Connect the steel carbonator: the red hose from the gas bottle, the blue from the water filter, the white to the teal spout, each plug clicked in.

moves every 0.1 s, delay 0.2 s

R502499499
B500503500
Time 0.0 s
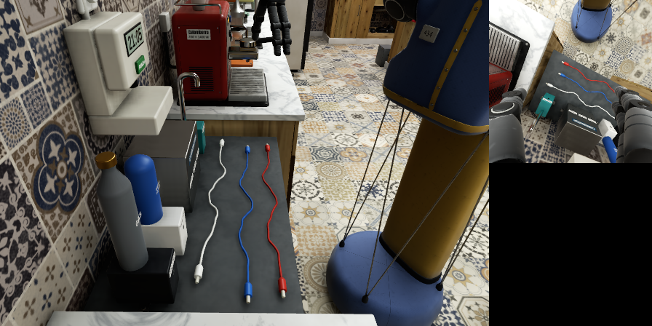C533 R517559509500600500540500408152t500408677i515590678m485590678e540450614

B500511499
B500523499
B500535499
B500544498
B500553497
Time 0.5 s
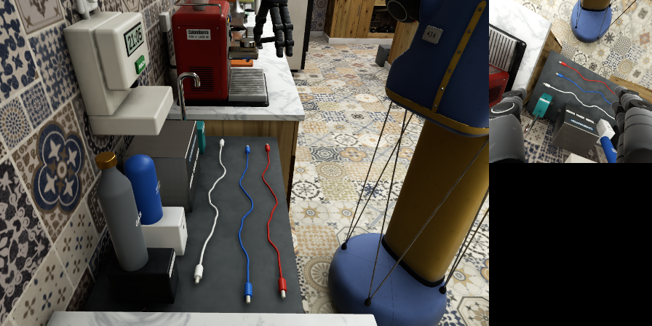C533 R519559505501600499539499408152t500408677i515590678m485590678e542450609

B500560497
B500566497
B500568497
B500569497
B500567498
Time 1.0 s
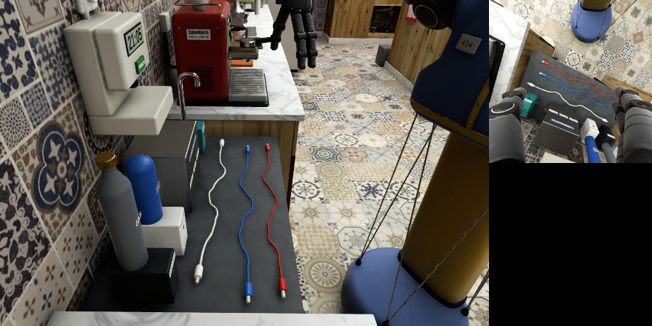C533 R531559478500600500539499408152t500408677i515590678m485590678e555450585

B500565498
B501558498
B501550498
R500499502 B500541498
B500531498
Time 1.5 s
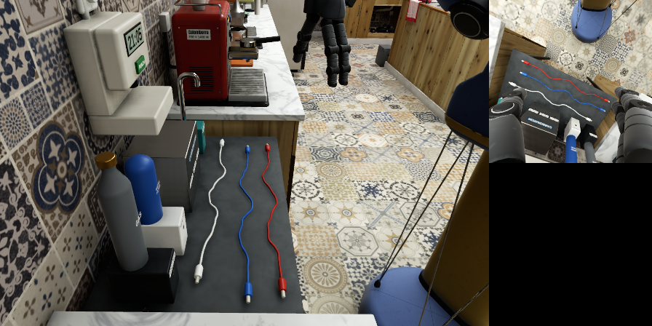C533 R544559448500600500538500407152t500408677i515590678m485590678e569450555

B500518499
hold
hold
hold
hold
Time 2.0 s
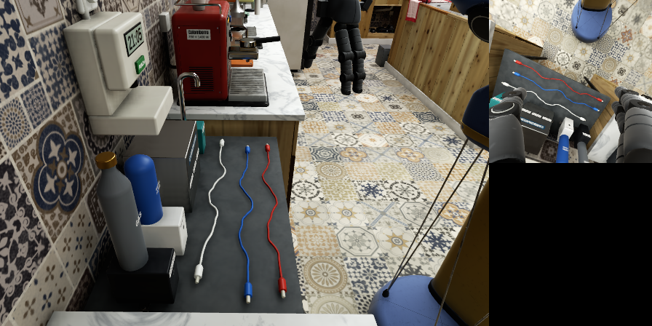C533 R548559440500600500537500407152t500408677i515590678m485590678e575450544

hold
hold
hold
hold
R506507514t500501500i500499500m500499500
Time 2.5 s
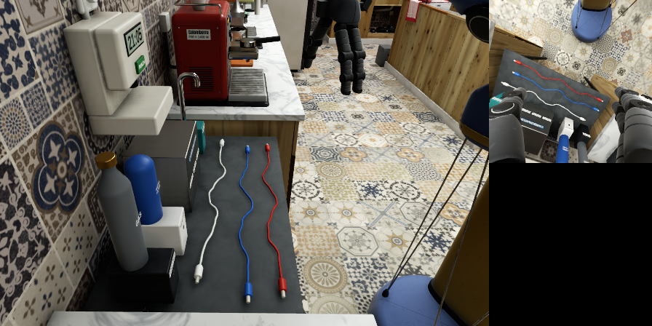C533 R548559439500600500537500407152t500408677i515590678m485590678e574450543

R511516529t500510500i500490500m500490500e511507527
R515524543500499500500t500512500i500488500m500488500e517510539
R518529550t500511499i500489499m500489499
R520533553t500508499i500490499m500490499
R519534554500499500500t500507500i500489500m500489500
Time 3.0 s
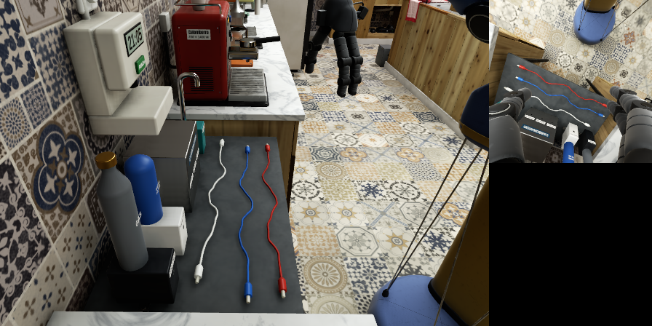C533 R551565450500600500538499407141t500417677i515581679m485581679e579452553

R519535554t500506500i500488500m500488500
R519535553501499500500t500506500i500488500m500488500e519549553
R520536552502499501500t500507500i500488500m500488500e520554551
R519535549501498501500t500508500i500488500m500488500e524558550
R517533544501498500500t500508500i500488500m500488500e524558544
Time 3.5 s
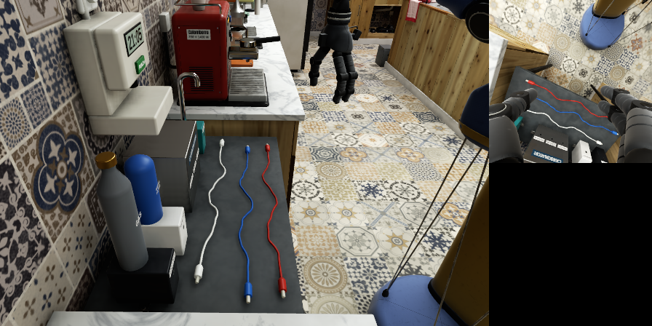C533 R561586481501600499540498408110t500430677i515562678m485562678e588472581

R515530539t500509500i500488500m500488500
R513527534502499500500t500509500i500488500m500488500e523549531
R510519524t500510500i500488500m500488500e518532520
R507512514t500510500i500488500m500488500e513517513
R505508510t500511500i500488500m500488500e511511509
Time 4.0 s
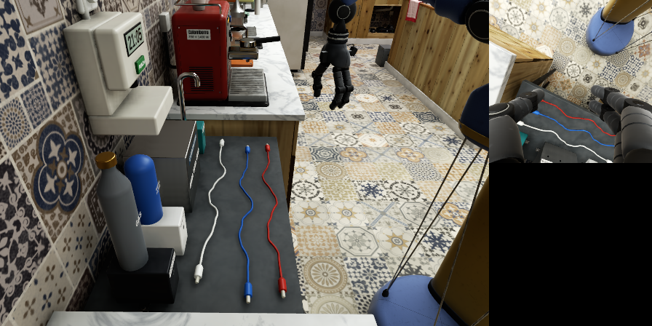C533 R569603503501600498542498409079t500443677i515544678m485544678e600501603

R505508510501499501500t500512500i500488500m500488500e513512509
R505509510t500512500i500490500m500490500e514514511
R505509511t500512500i500495500m500495500e513515509
R505509510t500512500i500496500m500496500e513516510
R505508510t500512500i500498500m500498500e513516509
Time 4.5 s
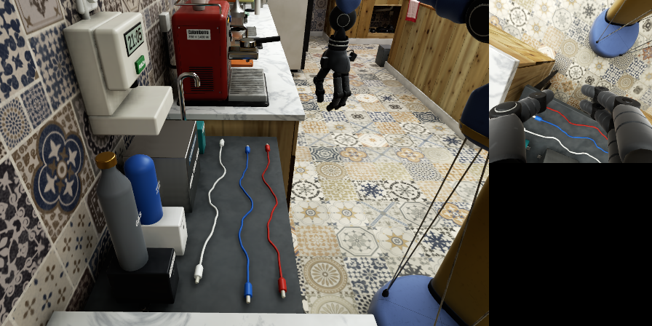C533 R571608508500600499543499410047t500458677i515528678m485528678e606506608

R506509509501499500500t500508498i500492498m500492498e512516510
R505509509t500504500i500499500m500499500e512517510
R505510507i500501500m500501500e511511508
R505510506500500500500i500503501m500503501e512501506
R505510507500499500500e512491503
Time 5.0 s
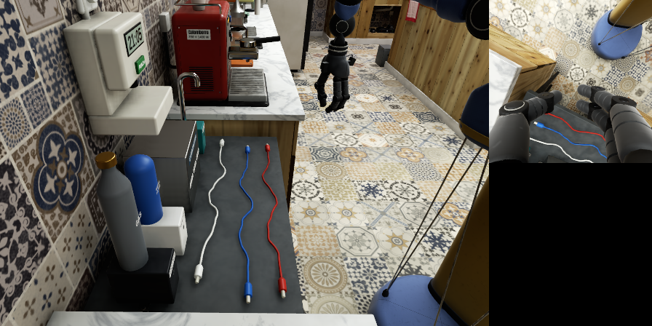C533 R573614515500600499544499410026t500473676i515522677m485522677e612511612

R505509507e512488502
R505509507
R505509507
R505509508
R507515510500499500500
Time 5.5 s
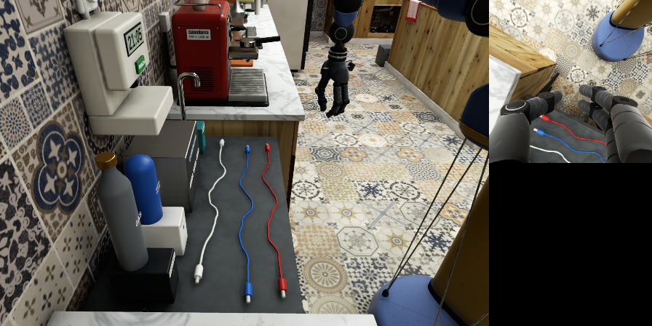C533 R575619518500600499545499411028t500473677i515524678m485524678e617509614

R511533517500497500500
R515549521500497500500
R514552516500498501500
R510543503500498501500
R505523485
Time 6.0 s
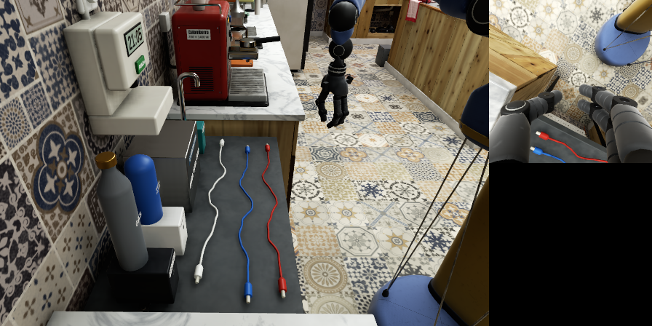C533 R580637527501600500548499412028t500473677i515524678m485524678e621502614

R500506472
R498498467
R498498475
R499498486
R499498494
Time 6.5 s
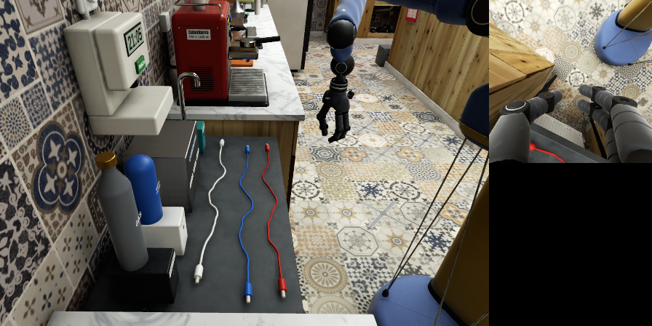C533 R581646518500600499549499413028t500474677i515524678m485524678e615524615

R500498495
R500497495
R500497495500499500500
R500498495
R500498495
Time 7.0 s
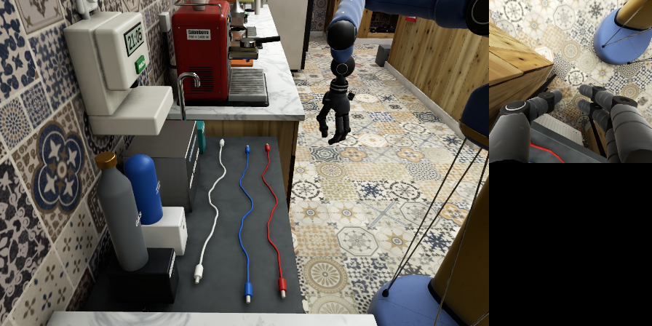C533 R580645515500600499549499413028t500474677i515524678m485524678e612535614

R500498495
R500498496501499500500
R499498495
R499498495
R500498495500499500500
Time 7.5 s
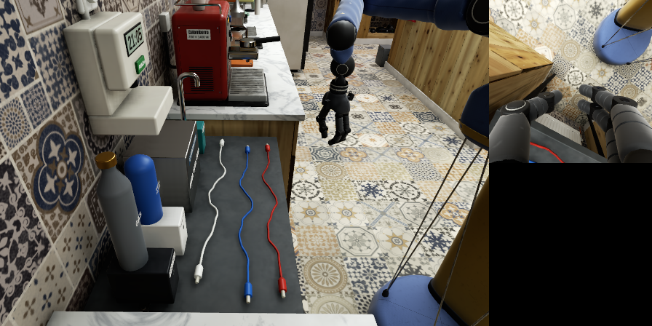C533 R580645513500600500551499414028t500474677i515524678m485524678e611541613

R501498495e499493501
R500498495e498490501
R499497495e497490500
R500498495e498494500
R500498496500499500500e499494500
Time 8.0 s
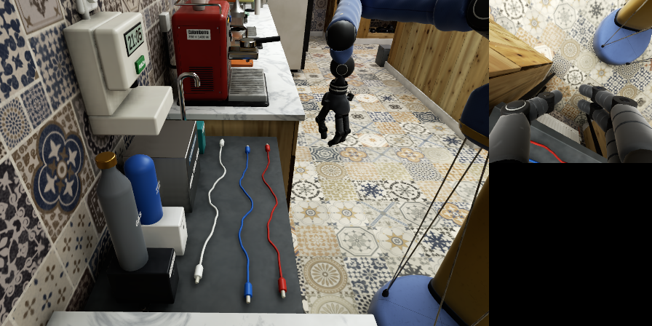C533 R579645511500600500552499414028t500474677i515524678m485524678e609544612

R500498496e499492501
R500497496e499494500
R500498495e498494500
R500498495e499494501
R500498495500499501500e499494500
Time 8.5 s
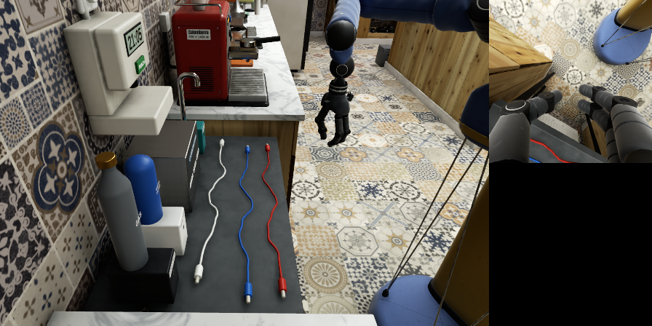C533 R578644509500600500553499415028t500474677i515524678m485524678e606543610

R501498495e499496500
R500497495500499500500e498494500
R500497496
R499498495
R500498495
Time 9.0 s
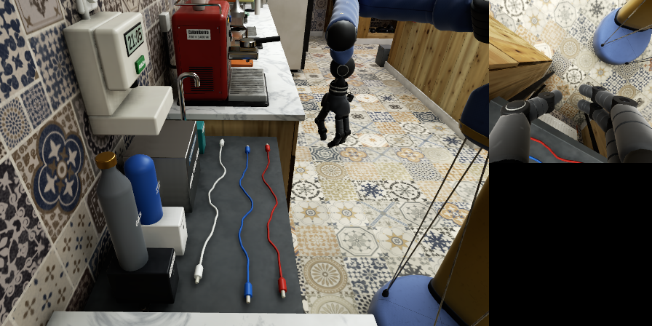C533 R577644507500600500554500416028t500474677i515524678m485524678e604542609

R500498495500499500500e499495501
R500498496
R500497495
R500498495500499500500
R500498496e500496501
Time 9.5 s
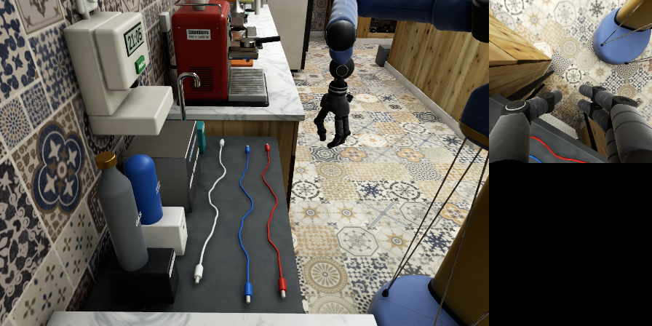C533 R576643505500600500555500416028t500474677i515524678m485524678e601541608

R500498496e499494500
R500497495
R500498495500499500500
R500498496
R500497495
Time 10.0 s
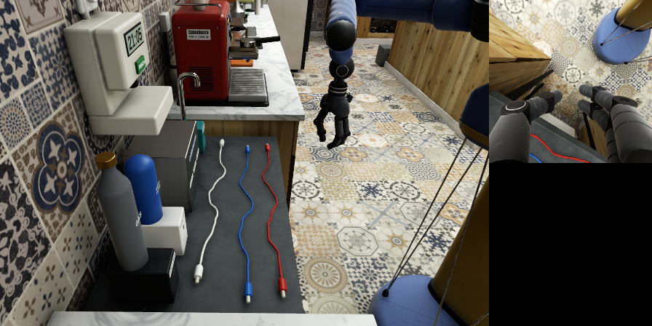C533 R576643503500600500555500417028t500474677i515524678m485524678e599540606

R498496491500499500500e493495496
R495495485500497500500e486492492
R492494482500496500500e482493488
R492494481500496500500e482496487
R493494482500497500500e483495487
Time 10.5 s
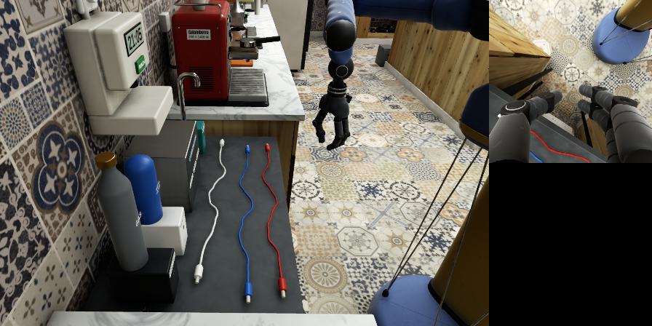C533 R574642499500600499558499419028t500474677i515524678m485524678e594540603

R494494482500497501500e484494488
R493493482500497501500e484496487
R491493478500496500500e480496483
R482489462500492500500e466492470
R472485445500489500500e452488453
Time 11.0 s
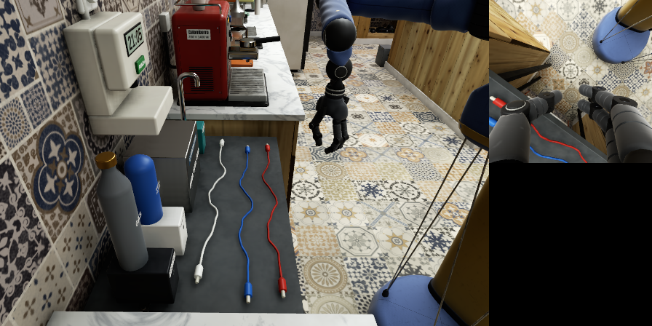C533 R569639490500600500563500422028t500474677i515524678m485524678e583537595

R467483436500487500500
R466483434500486500500e454486442
R466484435500486500500e458486440
R465484435499486501500e464487443
R465487434499486501500e468491441
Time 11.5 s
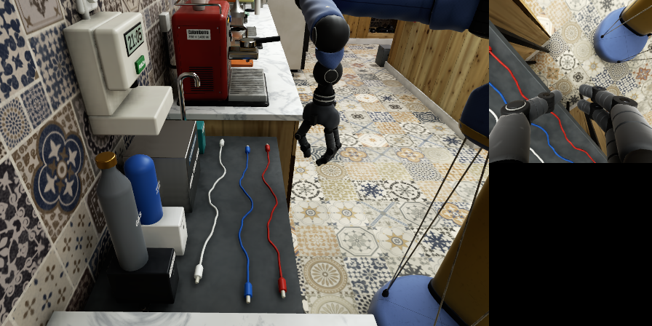C533 R553632460501600500578499438028t500474677i515524678m485524678e559531569

R464488434499486501500e471491440
R465491435500486501500
R464491434499485501500e478491439
R468497437499486501500e483484440
R469497439499487502500e488464437
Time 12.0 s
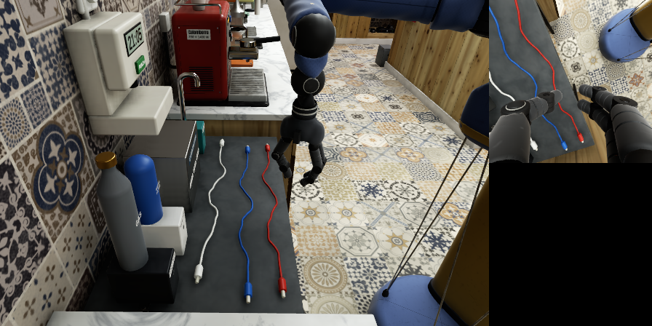C533 R534627426501600500591499460028t500474677i515524678m485524678e542525535

R468500439499486502500e491466435
R466502437499485502500e493483434
R465509436499485501500e495499433
R465515436499485501500e497508431
R468524439499485501500e501505431
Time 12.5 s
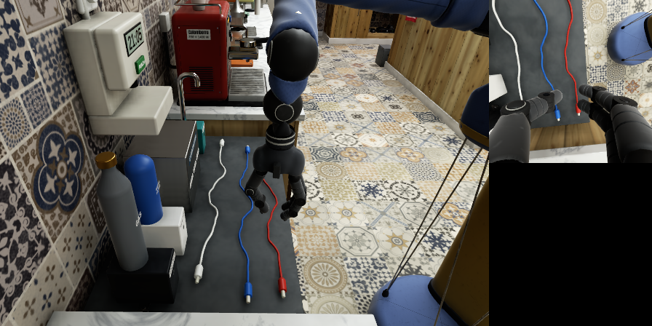C533 R517628393501600500599499485028t500474677i515524678m485524678e535512499

R473532446498485502500e504506434
R482534462499489502500
R490531480499495502500
R497522494
R499511500
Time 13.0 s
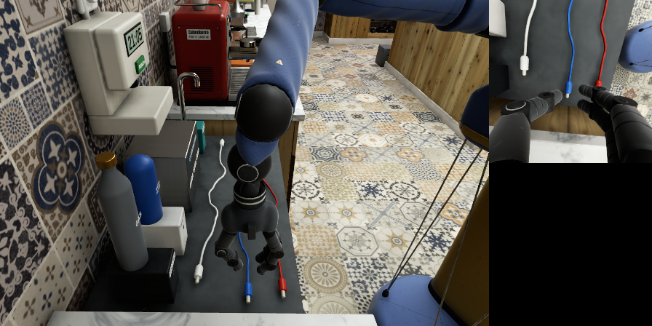C533 R503642366501600500600499508028t500474677i515524678m485524678e536515464

R501503501499500501500
R502500500
hold
hold
R501499500
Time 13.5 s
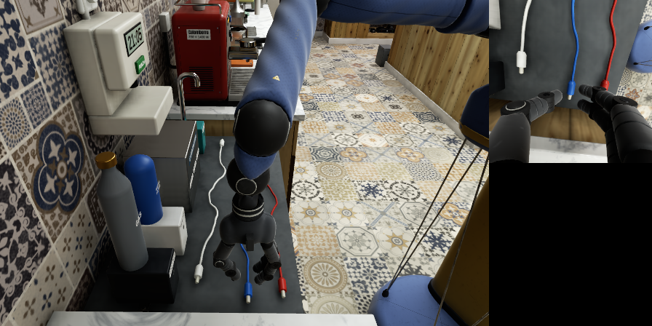C533 R502646365500600499600500509028t500474677i515524678m485524678e536519462

hold
hold
hold
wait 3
R503497499
hold
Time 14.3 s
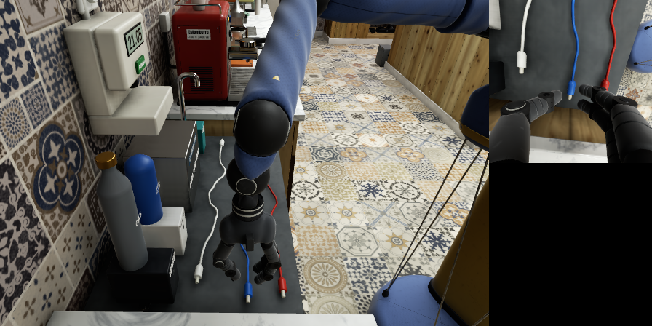C533 R502646365500600499600500509028t500474677i515524678m485524678e536519462

hold
hold
R502508502
R502517503
R502523503
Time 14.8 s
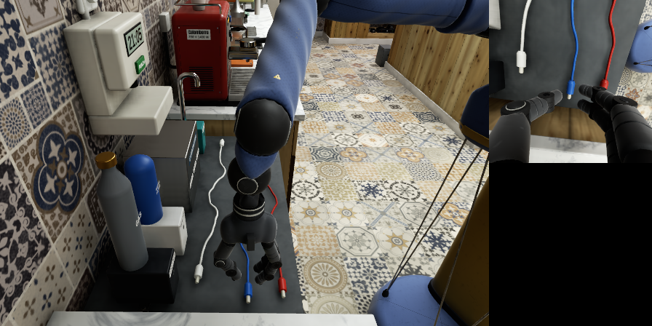C533 R502646365500600498600500509028t500474677i515524678m485524678e536519462

R501522501
R502519501
R502513500t500505500i500496500m500496500
R501507500i500495500m500495500
Rt500506500i500495500m500495500
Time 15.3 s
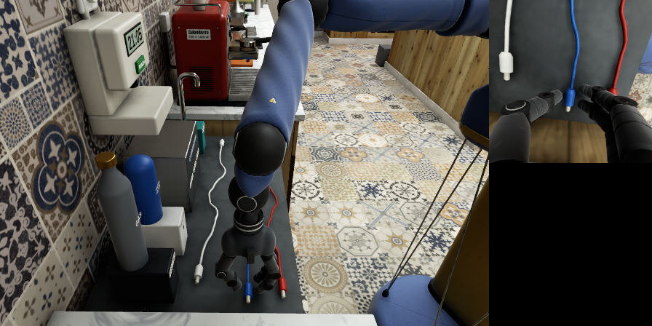C533 R502658366500600499600500509028t500474677i515524678m485524678e536526462

Rt500505500i500495500m500495500
R502499499t500505500i500495500m500495500
Rt500505500i500495500m500495500
Rt500500499i500495500m500500499
Ri500495500
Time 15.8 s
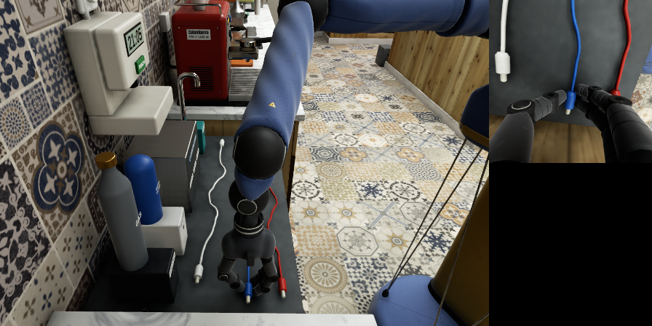C533 R502659366500600499600500509014t500481677i515517678m485518678e536527462

Rt500507497i500496498m500494498
Rt500517494i500490495m500487496
Rt500523491i500485493m500482494
Rt500518493i500488495m500486495
hold
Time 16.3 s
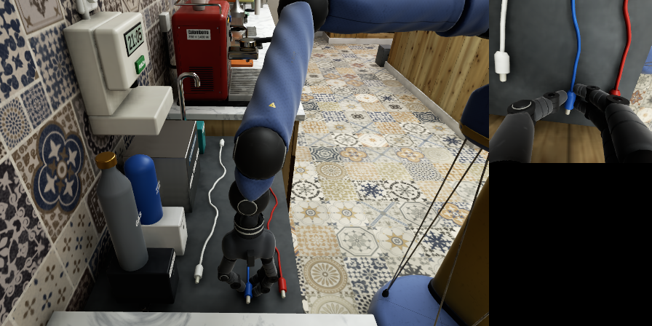C533 R502659366500600499600500509009t500483676i515514678m485516678e536528462

hold
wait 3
R500489501500502500500t500517492i500487494m500484494
R498480504501505500500t500518492e500489502
R495475508501513500500t500519491i500485493m500483493
R493476511501521500500t500520491
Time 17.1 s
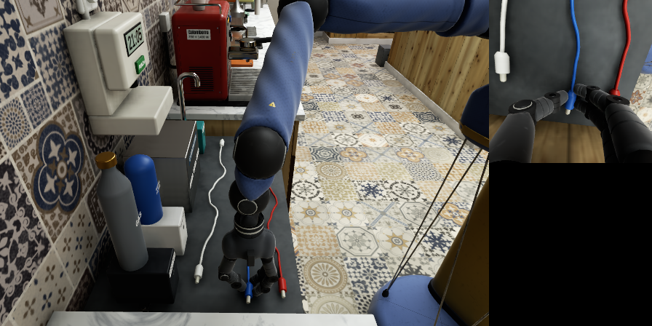C533 R502658366500600498600500508008t500484676i515514678m485517678e536527462

R491478514500527500500t500522489i500483492m500481492
R489482517500530500500t500523489i500482492m500480492
R488486518501530500500
R488488518501530500500e499497510
R488490519501530499500e500489508
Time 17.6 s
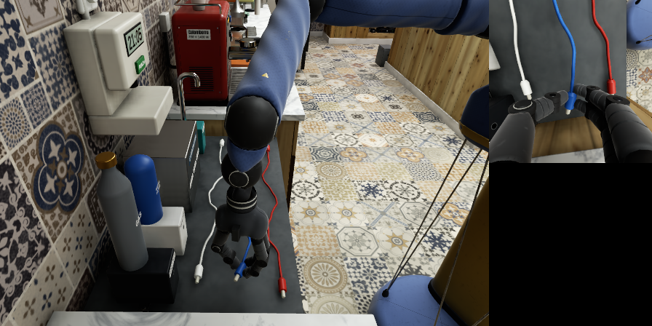C533 R498647373499600498595500470008t500485676i515514678m485517678e535523470

R488491519500530500500e499495511
R486493521500530500500e499502511
R485495522501529500500e500497509
R485497523501530499500e500499508
R483495522500530500500e499504511
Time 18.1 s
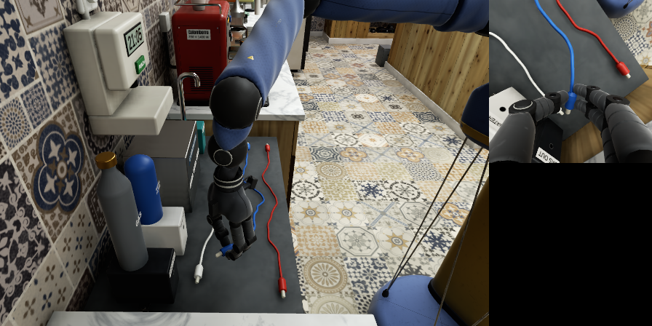C533 R491643382499600499569500428008t500485676i515514678m485517678e534520478

R481499525500528500500e499509514
R480501525501524500500
R480501521501516500500
R482501515
R489501508
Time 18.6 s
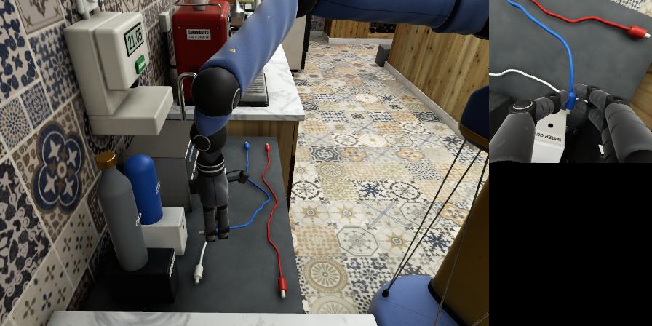C533 R480643396499600500520500402008t500485676i515514678m485517678e534522485

hold
R501498500
hold
hold
hold
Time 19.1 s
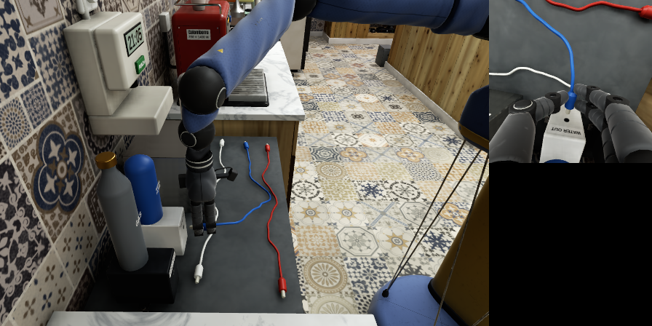C533 R475644400500600500514500401008t500485676i515514678m485517679e534523486

hold
R498499499500500501500
R495499498500500502500
R494500499500500502500
R495499499500500502500
R496498500
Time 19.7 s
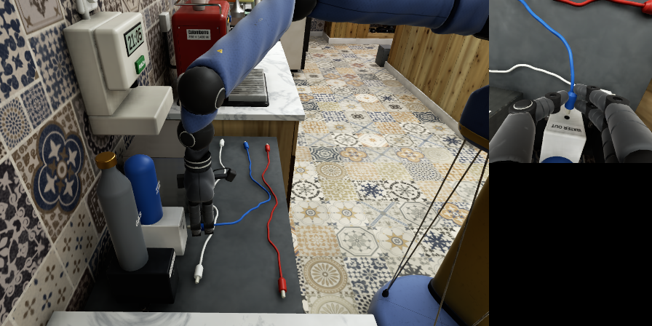C533 R473644399498600500515501401008t500485676i515514678m485517679e534523485

R496498500
R496498500
R497498500
hold
R500499500
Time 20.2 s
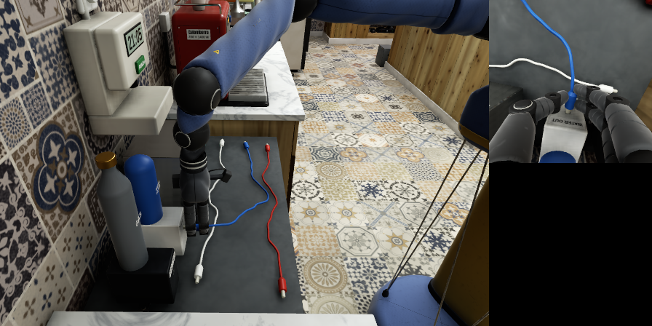C533 R470644399497600500515501401008t500485676i515514678m485517679e534523484

hold
hold
R497499500
R494499500
R492498501
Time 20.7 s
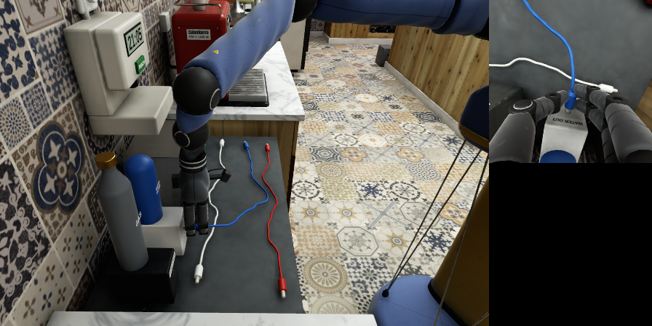C533 R470644400497600500515501401008t500485676i515515678m485517679e534523484

R492499500
R491499500
R489499500
hold
hold
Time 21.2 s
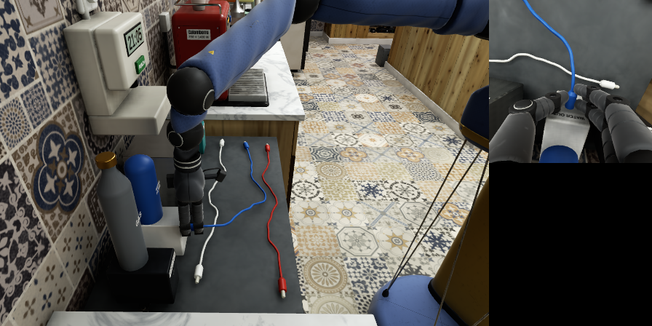C533 R467644400497600500515501401008t500486675i515515678m485517679e534524481

hold
R499498500
R503498500
R504499500
hold
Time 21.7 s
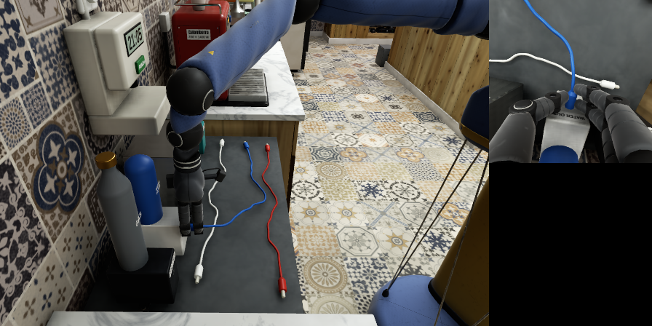C533 R467644400497600500515501401008t500486675i515515678m485517679e534524481

hold
hold
R503498500500500500500
hold
hold
R502499500t500521490i500482492
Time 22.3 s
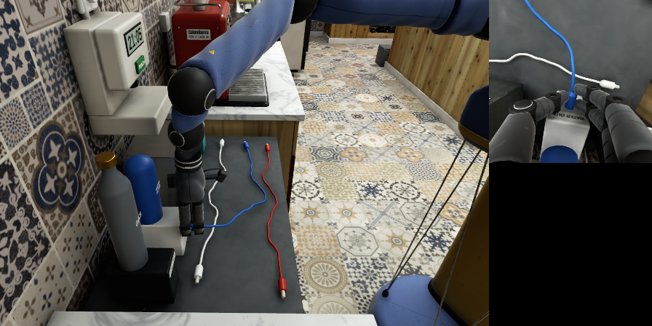C533 R467644400496600500515501401008t500486675i515515678m485517679e534524483

R501499500t500514493i500488494m500486494
Rt500500499i500500498m500498498
Rt500490501i500509499m500506499
R501498500t500488502i500510500m500507500
R502496500t500488502m500507500
R507487499t500495500i500504500m500503500
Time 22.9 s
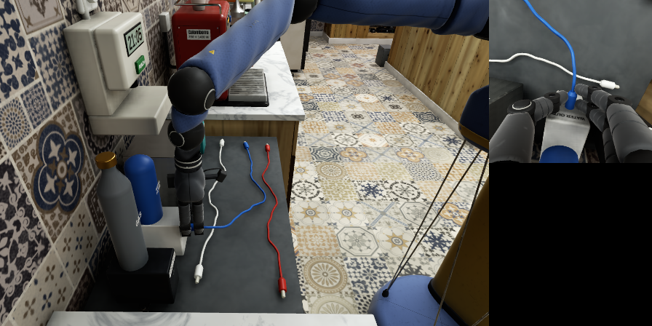C533 R467644400496600500515501401013t500483675i515517677m485519678e534524483

R514478497500499500500t500499500i500501500e501486504
R526472492500492500500t500501500
R535471487500485500500t500501500
R539479484500477499500
R537484481500471499500
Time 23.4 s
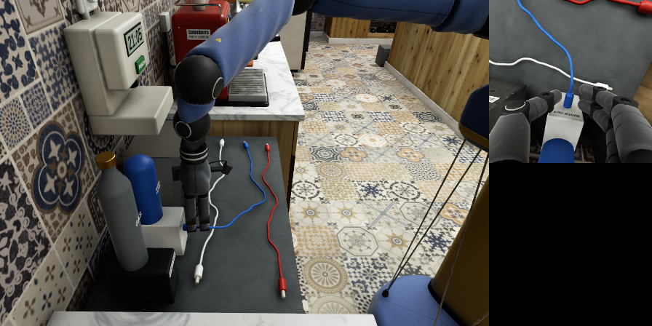C533 R472637399496600500519500402029t500473677i515525678m485525678e534518486

R536491480500468499500
R534494479500468499500
R535497478500468499500e501491485
R535499478501469499500e502489483
R535501477500469499500
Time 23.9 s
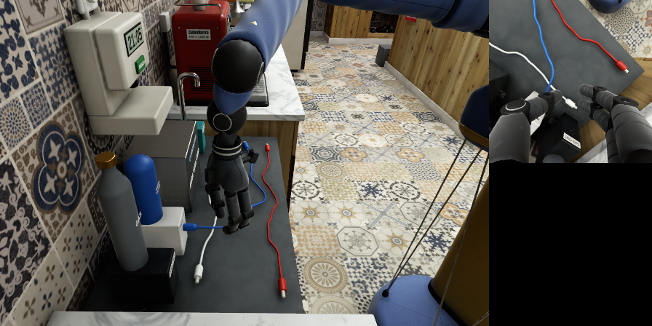C533 R491630389497600498564500423029t500474677i515525678m485525678e535510486

R535505476500468499500
R534508475500468500500
R535513474500469500500
R534520474500471499500e502504470
R531526476500473499500e502508470
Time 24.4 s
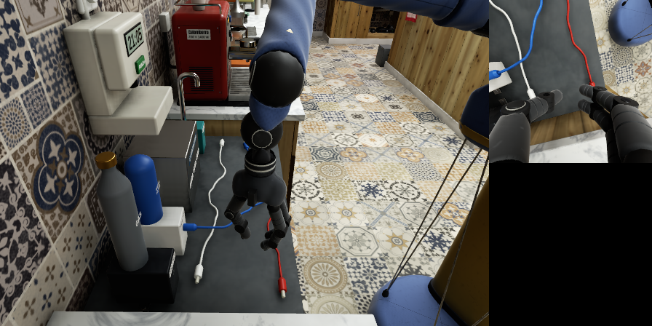C533 R509632378499600498596500471029t500474677i515525678m485525678e536506477

R524526482500482500500e500515479
R515523490500492500500e499517487
R507513496
R503505498
R502500499
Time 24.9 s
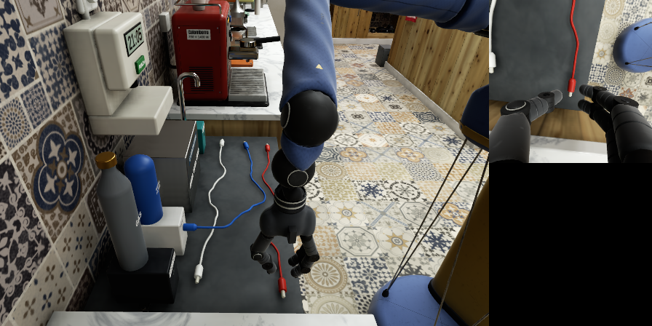C533 R522645367500600499600500509029t500474677i515525678m485525678e537510465

hold
hold
hold
hold
R501504503
R501510506
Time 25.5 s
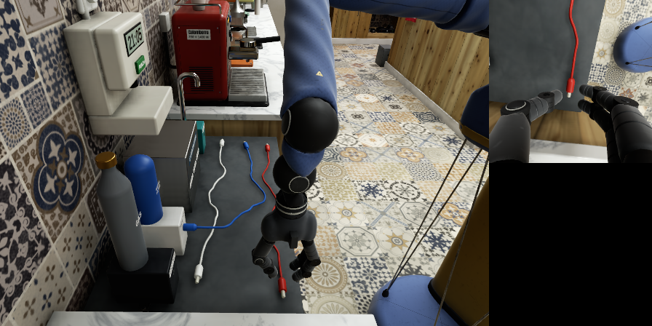C533 R522647367501600499600500509029t500474677i515525678m485525678e537511465

R501516507500499501500
R501518505
R501518503
R501516501
R501512500
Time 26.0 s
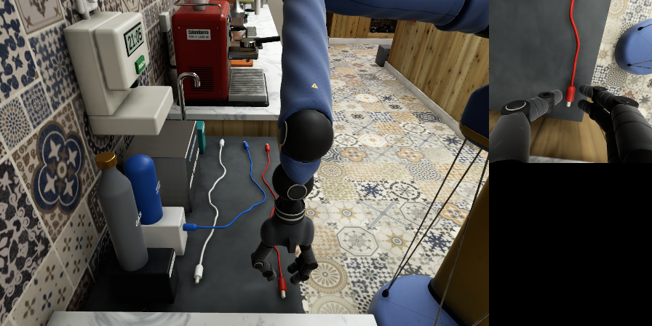C533 R522654370500600499600500510029t500474677i515525678m485525678e536515466

R501508499t500505500i500496500m500496500
R502504499m500495500
R502502500t500505500i500495500
Rt500505500i500495500m500495500
Rt500505500i500496500m500495500
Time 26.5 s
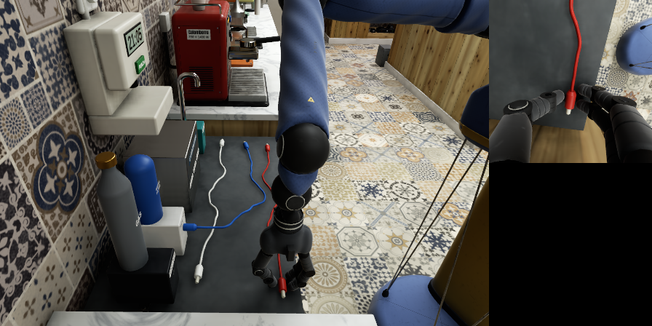C533 R522659370500600499600500510021t500478677i515522678m485521678e536519465

Rt500505500i500495500m500495500
Rt500501500i500495500m500499500
Ri500495500
Ri500499500
Rt500510496i500494497m500492497
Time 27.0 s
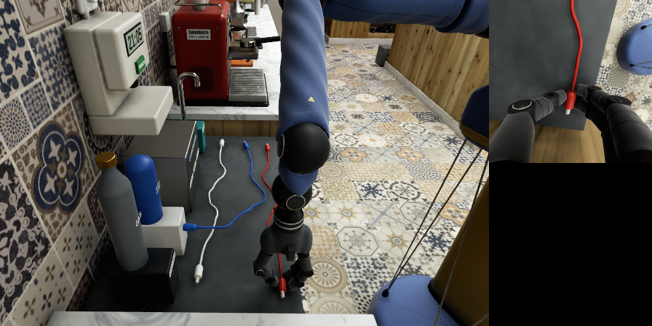C533 R522659370499600499600501510013t500482677i515516678m485518679e536519465

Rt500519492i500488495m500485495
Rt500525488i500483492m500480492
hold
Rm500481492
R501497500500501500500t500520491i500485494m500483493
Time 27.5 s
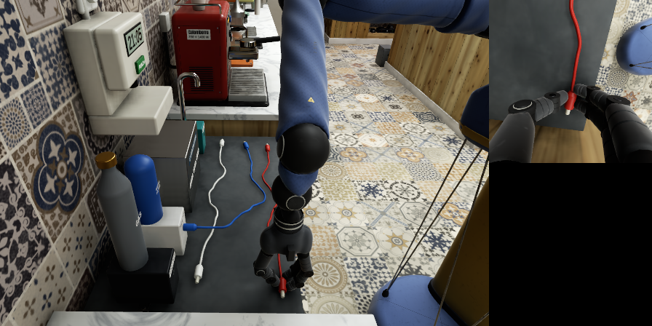C533 R522659370500600499600500510008t500485676i515514677m485517678e536519465

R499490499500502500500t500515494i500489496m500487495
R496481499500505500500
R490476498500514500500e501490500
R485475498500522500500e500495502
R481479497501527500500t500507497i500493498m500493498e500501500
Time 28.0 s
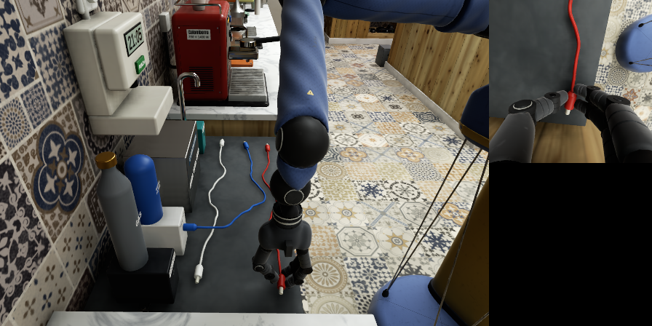C533 R521656370500600499600500506009t500484676i515514678m485517678e536518466

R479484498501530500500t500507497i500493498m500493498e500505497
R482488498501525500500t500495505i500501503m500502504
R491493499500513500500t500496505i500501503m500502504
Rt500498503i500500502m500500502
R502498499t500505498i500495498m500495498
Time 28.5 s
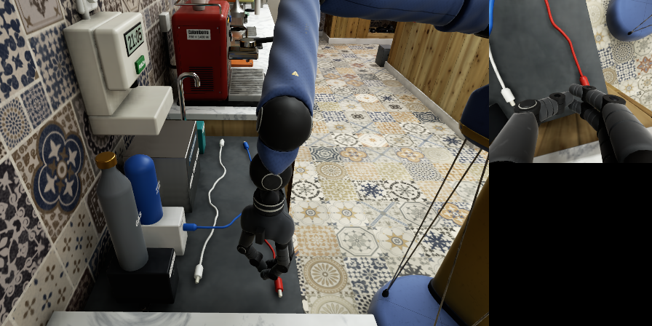C533 R511646369500600499591500459000t500493674i515507677m485508677e536516467

R502498500t500513493i500489495m500489495
R505499500500496500500t500508496i500494497m500494497
R509499501500490500500t500494500i500506500m500506500
R512499500500483500500t500483501i500517501m500517501
R512499501500478500500t500481502i500518501m500518501
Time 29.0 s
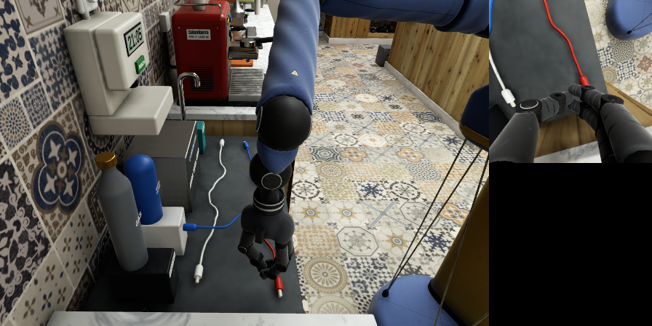C533 R512647369500600499593500462000t500494675i515505677m485506677e536516467

R512499501500477500500
R511499501500478501500
R511499500500481500500e501494497
R511499500500486500500t500499500e501495497
R508499500500492500500e501497497
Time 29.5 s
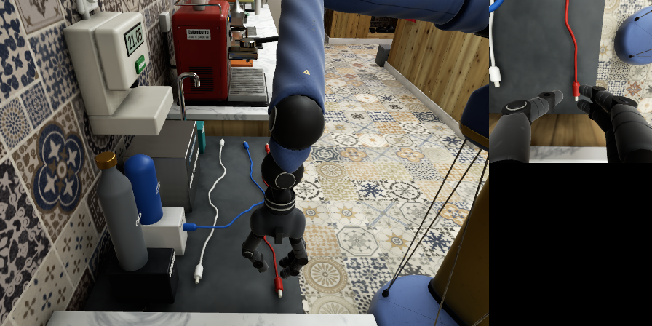C533 R517647370500600499600500499026t500475677i515524678m485524678e536513468

R505500500
hold
R502499500500500500500
hold
hold
R501498499
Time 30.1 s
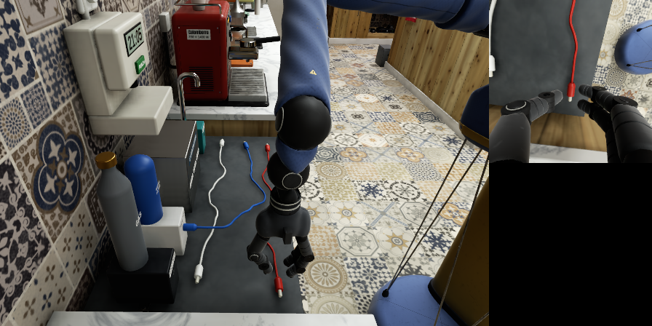C533 R520647370500600499600500510027t500474677i515524678m485524678e537511467

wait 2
R502507501500498500500
R502516501500497500500
R502523501500497500500
R501522500
R502518500
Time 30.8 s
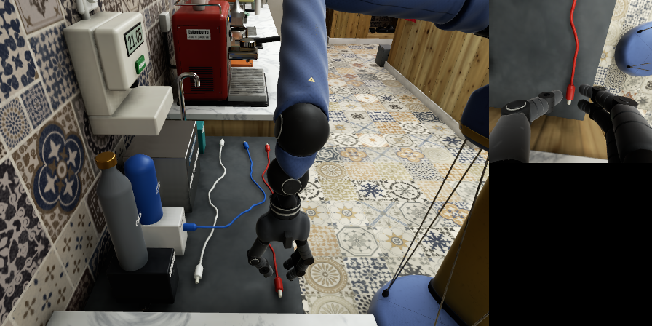C533 R520651370500600499599500512027t500474677i515524678m485524678e536513467

R502513500t500504500i500496500m500497500
R501506500t500505500m500496500
R501502499t500505500i500496500m500496500
Rt500505500i500495500m500496500
Rt500505500m500496500
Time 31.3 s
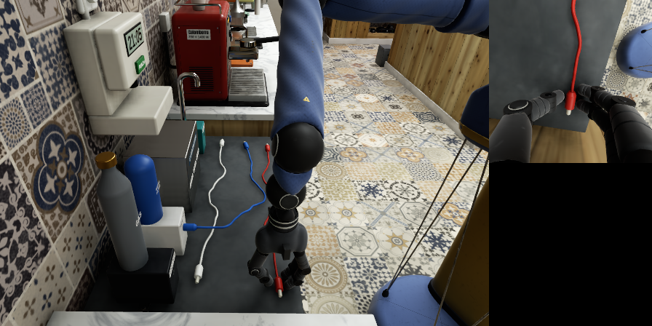C533 R520659371500600499599500513022t500477677i515522678m485522678e536519465

Rt500505500i500495500m500496500
Rt500502500i500495500m500499500
Rt500499500i500495500m500501500
R502500500t500505498i500497499m500496499
Rt500515494i500491496m500489496
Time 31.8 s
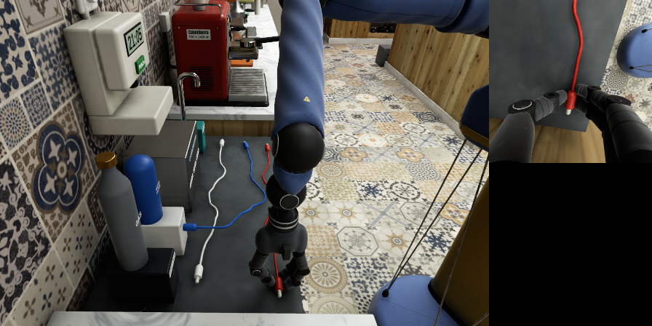C533 R520659370500600499599500513012t500482677i515516678m485519678e536519465

Rt500523490i500485493m500482494
Rt500524488i500483492m500481492
hold
hold
R499489499500502500500
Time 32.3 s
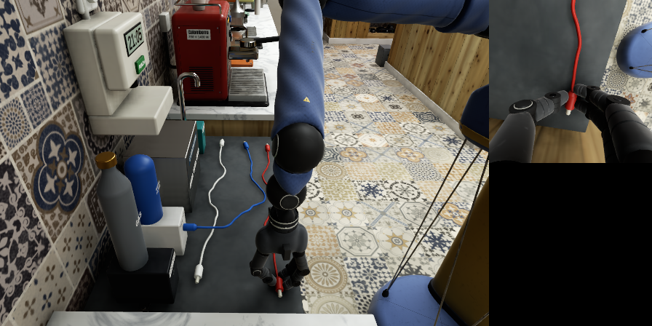C533 R520659370500600499599500513008t500485676i515514678m485518678e536519465

R496480499500506500500
R490474499500514500500
R486477499501523500500t500517492i500487494m500485494e500497501
R482479498501528500500t500516493i500487495m500486495e500500499
R481484497501530500500t500519492i500486494m500484494e500504498
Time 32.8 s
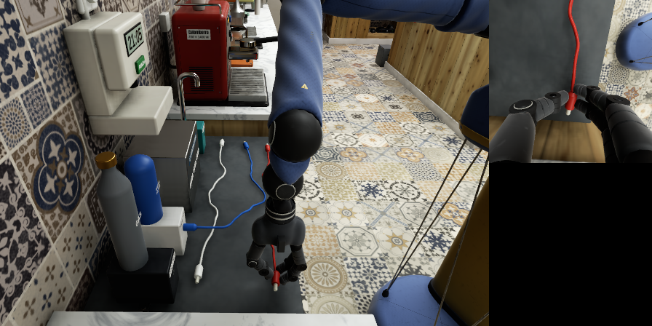C533 R517652370500600498600500499008t500486675i515514678m485518678e536516467

R479487497501531500500t500521490i500484493m500482493e500507496
R478488497501532500500t500522489i500483492m500481492e500508494
R477489496500531500500e500509493
R477492497500531500500
R476494497501531500500
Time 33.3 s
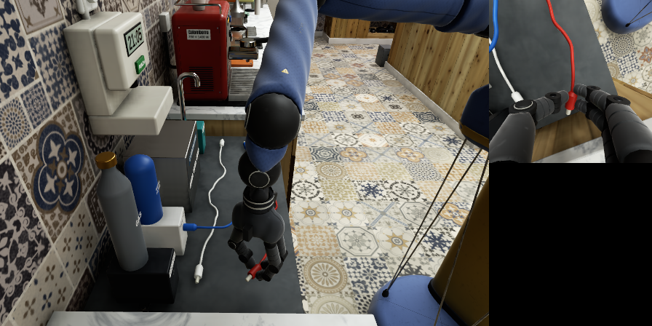C533 R506645369500600499584500446008t500486676i515514678m485518678e536517467

R475495497501531500500
R472497496501531501500
R471498497501531501500e503507481
R469500497500530500500e505503474
R466499496500527501500e505507474
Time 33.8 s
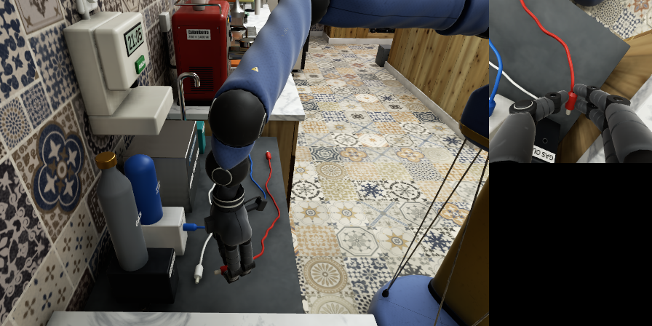C533 R491643367500600500541500409008t500486676i515514678m485518678e536523462

R469502496500516501500e505513474
R475503498e505512476
R485501499
R495498499500500501500
hold
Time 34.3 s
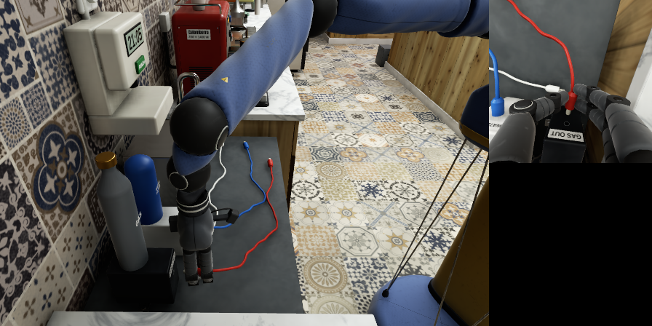C533 R475644366501600500512500401008t500486676i515514678m485518678e538526451

R501498500
hold
hold
hold
hold
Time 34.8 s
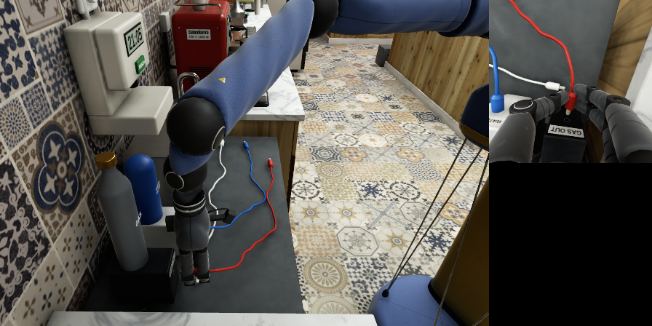C533 R474644366500600500512500401008t500486676i515514678m485518678e539526450

hold
hold
R502498501
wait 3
R499499500500499500500
R495499500500498500500
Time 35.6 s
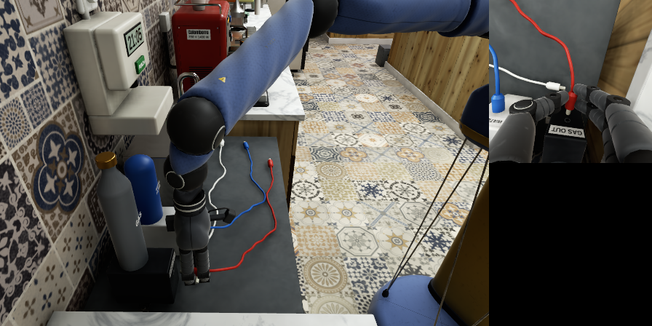C533 R474644366500600500512500401008t500486676i515514677m485518678e539526450

R494499500500498500500
R495499501500498501500
R496499501
R496499501
R497499500
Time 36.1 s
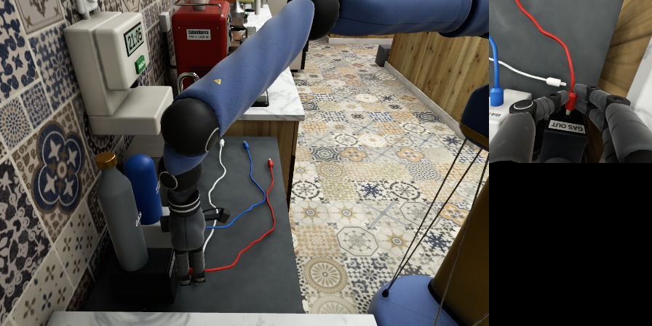C533 R471644366500600500515500401008t500486676i515514677m485518678e539526448

R497499499
hold
R500499500
hold
hold
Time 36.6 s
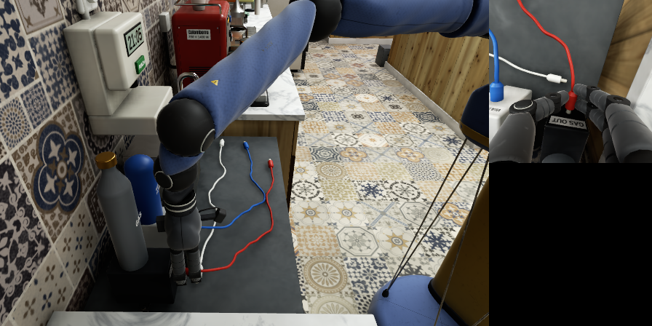C533 R469644366499600500515500401007t500486675i515514677m485518678e540527447

R498499500
R495500501
R492500501
R492499501
R490499501
R489500501
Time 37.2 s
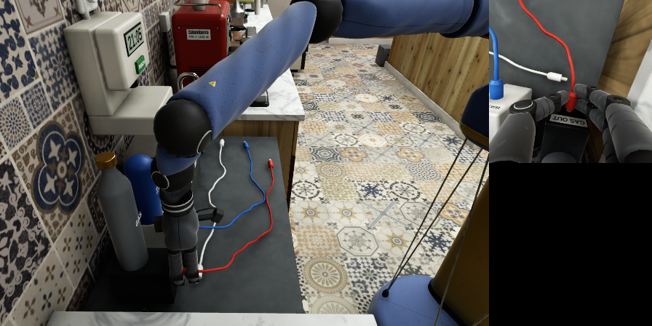C533 R468644366500600500515500401007t500486675i515514677m485518678e540528445

R493500501
hold
hold
R499500501
R504500501
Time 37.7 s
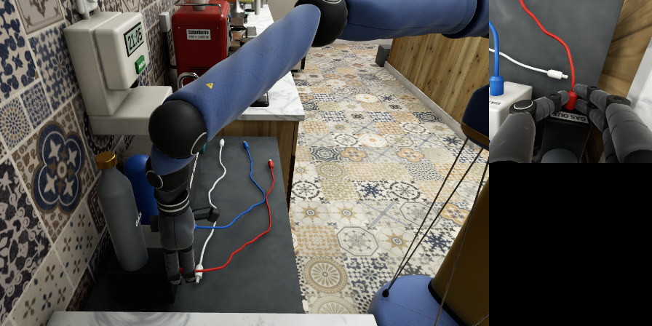C533 R467644366500600500515500401007t500486675i515515677m485518678e541529442

R504500501
hold
hold
hold
hold
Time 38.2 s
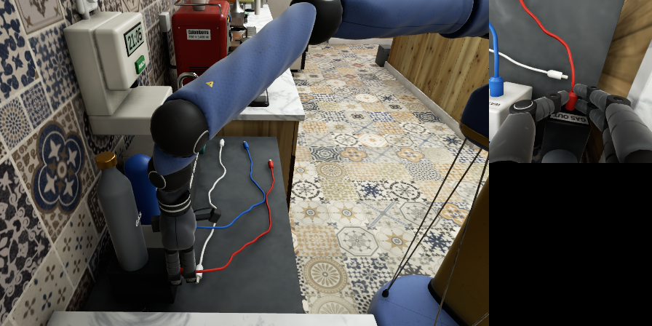C533 R467644366499600500515500401007t500486675i515514677m485518678e540528445

Rt500518491i500485494m500483493
R502499501t500506496i500495497m500492496
Rt500493500i500506500m500502499
Rt500488501i500510500m500506500
Rt500487502i500510501m500506501
R502496500t500492502m500505501
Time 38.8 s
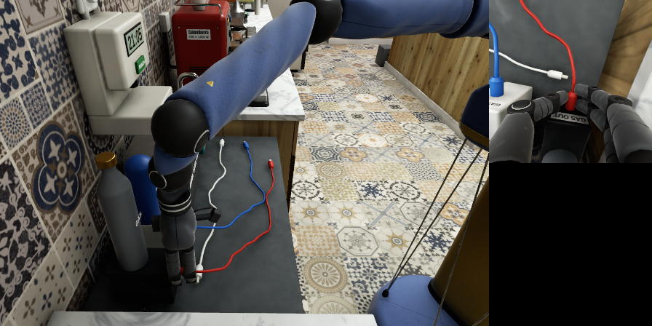C533 R467644366499600500515500401013t500483675i515517677m485520677e540528445

R507487502t500498501i500502501m500502501
R514478508500501500500
R524474522500506500500m500499500
R531475536501512500500e491474553
R534479548500519500500e492474563
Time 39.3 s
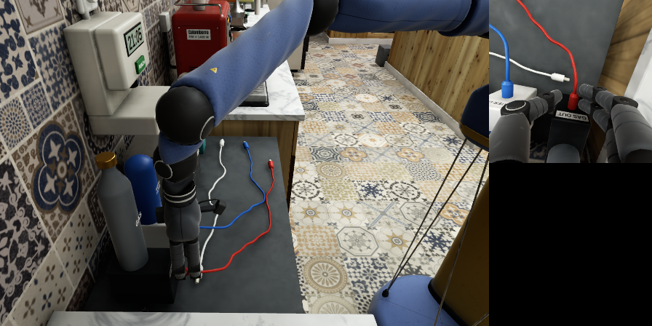C533 R470639369499600500513500401029t500474677i515525678m485526679e539524450

R535484554500525499500e495480566
R532489557500528499500e498484563
R531493559501528499500e501490561
R530496560501528499500e504495564
R529498561501527499500e507492559
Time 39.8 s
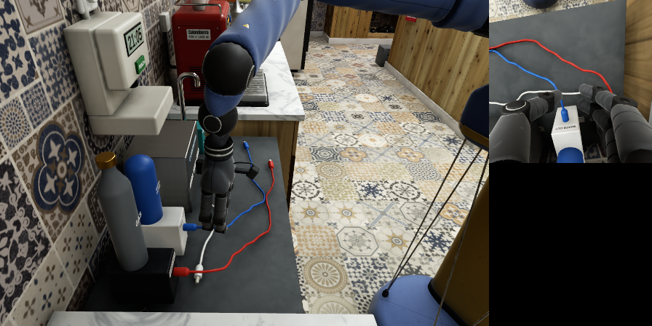C533 R487631395497600500474499403028t500474677i515525678m485525679e535511485

R527498561500525499500e510490556
R527499562501525499500e512496559
R527501563501525499500e513507559
R526502562501524499500e516509560
R525504562501523499500e518511557
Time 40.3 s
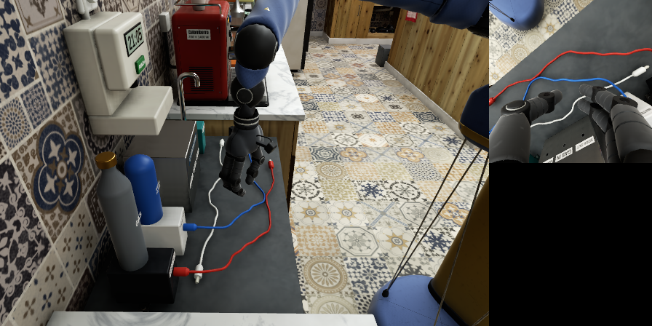C533 R501630427497600501433499426028t500474677i515525678m485525679e539506518

R524505561501522499500e521511557
R524507561501522499500e523511554
R524508562501521499500e527512556
R523510560501520499500e528514552
R523514560501520500500e531517552
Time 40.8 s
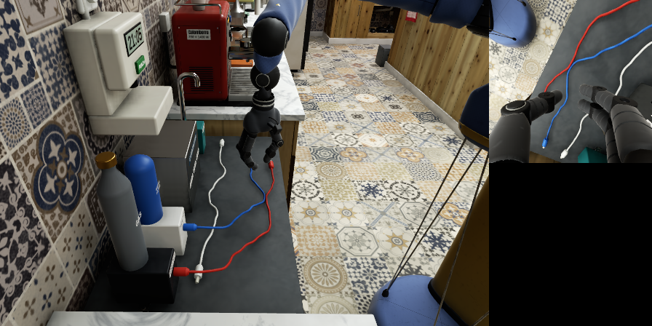C533 R513634460498600503409500459028t500474677i515525678m485525679e550510550

R522517556501519500500e530518545
R519520550501516499500e529516541
R515519537501510499500
R510517524
R506510511
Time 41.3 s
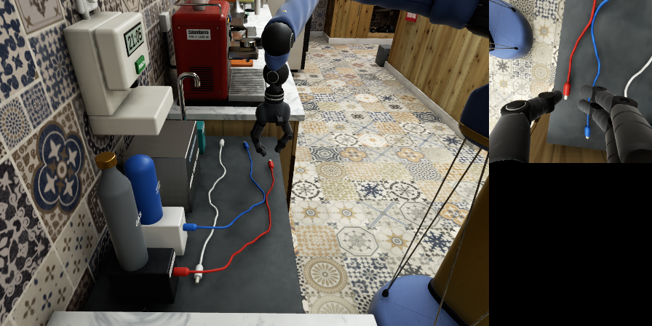C533 R523643490500600503400500490028t500474677i515525678m485525679e566518576

hold
R501499500
hold
hold
hold
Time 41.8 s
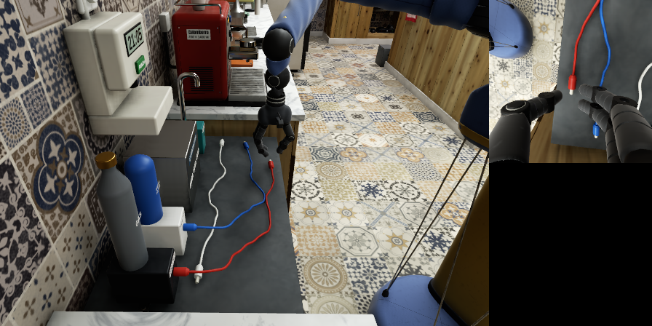C533 R525647494500600504400501492028t500474677i515525678m485525679e569521581

hold
hold
hold
R501498498
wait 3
R501503494
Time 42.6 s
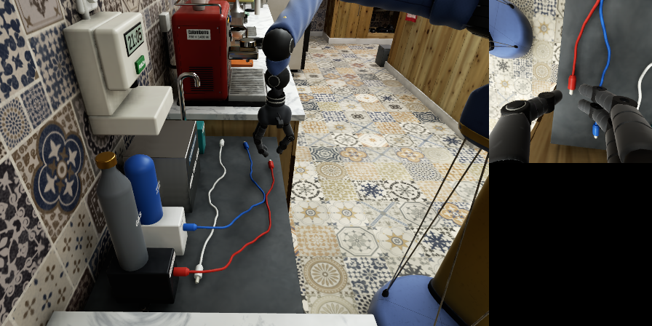C533 R525647494500600504400501492028t500474677i515525678m485525679e569521580

R500508489500498501500
R499514487500496501500
R499517490500495500500
R500517493
R501516497
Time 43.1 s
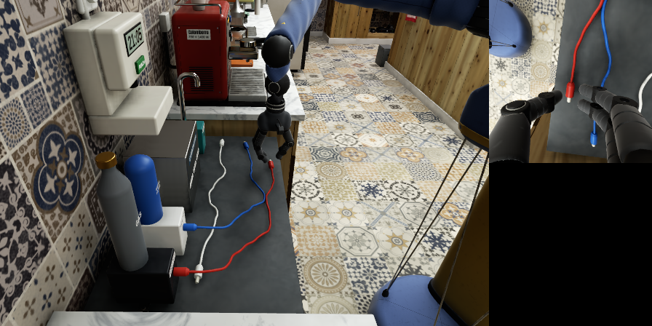C533 R524652490500600504401500488028t500474677i515525678m485525679e566522577

R502512499
R502509499t500505500i500495500m500495500e499502500
R501504499t500506500i500494500m500494500
R501501499t500506500i500494500m500494500
Rt500506500i500494500m500494500
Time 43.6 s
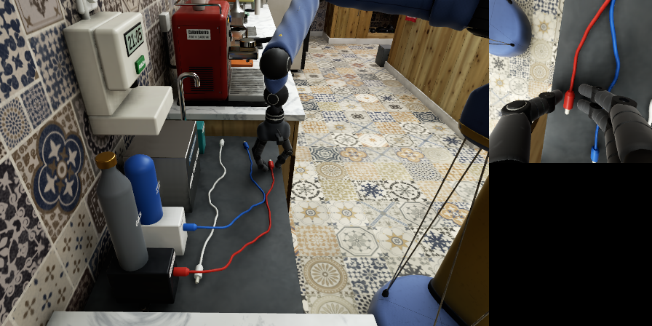C533 R524659489500600504401501486024t500476677i515523678m485522679e563525574

R502500500t500506500i500494500m500494500
Rt500501500i500494500m500497500
Ri500494500m500499499
Ri500494500
Ri500494499
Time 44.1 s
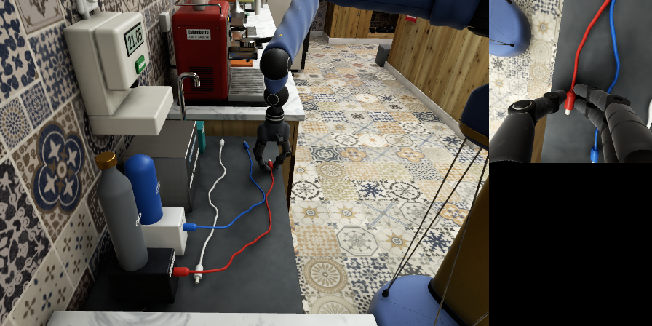C533 R524659489500600504401500486012t500481677i515515679m485518679e563525574

Ri500493499
hold
Rt500502499i500498499
Rt500511496i500492497m500492498
Rt500520491i500486493m500486494
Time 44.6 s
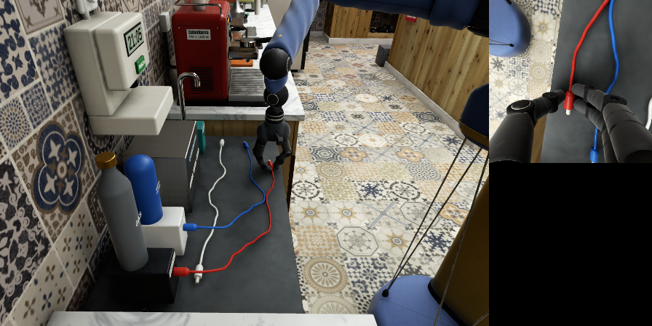C533 R524659489500600504401500486012t500480677i515511679m485517678e563525574

Rt500526488i500480491m500481492
hold
hold
hold
R501489499
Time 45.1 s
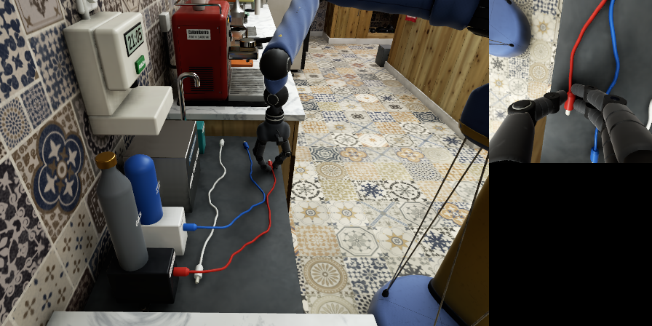C533 R524659489500600504401500486007t500483676i515510678m485516678e563525574

R499477498500498500500
R492466494500489500500
R487463490500479500500
R481466485500472500500e493483489
R478474484500470500500e490483484
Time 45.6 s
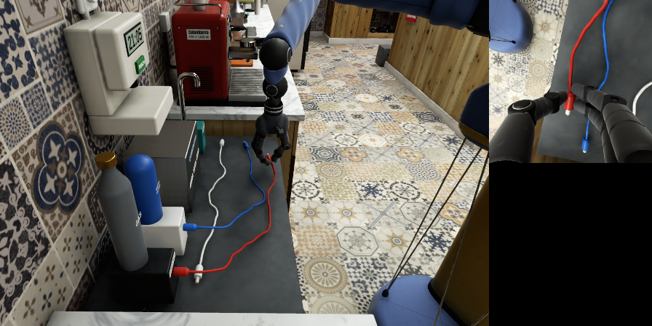C533 R521650487499600503403500476007t500483676i515510678m485516678e564522575

R476480482500469500500
R475484482500469500500
R475489481500469500500
R474492480500469500500e485493476
R473495479500469500500e484492473
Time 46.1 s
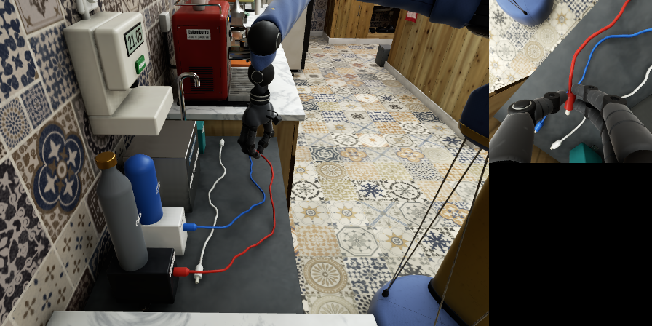C533 R509639479498600502430500429007t500483676i515511678m485516678e559514567

R471497479500470501500e484493471
R469501478500470501500e484498471
R466504477500470501500e483498467
R463507477500472501500e482502464
R463510477499477501500e482504462
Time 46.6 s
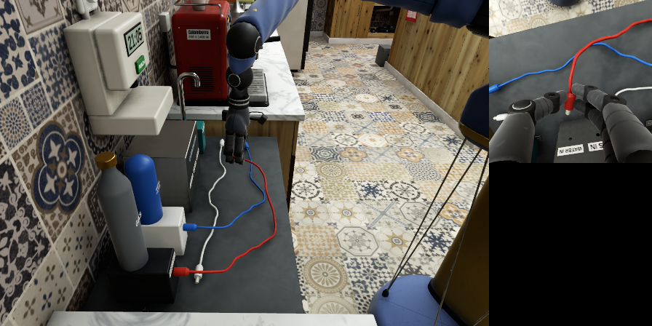C533 R493638467498600501479501402007t500483676i515511678m485516678e551510552

R469511482499486500500
R477508487
R488503494
R496500498
R500498500
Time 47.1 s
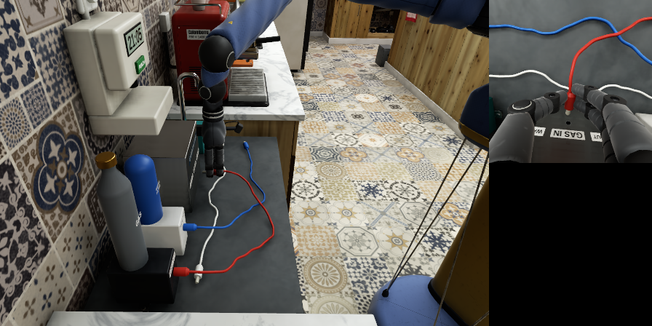C533 R476644458499600500506500400007t500484676i515511678m485516678e543511535

R501498499500500501500
hold
hold
hold
hold
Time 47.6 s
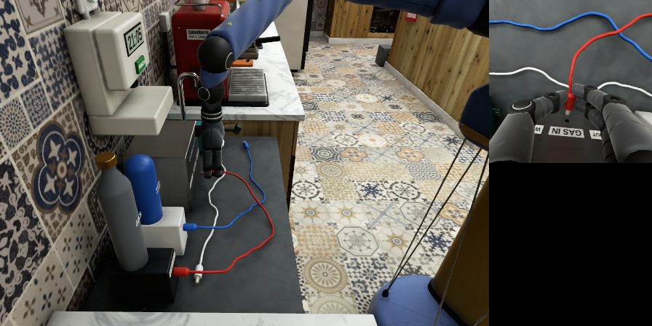C533 R475644458498600500506500400007t500484676i515511678m485516678e543512534

hold
hold
R502498500
R502498501
hold
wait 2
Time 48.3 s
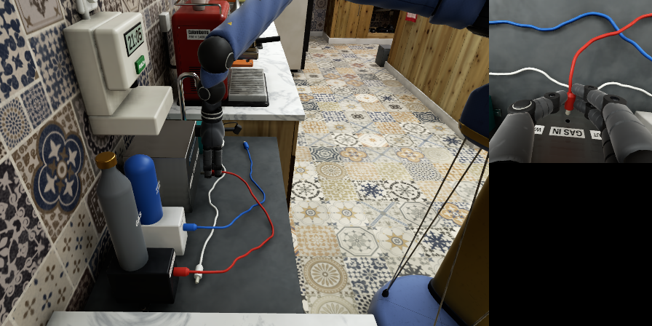C533 R475644458497600500506500400007t500483676i515511678m485516678e543512534

R498498499500499500500
R495498499500498501500
R494498499
R495498500500499501500
R495498500
R496498500
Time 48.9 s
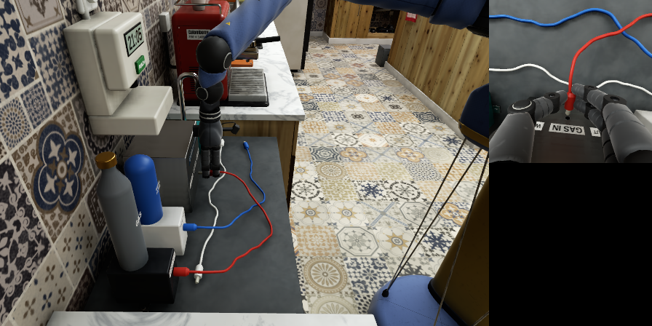C533 R473644458497600500508500400007t500483676i515511678m485516678e543512534

R496498499
R497498500
hold
R500499500
hold
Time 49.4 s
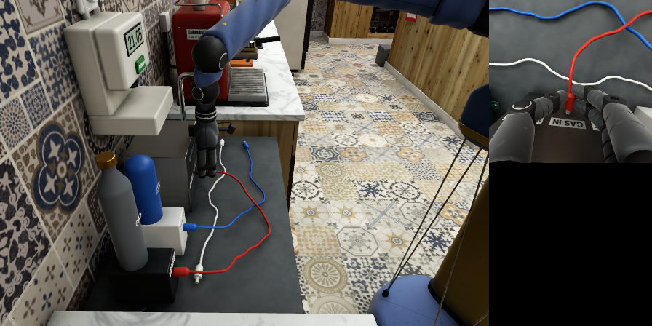C533 R471644458496600499508500400007t500484676i515511678m485516678e542512532

hold
R498498500
R495498500
R493499501
R491499501
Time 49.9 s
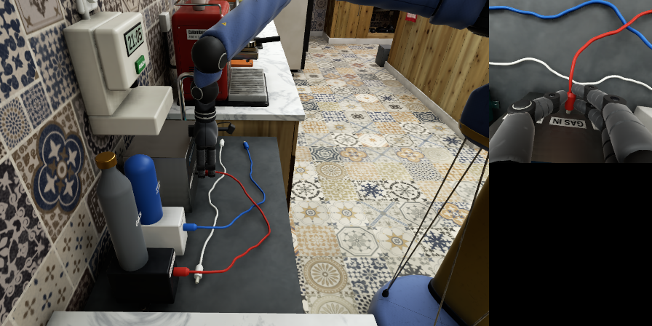C533 R470644458496600499508500400007t500484676i515511678m485516678e542513532

R491498500
R490498500
hold
hold
R499499500
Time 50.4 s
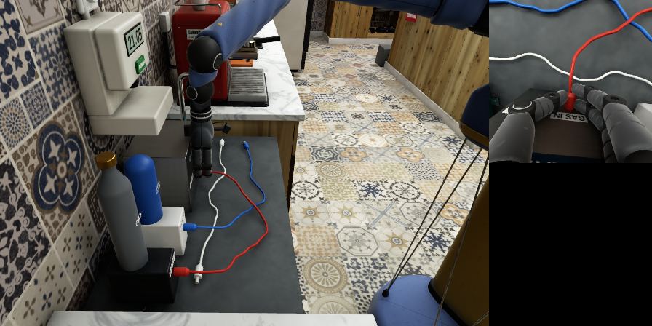C533 R468644458497600499509500400007t500484676i515511679m485517678e541513530

R503499500
R504498500
hold
R503498500
hold
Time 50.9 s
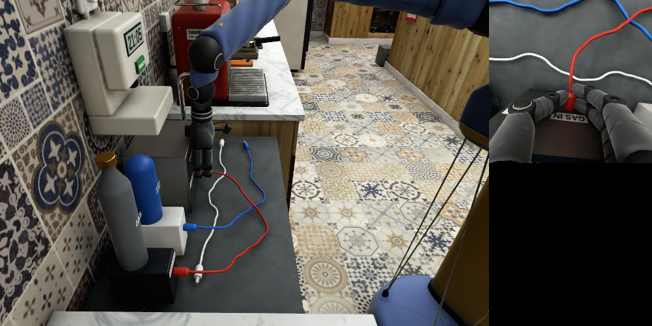C533 R468644458496600499508500400007t500484676i515511679m485517678e541513531

hold
R502499500t500520491i500483492m500483493
R501499500t500508496i500495496m500493497
Rt500495500i500509499m500504499
Rt500490501i500512499m500507500
R502498500t500489501i500511499m500507500e498500494
R502495500t500493501m500506500
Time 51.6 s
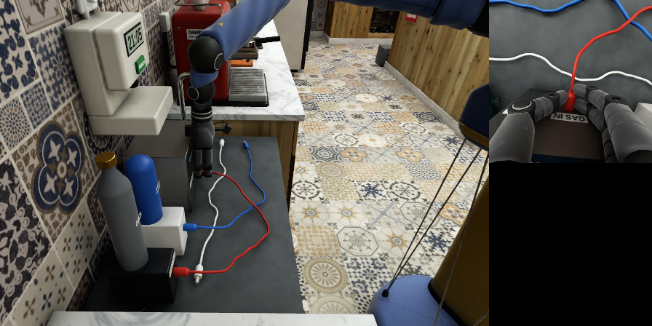C533 R468644458496600499508500400011t500483676i515515679m485518678e542513531

R506487500t500498500i500503500m500502500
R512478503500501500500
R521473513500507500500
R528473524500514500500i500499500
R529479532500521500500e517495537
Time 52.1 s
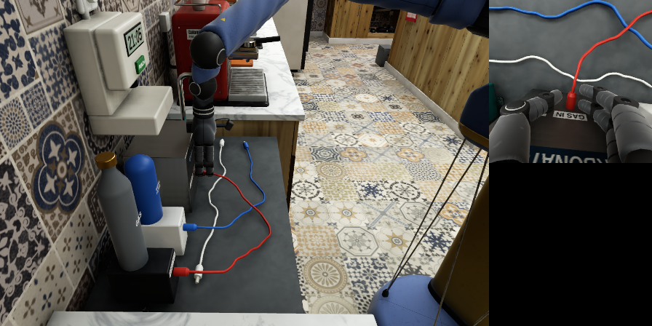C533 R470640459496600500508500400029t500473677i515525678m485525678e543510533

R527485537501527499500
R525490540501530499500
R524494542500530499500
R522498544500530499500e521510538
R522500548500531499500e522509536
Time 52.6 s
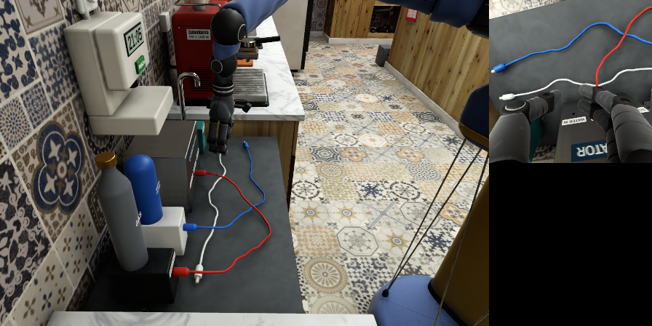C533 R483631476496600501469500405028t500474677i515524678m485525678e553508554

R521503550501530499500
R522506552501530499500
R520510553500530499500
R519515554500529499500
R517521550500526500500e525515528
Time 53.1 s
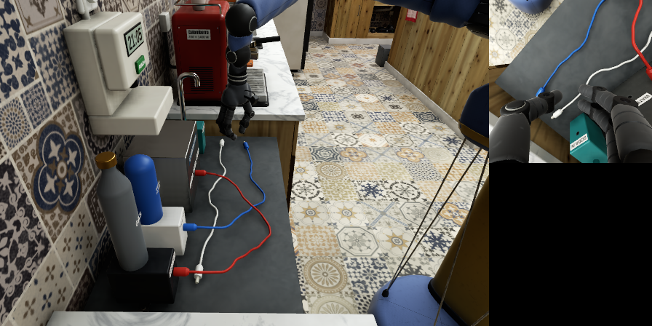C533 R494632501497600503424500435028t500474677i515524678m485525678e566513575

R514524542501522500500e521514523
R511523529501514500500e513513514
R508520517
R504511507500501500500
R502504503
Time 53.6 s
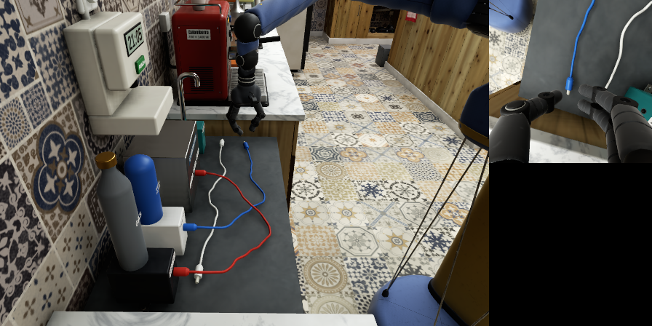C533 R501642524499600503404500471028t500474677i515524678m485525678e578521590

hold
hold
hold
hold
hold
hold
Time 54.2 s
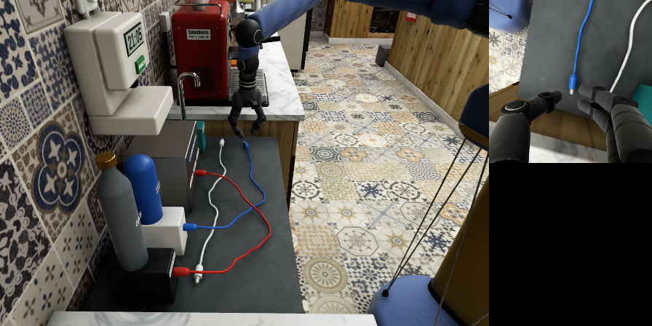C533 R502647528500600503404501474028t500474677i515524678m485525678e579523591

R501502494
R501507489501499500500
R501513487501497500500
R501517488500497501500
R501518492
R502516496
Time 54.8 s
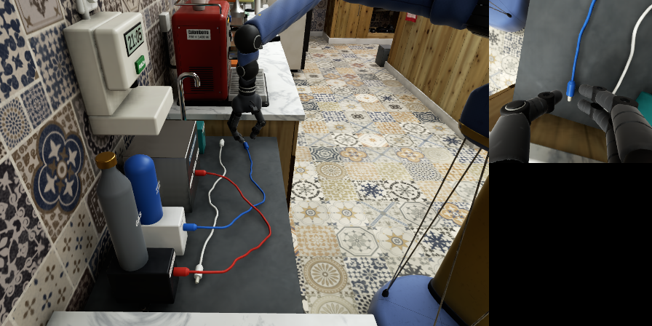C533 R502651524500600504404501471028t500474677i515524678m485525678e576523588

R502512499
R501508500t500504500i500497500m500496500
R501504499t500505500i500496500m500495500
R501501499t500505500
R501499499t500505500i500496500m500495500
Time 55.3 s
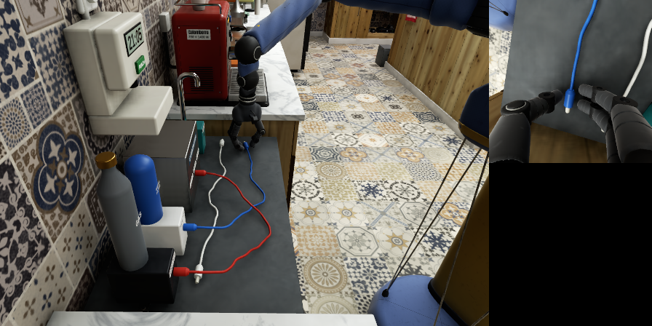C533 R502659523499600504404500470025t500476677i515523678m485523678e574526587

Rt500505500i500496500m500495500
Rt500505500i500496500m500495500
Rt500499500i500496500m500499500
Rt500499500i500496501
Ri500496501
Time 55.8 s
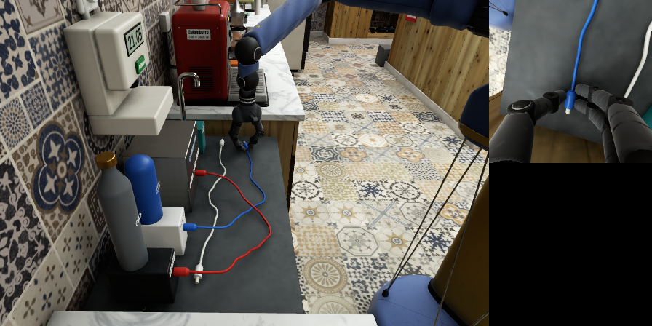C533 R502659522499600504404500470013t500482677i515517678m485518678e574526586

Ri500495500
Ri500494500
Rt500505498i500496498m500496498
Rt500515494i500490495m500489496
Rt500523490i500484492m500483493
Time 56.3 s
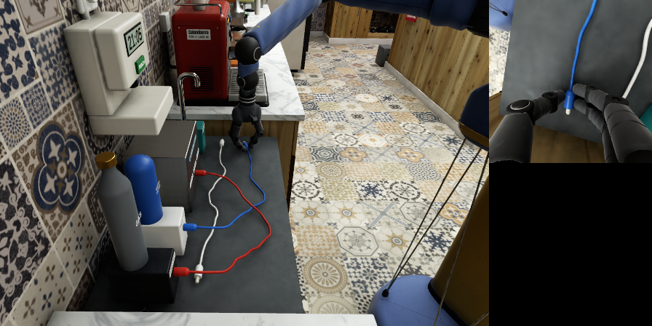C533 R501659522499600503404500471013t500480677i515513679m485518678e574526586

Rt500519492i500487494m500486495
Rt500516493i500488495m500488495
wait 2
R500489497500497500500
R498479494500494500500
R495473486500486500500t500517492i500487494m500487495
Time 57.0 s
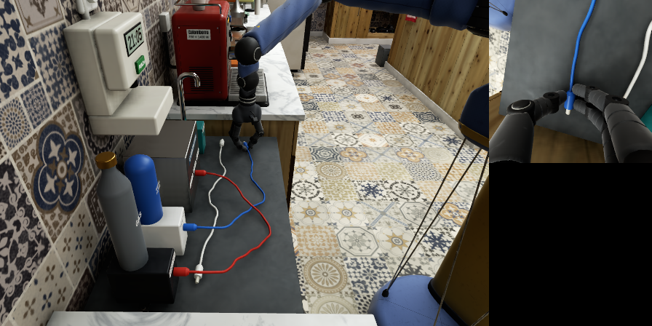C533 R502659522499600504404500470009t500482676i515512678m485516677e574526586

R492474480500478500500t500516493i500488495
R489477475500472500500t500517492i500487494
R487482472500470500500t500519491i500485493m500485494e482488479
R487486470500469499500t500522490i500483492m500483493
R486487469500469500500i500482492m500482493
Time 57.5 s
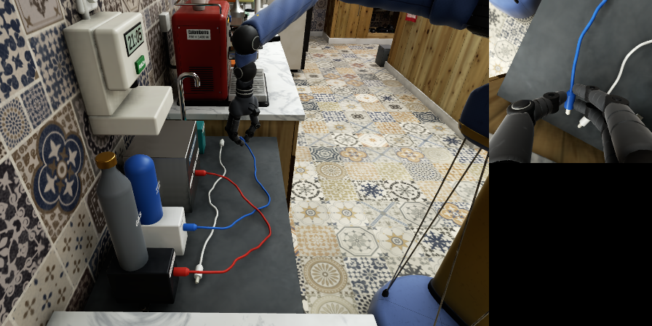C533 R498648515498600503417500443009t500483676i515513678m485516677e572522583

R486490468500470500500
R485492466500470500500
R483495463500469500500e476492466
R481497463499470500500e477491465
R479498461499471500500
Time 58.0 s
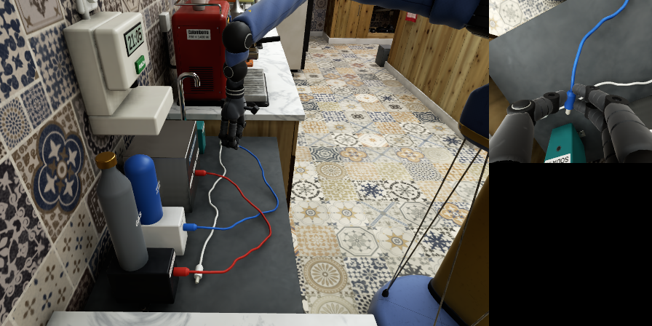C533 R490643498498600502460501408008t500483676i515512678m485516677e561517570

R478500462500474500500
R479501468500484500500
R482501478
R490499489
R497498496t500517492i500486494m500486494
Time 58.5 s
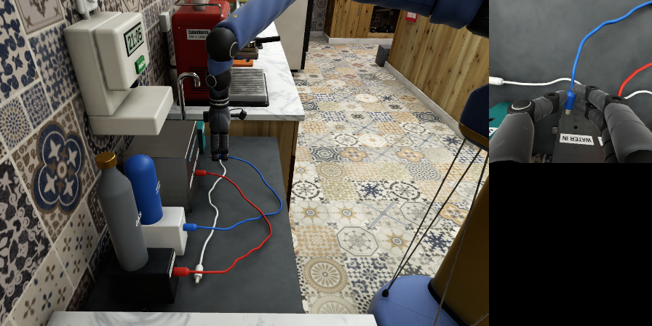C533 R478644479499600501506501400008t500483676i515512678m485516677e550513551

R501498499500500501500t500515494i500488495m500488496
hold
hold
hold
hold
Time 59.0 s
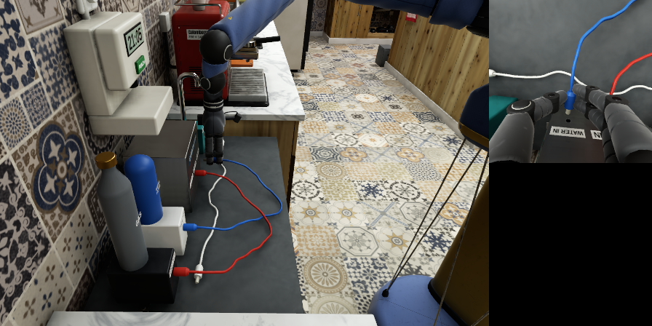C533 R475644476498600500506500400009t500483676i515513678m485516678e548514547

hold
R498498499500499501500
R495497498
R494497498
R495498498500499500500
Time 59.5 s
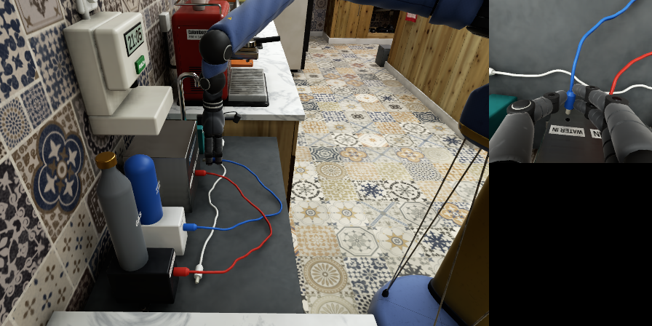C533 R474644476497600500507500400009t500483676i515513678m485516678e548514547

R495498499
R496498500500500501500
R496498500
R497498500
hold
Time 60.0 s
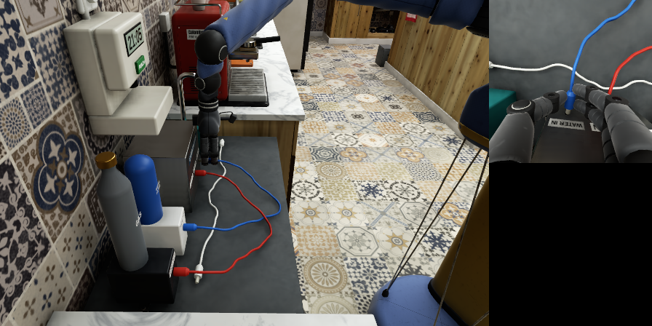C533 R471644476497600500508500400009t500483676i515513678m485516678e547514545

Rt500517493i500486494m500487495
Rt500516493i500487494
hold
R500498499t500519491i500484493m500485493
R498498499t500521490i500483492m500483493
R495498499t500523490i500482492m500482493
R493498499
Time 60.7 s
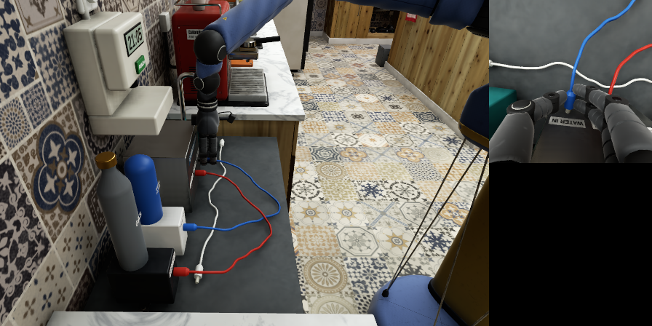C533 R470644476497600500507500400009t500483676i515513678m485516678e547514545

R491498499e495500489
R491498499
R490497499
R492498499
hold
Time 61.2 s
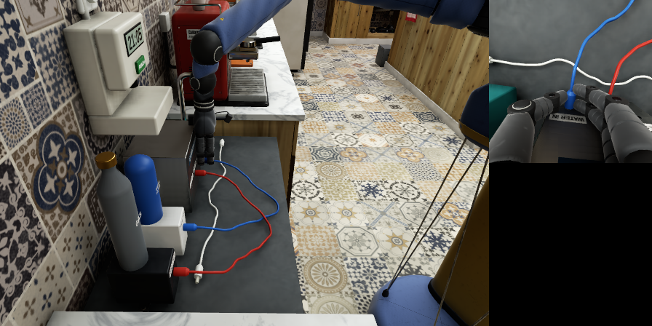C533 R468644476497600500508500400008t500483676i515513678m485516678e546514542

hold
R499498498
R504498498
R504498498
hold
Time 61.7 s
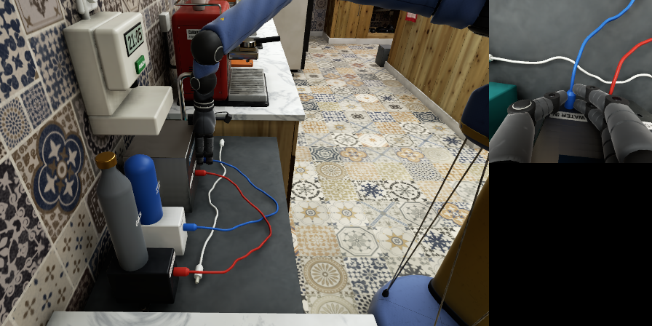C533 R467644476495600500508501400008t500483676i515513678m485516678e546514542

hold
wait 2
R502498499t500520491i500484493m500484493
R501498499t500509496i500495497m500493497
Rt500496499i500507499m500504499
Rt500491501i500511500m500508500
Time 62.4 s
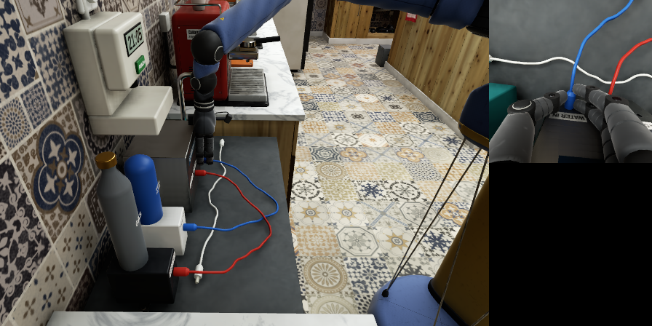C533 R467644476496600500507500400008t500483676i515513678m485516678e546514543

R501497499t500490501i500512500m500509500
R502495499t500493501i500507501
R507487501t500498500m500502500
R512478504500501499500
R517473512500509499500i500499500
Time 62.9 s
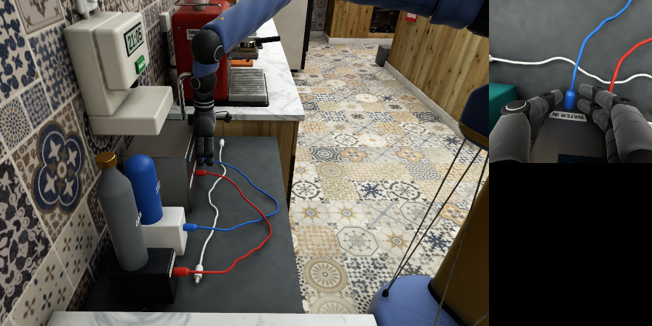C533 R467643476496600500508500400029t500473677i515525678m485525678e546514543

R520474520499517500500
R518479526499525500500e516498529
R514486530499530500500e515500526
R510491531499532500500
R508495532499532500500
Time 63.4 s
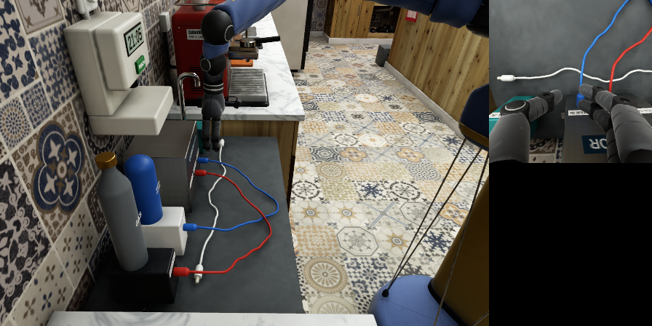C533 R475632483496600499486499401029t500473677i515525678m485525678e553510556

R507498533499531500500
R506500535499532500500
R504502537500532501500e514510521
R503504539500531501500e514507519
R502507540500531501500
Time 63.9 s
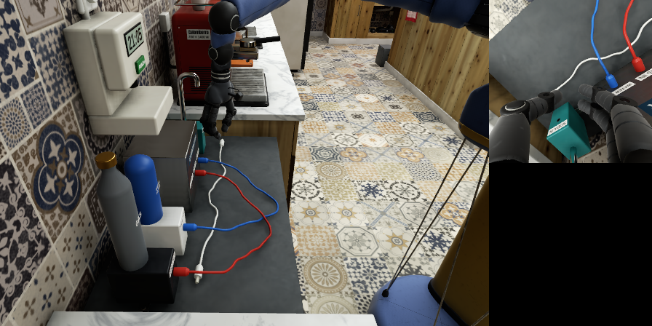C533 R478630501495600500433496426028t500473677i515524678m485525678e562514570

R501512541500532501500
R500519540500530501500
R500525539500527501500
R500524528501518502500
R501520517501509501500e500508501
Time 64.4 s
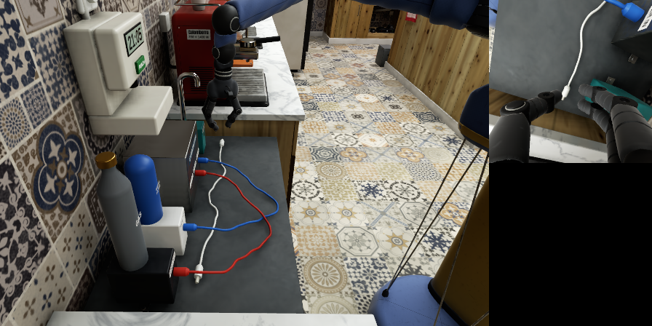C533 R478637522494600502404495474028t500473677i515524678m485525678e569519580

R502512507
R502504501
R502500499500500501500
hold
hold
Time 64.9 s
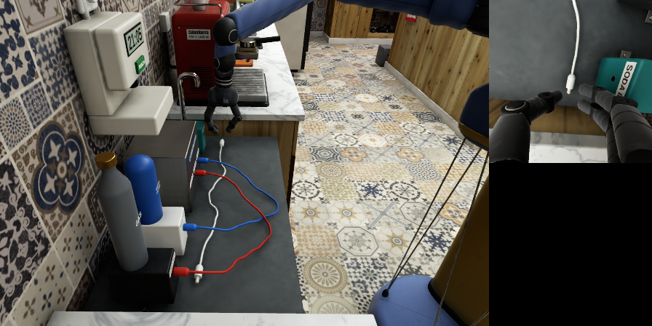C533 R478646531494600504401494491028t500473677i515524678m485525678e571523583

hold
hold
hold
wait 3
R501502494500501502500
R500507489500501504500
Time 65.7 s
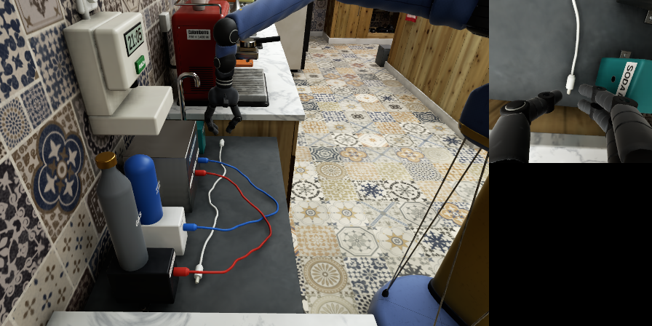C533 R478646531493600504401493491028t500473677i515524678m485525678e571523583

R501512488500502506500
R501515490500502506500
R501516494500501505500
R501514496
R502512498
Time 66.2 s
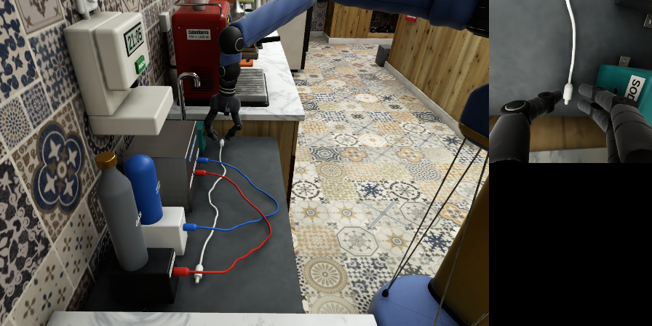C533 R477653527486599504401486494028t500474677i515524678m485525678e571525583

R502508499500500500500
R503504500500500497500
R504500499500500493500e488499487
R505499499499500490500e485497483
R506500499499501490500
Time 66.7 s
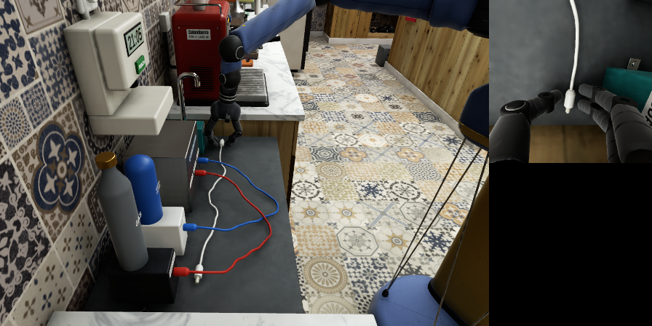C533 R478658526488599504401488494028t500474677i515524678m485525678e570528582

R505500499500501493500
R503498500501500496500
hold
hold
hold
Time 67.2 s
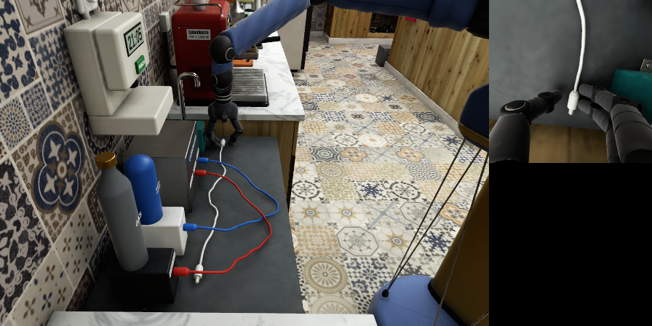C533 R480659526500600504400500494028t500474677i515524678m485525678e565527576

hold
hold
hold
hold
R500499499500502500500
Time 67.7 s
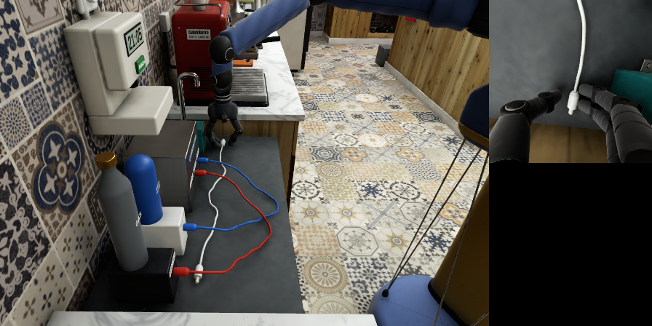C533 R480659526500600504400501494028t500474677i515524678m485525678e564527575

R498500500500503500500t500504500i500496500m500496500
Rt500505500i500495500
Rt500505500i500495500m500496500
R502499499t500505500i500495500m500496500
Rt500505500i500495500m500496500
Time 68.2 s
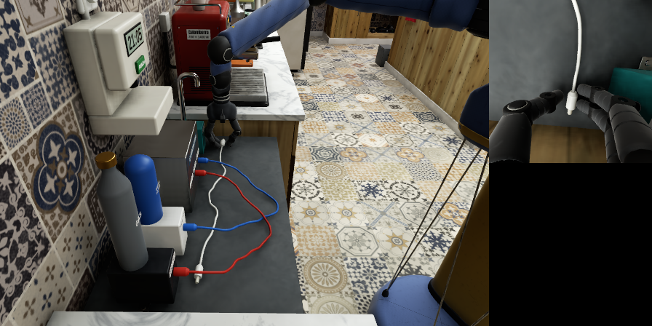C533 R479659526500600504400501497021t500477676i515521678m485522678e564527575

Rt500505500i500496500m500496500
Rt500505500i500496500m500495500
Rt500499500i500495500m500501500
Rm500501500
Ri500494500
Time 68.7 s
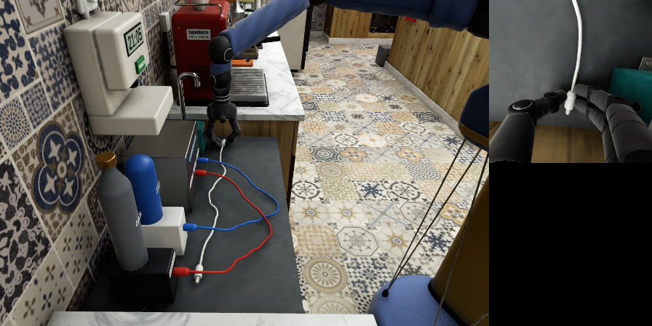C533 R479659526500600504400500497012t500483677i515516678m485518679e564527575

Rt500505498i500497499m500496499
Rt500515494i500491496m500489496
Rt500523490i500485493m500483493
Rt500524489i500483492m500482493
Rm500482493
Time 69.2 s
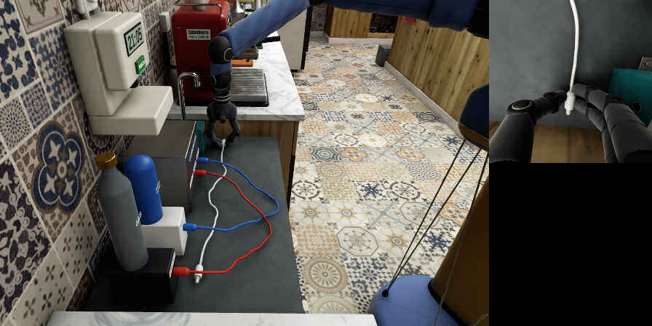C533 R479659526500600504400500497009t500483676i515513678m485517678e564527575

Ri500483492
hold
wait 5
R503487500
R506472501
R509454502500495500500e511485512
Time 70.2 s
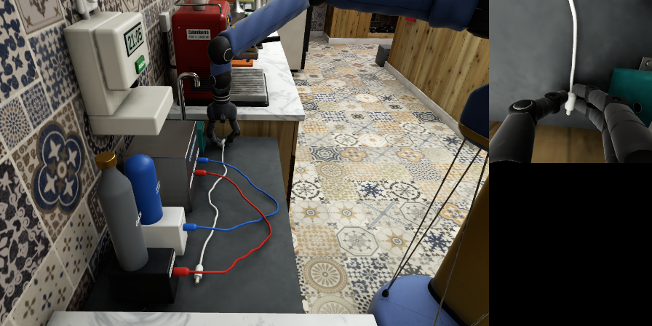C533 R479659526500600504400501497007t500485676i515512678m485517678e564527575

R513444502500489500500e513481513
R515438503500480500500e516479515
R517438504500473500500
R517442505500469499500
R516449505501468499500
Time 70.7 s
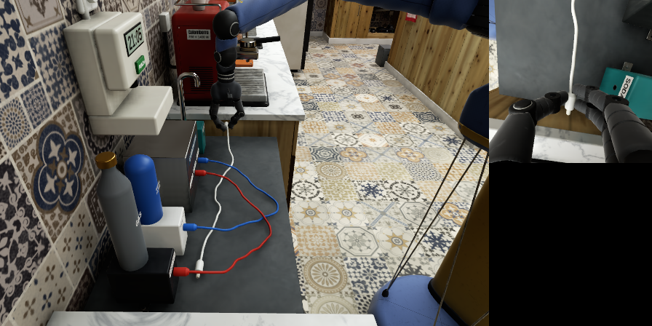C533 R483640527499600504401500486007t500485676i515512678m485517678e571519583

R514459504501469499500e510489508
R513466503501471499500e509486506
R512470502501471499500e509483505
R513471502501469499500e509482504
R512472502500468499500e510481504
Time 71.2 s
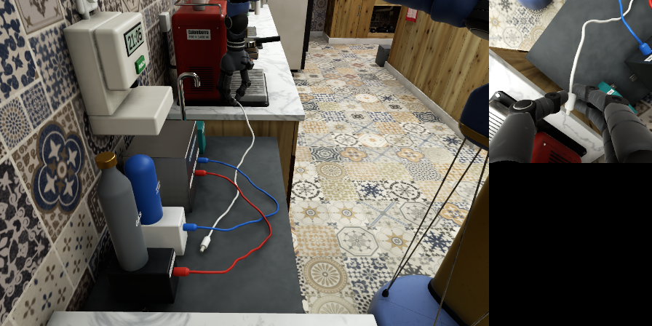C533 R491613530497600503426499433007t500485676i515512678m485517678e580512591

R512475502500467499500e510482504
R511479502500467500500e510484504
R510482500500467500500e508487503
R506494496501471500500e501493499
R500509491501477500500e493498494
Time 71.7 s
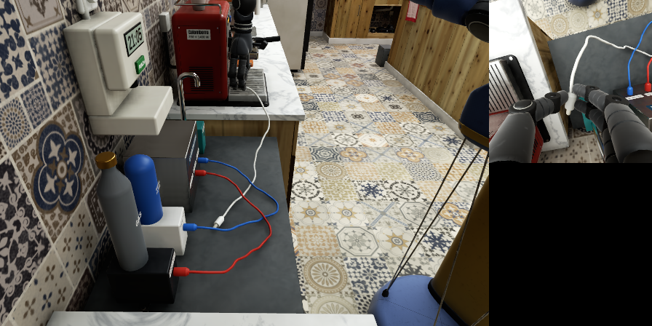C533 R496600532496600501476500403007t500485676i515512678m485517678e587503594

R491529486500486499500e484500487
R481546483500494499500e475502479
R474555483e469507474
R472557485e468512473
R472556488e470513473
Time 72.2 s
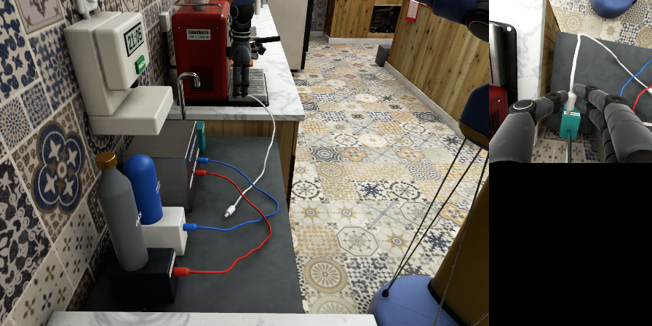C533 R493610527497600500511500401007t500485676i515512678m485518678e582501589

R473554491499500502500e471516473
R477544494e477521479
R483532497e485526489
R490519499e492523496
R497508500e497516500
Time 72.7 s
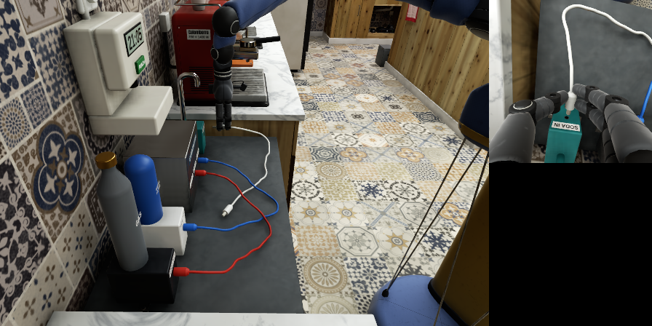C533 R479638521498600500511501401007t500485676i515512678m485518678e566507574

Re499511501
R501498500e500510502
Re499509501
hold
hold
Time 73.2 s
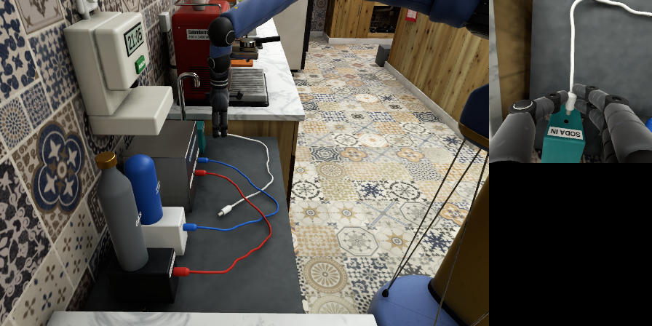C533 R476644521497600500511500401007t500485676i515512677m485518678e565514574

hold
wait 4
R502498500
hold
hold
hold
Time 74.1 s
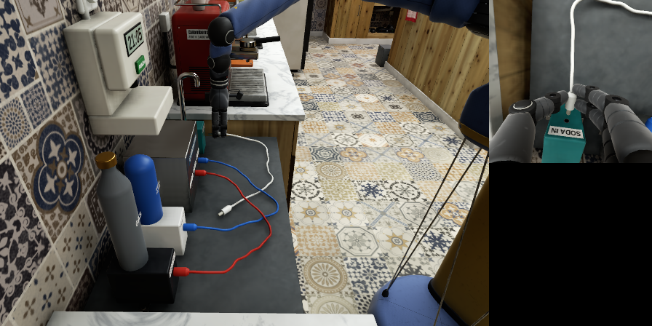C533 R476644521496600500511500401007t500485676i515512677m485518678e565515575

R498498500
R494498500e495508495
R493498500e494510494
R494499500e495509495
R495498499e495507495
R496497499
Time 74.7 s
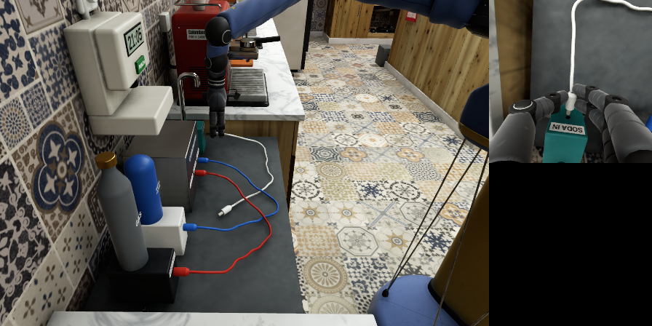C533 R473644521497600500511500401007t500485676i515512677m485518678e564517574

R497498500
R497498499
hold
R500498500
hold
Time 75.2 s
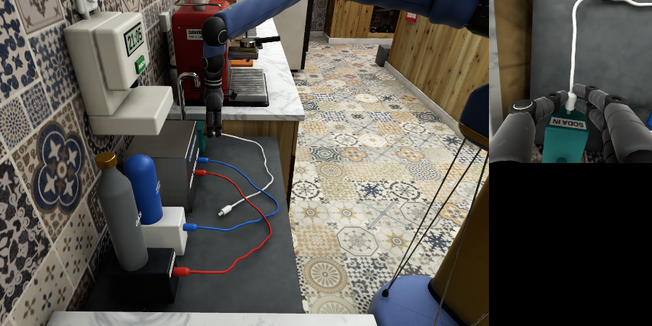C533 R471644521497600500511500401007t500485676i515512677m485518678e563518572

hold
R498498500
R495498500
R493498500
R492498500
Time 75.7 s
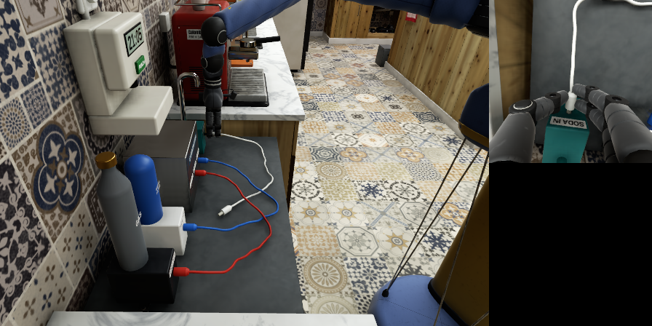C533 R470644521497600500511500401007t500485676i515512677m485518678e562518572

R491498500
R490498500
R491498499
hold
hold
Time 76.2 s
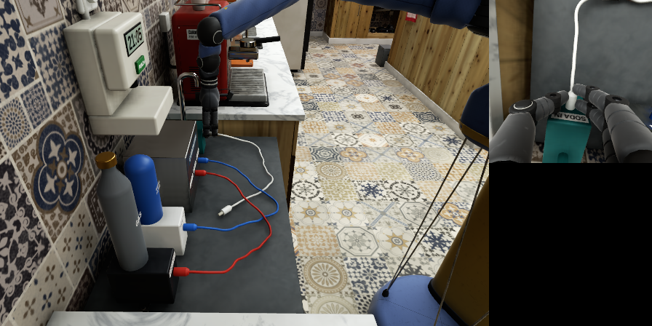C533 R467644521497600500511500401007t500486675i515513678m485518678e560518569

R500498500
R504498500
R504498500
hold
hold
hold
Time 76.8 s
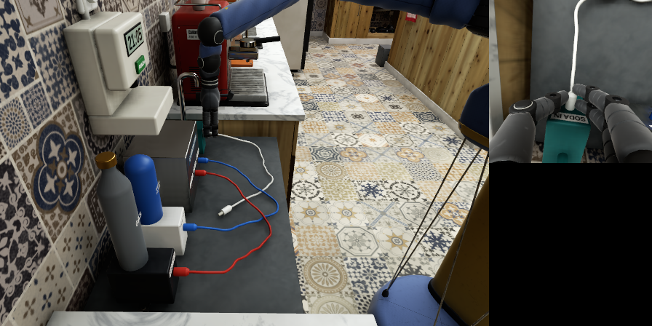C533 R468644521497600500511500401007t500486675i515512677m485518678e561518570

hold
Rt500518491i500485493m500483493
R501498500t500507496i500496497m500492496
Rt500493500i500508500m500502499
Rt500489501i500512501m500506500
R501497500t500488501i500511501m500506500
R503496499t500493501m500505500
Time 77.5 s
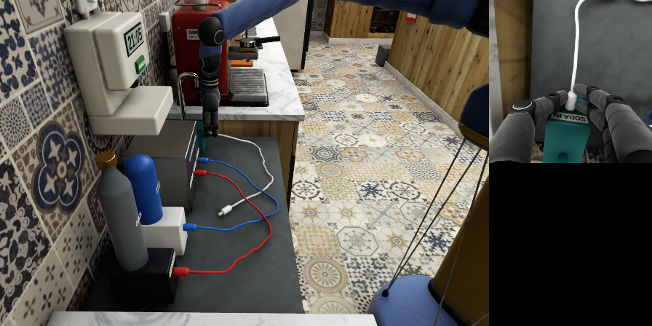C533 R468644521496600500511500401010t500484675i515515677m485519678e561518571

R512492497i500502500m500502500
R522487494
R529480483500497500500t500501500e509492510
R531476468500492500500e504489503
R526477452500487500500e494488490
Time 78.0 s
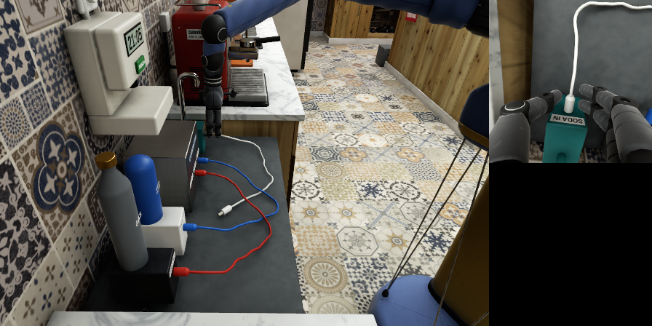C533 R470642521496600500511500401029t500473676i515525678m485525678e564518574

R518482442500483499500
R511488436500482499500
R508492435500482499500
R506496436500483500500e475494461
R505497436500484500500e476492459
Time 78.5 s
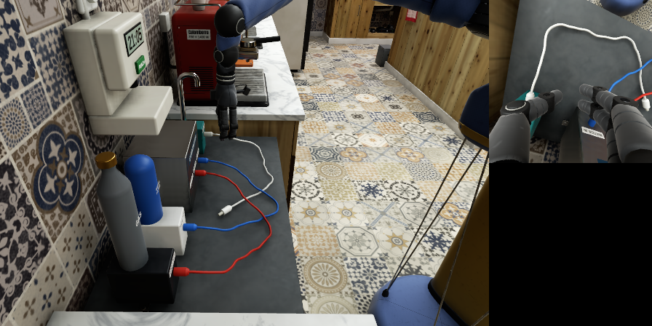C533 R483632496496600499534501406028t500474676i515525678m485525678e561511569

R505500435499485500500e475495454
R505504436499486500500e477499455
R504509436499486500500
R503513437500486500500
R503518442500488500500
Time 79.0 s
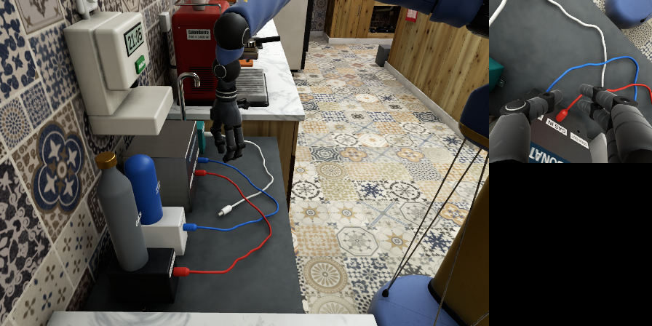C533 R485633463497600498559501419028t500474676i515525678m485525678e549507546

R503523449499490501500e483514456
R503523464499494501500e489513470
R503518478499497501500
R502510490
R501503497
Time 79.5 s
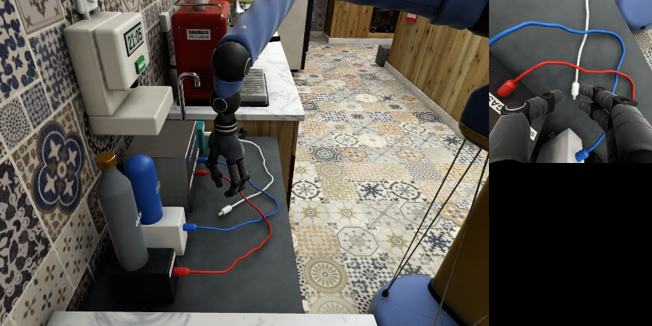C533 R486643435497600498574501432028t500474676i515525678m485525678e539512523

hold
R501499500
hold
hold
R501498499
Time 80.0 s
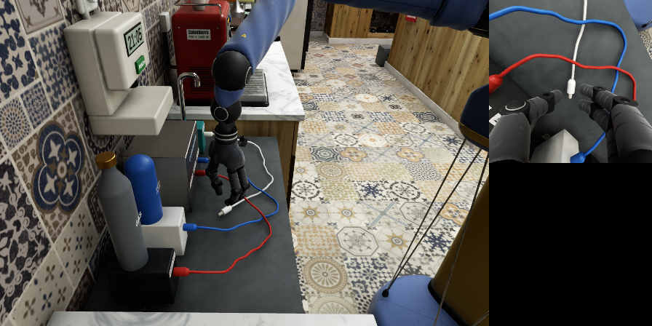C533 R486647432497600497574500433028t500474676i515525678m485525678e539514521

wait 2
R504507501500498500500
R506516503500496500500
R505522503500496500500
R503522501
R502519500500499500500
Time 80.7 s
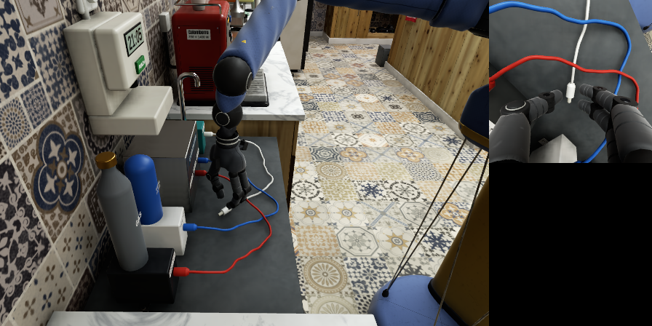C533 R487651433497600497576500435028t500474676i515525678m485525678e538516521

R502514500t500504500i500496500m500496500
R502507500i500495500e499504497
Rt500504500i500495500m500495500
R501500500t500504500i500495500m500495500
Rt500504500i500495500m500495500
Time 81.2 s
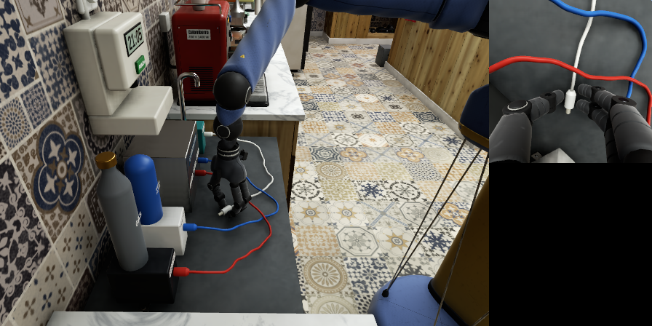C533 R488659433498600497577500437022t500478676i515522678m485522678e538521520

Rt500504500i500495500m500495500
Rt500504500i500496500m500495500
Rt500499500i500496500m500501500
Ri500495500m500501500
Ri500498500
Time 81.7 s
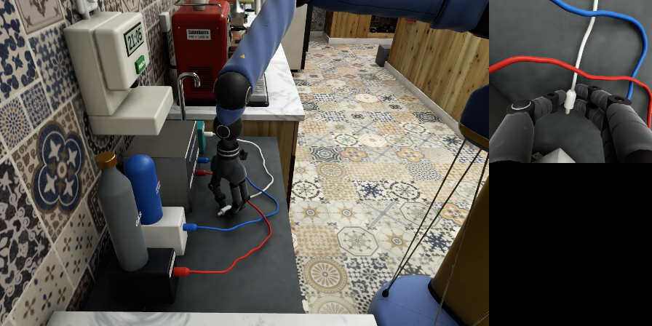C533 R488659434497600497577500437013t500481677i515516678m485517679e538520519

Rt500510497i500494498m500491498
Rt500519493i500488495m500485495
Rt500525489i500483492m500480492
hold
Ri500483492
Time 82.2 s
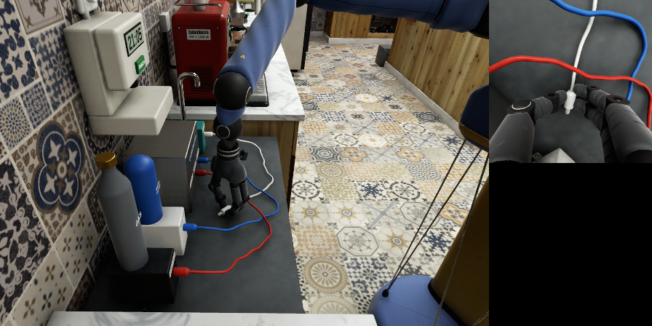C533 R488659433498600497577500437009t500483676i515514678m485516678e538520519

R501493500500501500500
R500482500500504500500
R498471502500510500500t500518492i500486494m500484493
R496466504501519500500t500516493i500488495m500486494
R493468505501527500500t500518492i500486494m500484493
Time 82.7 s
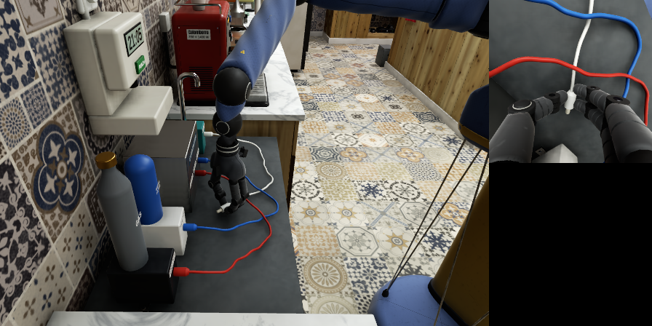C533 R487657434498600497576500435008t500484676i515514677m485516678e538519520

R491475506500532500500t500520491i500485494m500482493e501497503
R489484508500533499500t500522489i500483492m500480491e500501501
R487491509501532499500
R485497507501526499500
R483501506500517500500m500480492
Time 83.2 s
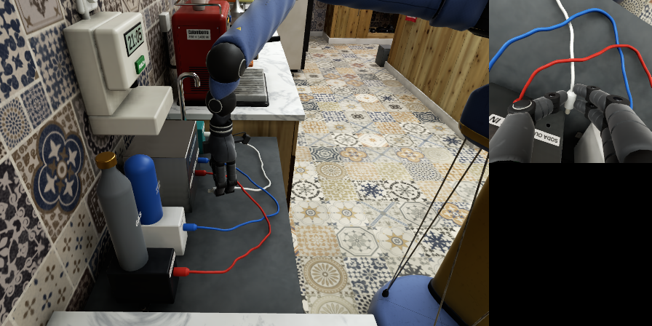C533 R482643437497600499532500405008t500484676i515514678m485516678e539515524

R485501504500509500500
R492500502
R498499500
R501499500501500501500
R502498500
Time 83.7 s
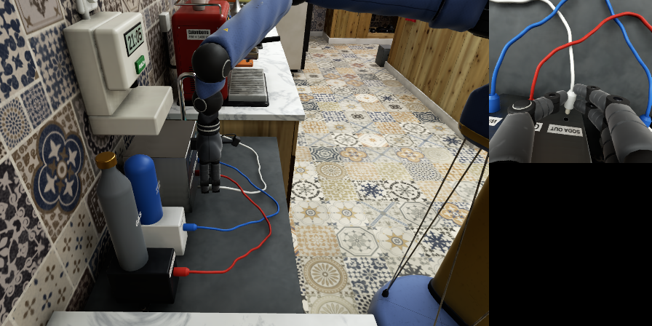C533 R475644440497600500510500400008t500484676i515514678m485516678e538519522

hold
hold
hold
R498499500500498500500
R495499500500497500500
R494499500500497500500
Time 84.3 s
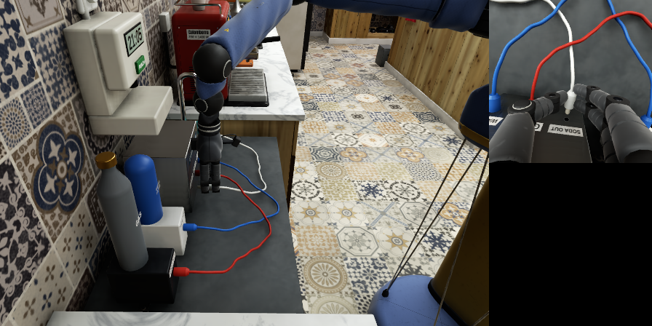C533 R475644440497600500510501401008t500484676i515514678m485516678e538519522

R494498500
R495498500500499501500
R496498500
R497498500
R497498499
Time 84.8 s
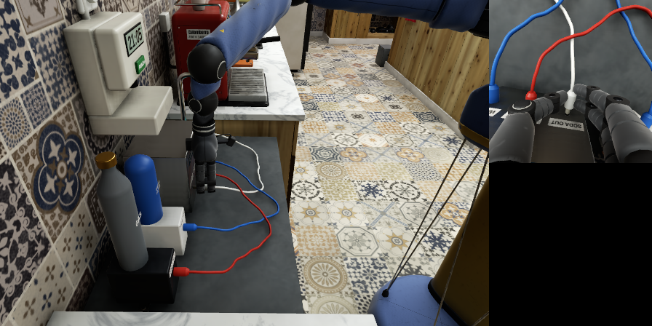C533 R471644440496600500514501401008t500484676i515514678m485516678e538519520

hold
R500498499
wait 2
R498498499
R495498499500500501500
R492499500
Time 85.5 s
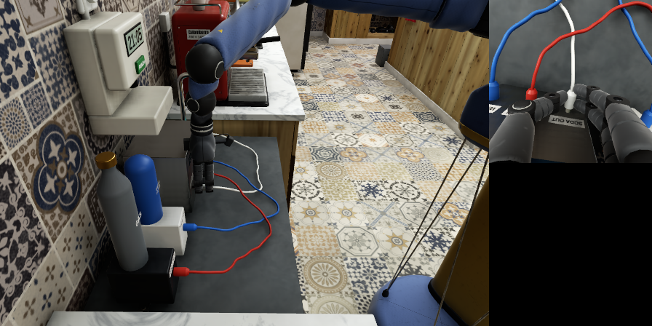C533 R470644440496600500514501401008t500484676i515514678m485516678e538519520

R491499500500500502500
R491498500e499499495
R490498500
R492498499
hold
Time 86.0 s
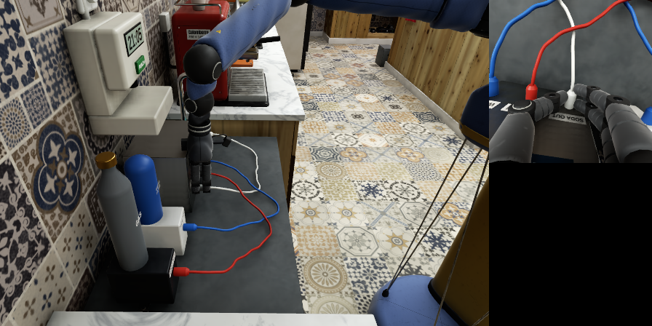C533 R467644440495600500514501401008t500484675i515514678m485516679e537519518

hold
R499498499
R503498499
R504498499
hold
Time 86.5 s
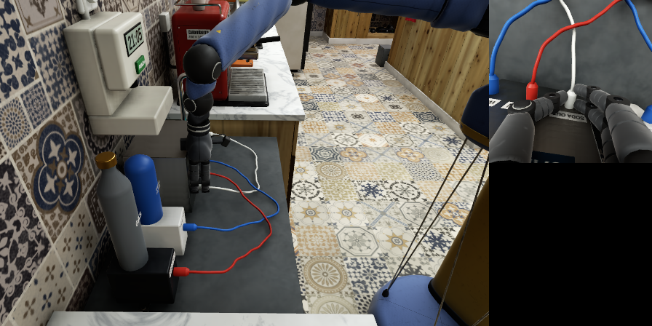C533 R467644440494600500514501401008t500484675i515514678m485516679e537519518

hold
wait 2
R502498499t500519491i500485493m500483492
R501498499t500508496i500495497m500493496
Rt500495500i500506500m500504499
Rt500490501i500510501m500508500
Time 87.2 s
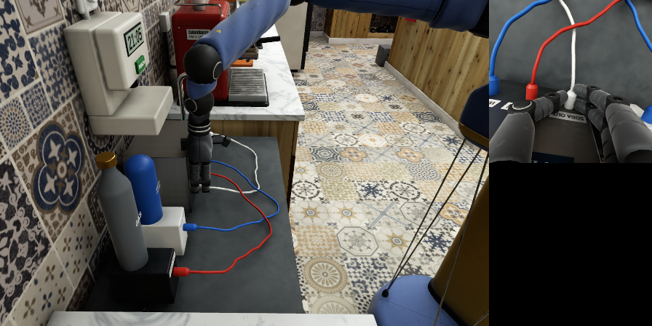C533 R467644440494600500514501401008t500484675i515514678m485516678e538518519

Rt500489501i500510500m500509500
R502496500t500493501i500506500m500506500
R506486500t500498500i500502500m500502500
R513474500
R524460499t500501500
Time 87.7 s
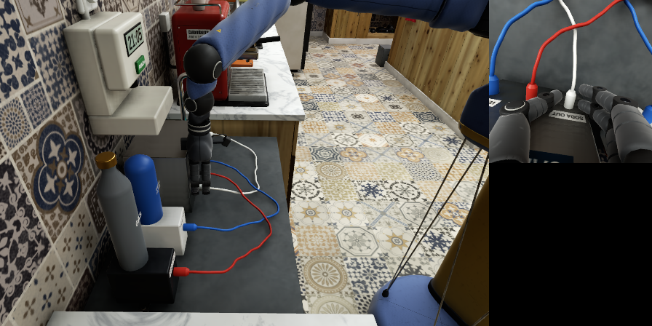C533 R467643440494600500514501401029t500473676i515525678m485525678e538518519

R533451499e509475519
R539445499e511472521
R543445499e511474519
R544448499e511477518
R542453498e511477515
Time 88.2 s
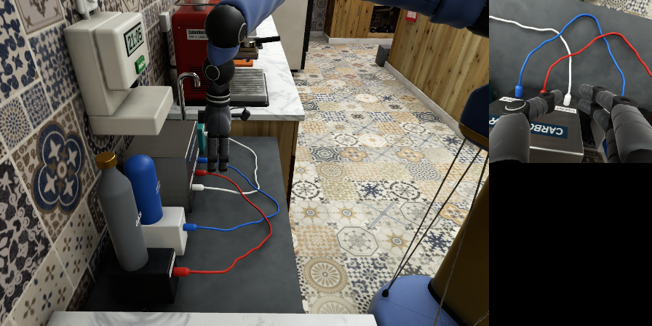C533 R482621440493600500514501401028t500474676i515525678m485525678e542507529

R535461498e511471508
R526472498e510468501
R514484498e506478498
Re502491498
hold
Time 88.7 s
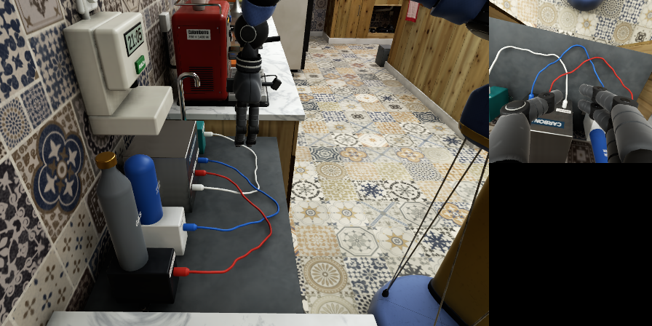C533 R499602440493600500514501401028t500474676i515525678m485525678e548492536

R501499500
hold
hold
hold
hold
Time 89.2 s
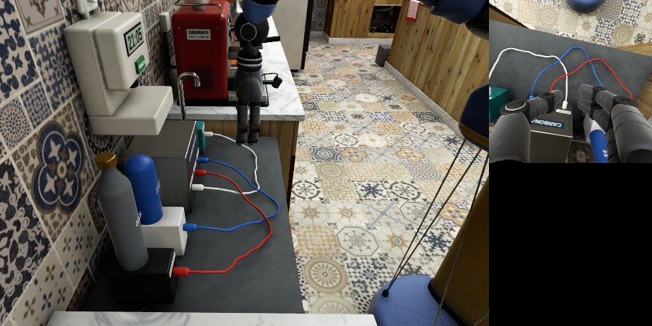C533 R499601440494600500514501401028t500474676i515525678m485525678e549489536

hold
hold
hold
hold
hold
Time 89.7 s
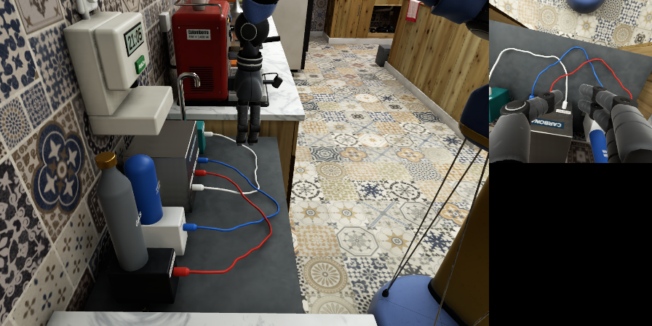C533 R499601440494600500514501401028t500474676i515525678m485525678e549489536

hold
hold
hold
hold
hold
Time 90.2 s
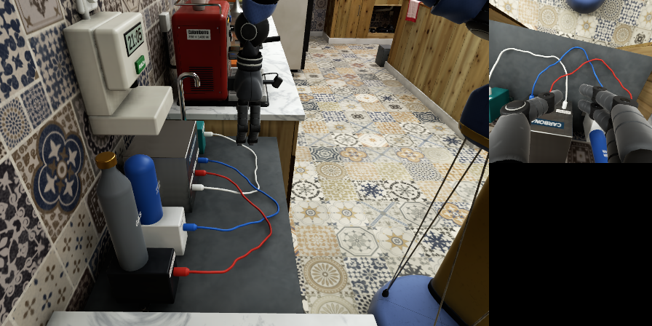C533 R499601440494600500514501401028t500474676i515525678m485525678e549489536

done
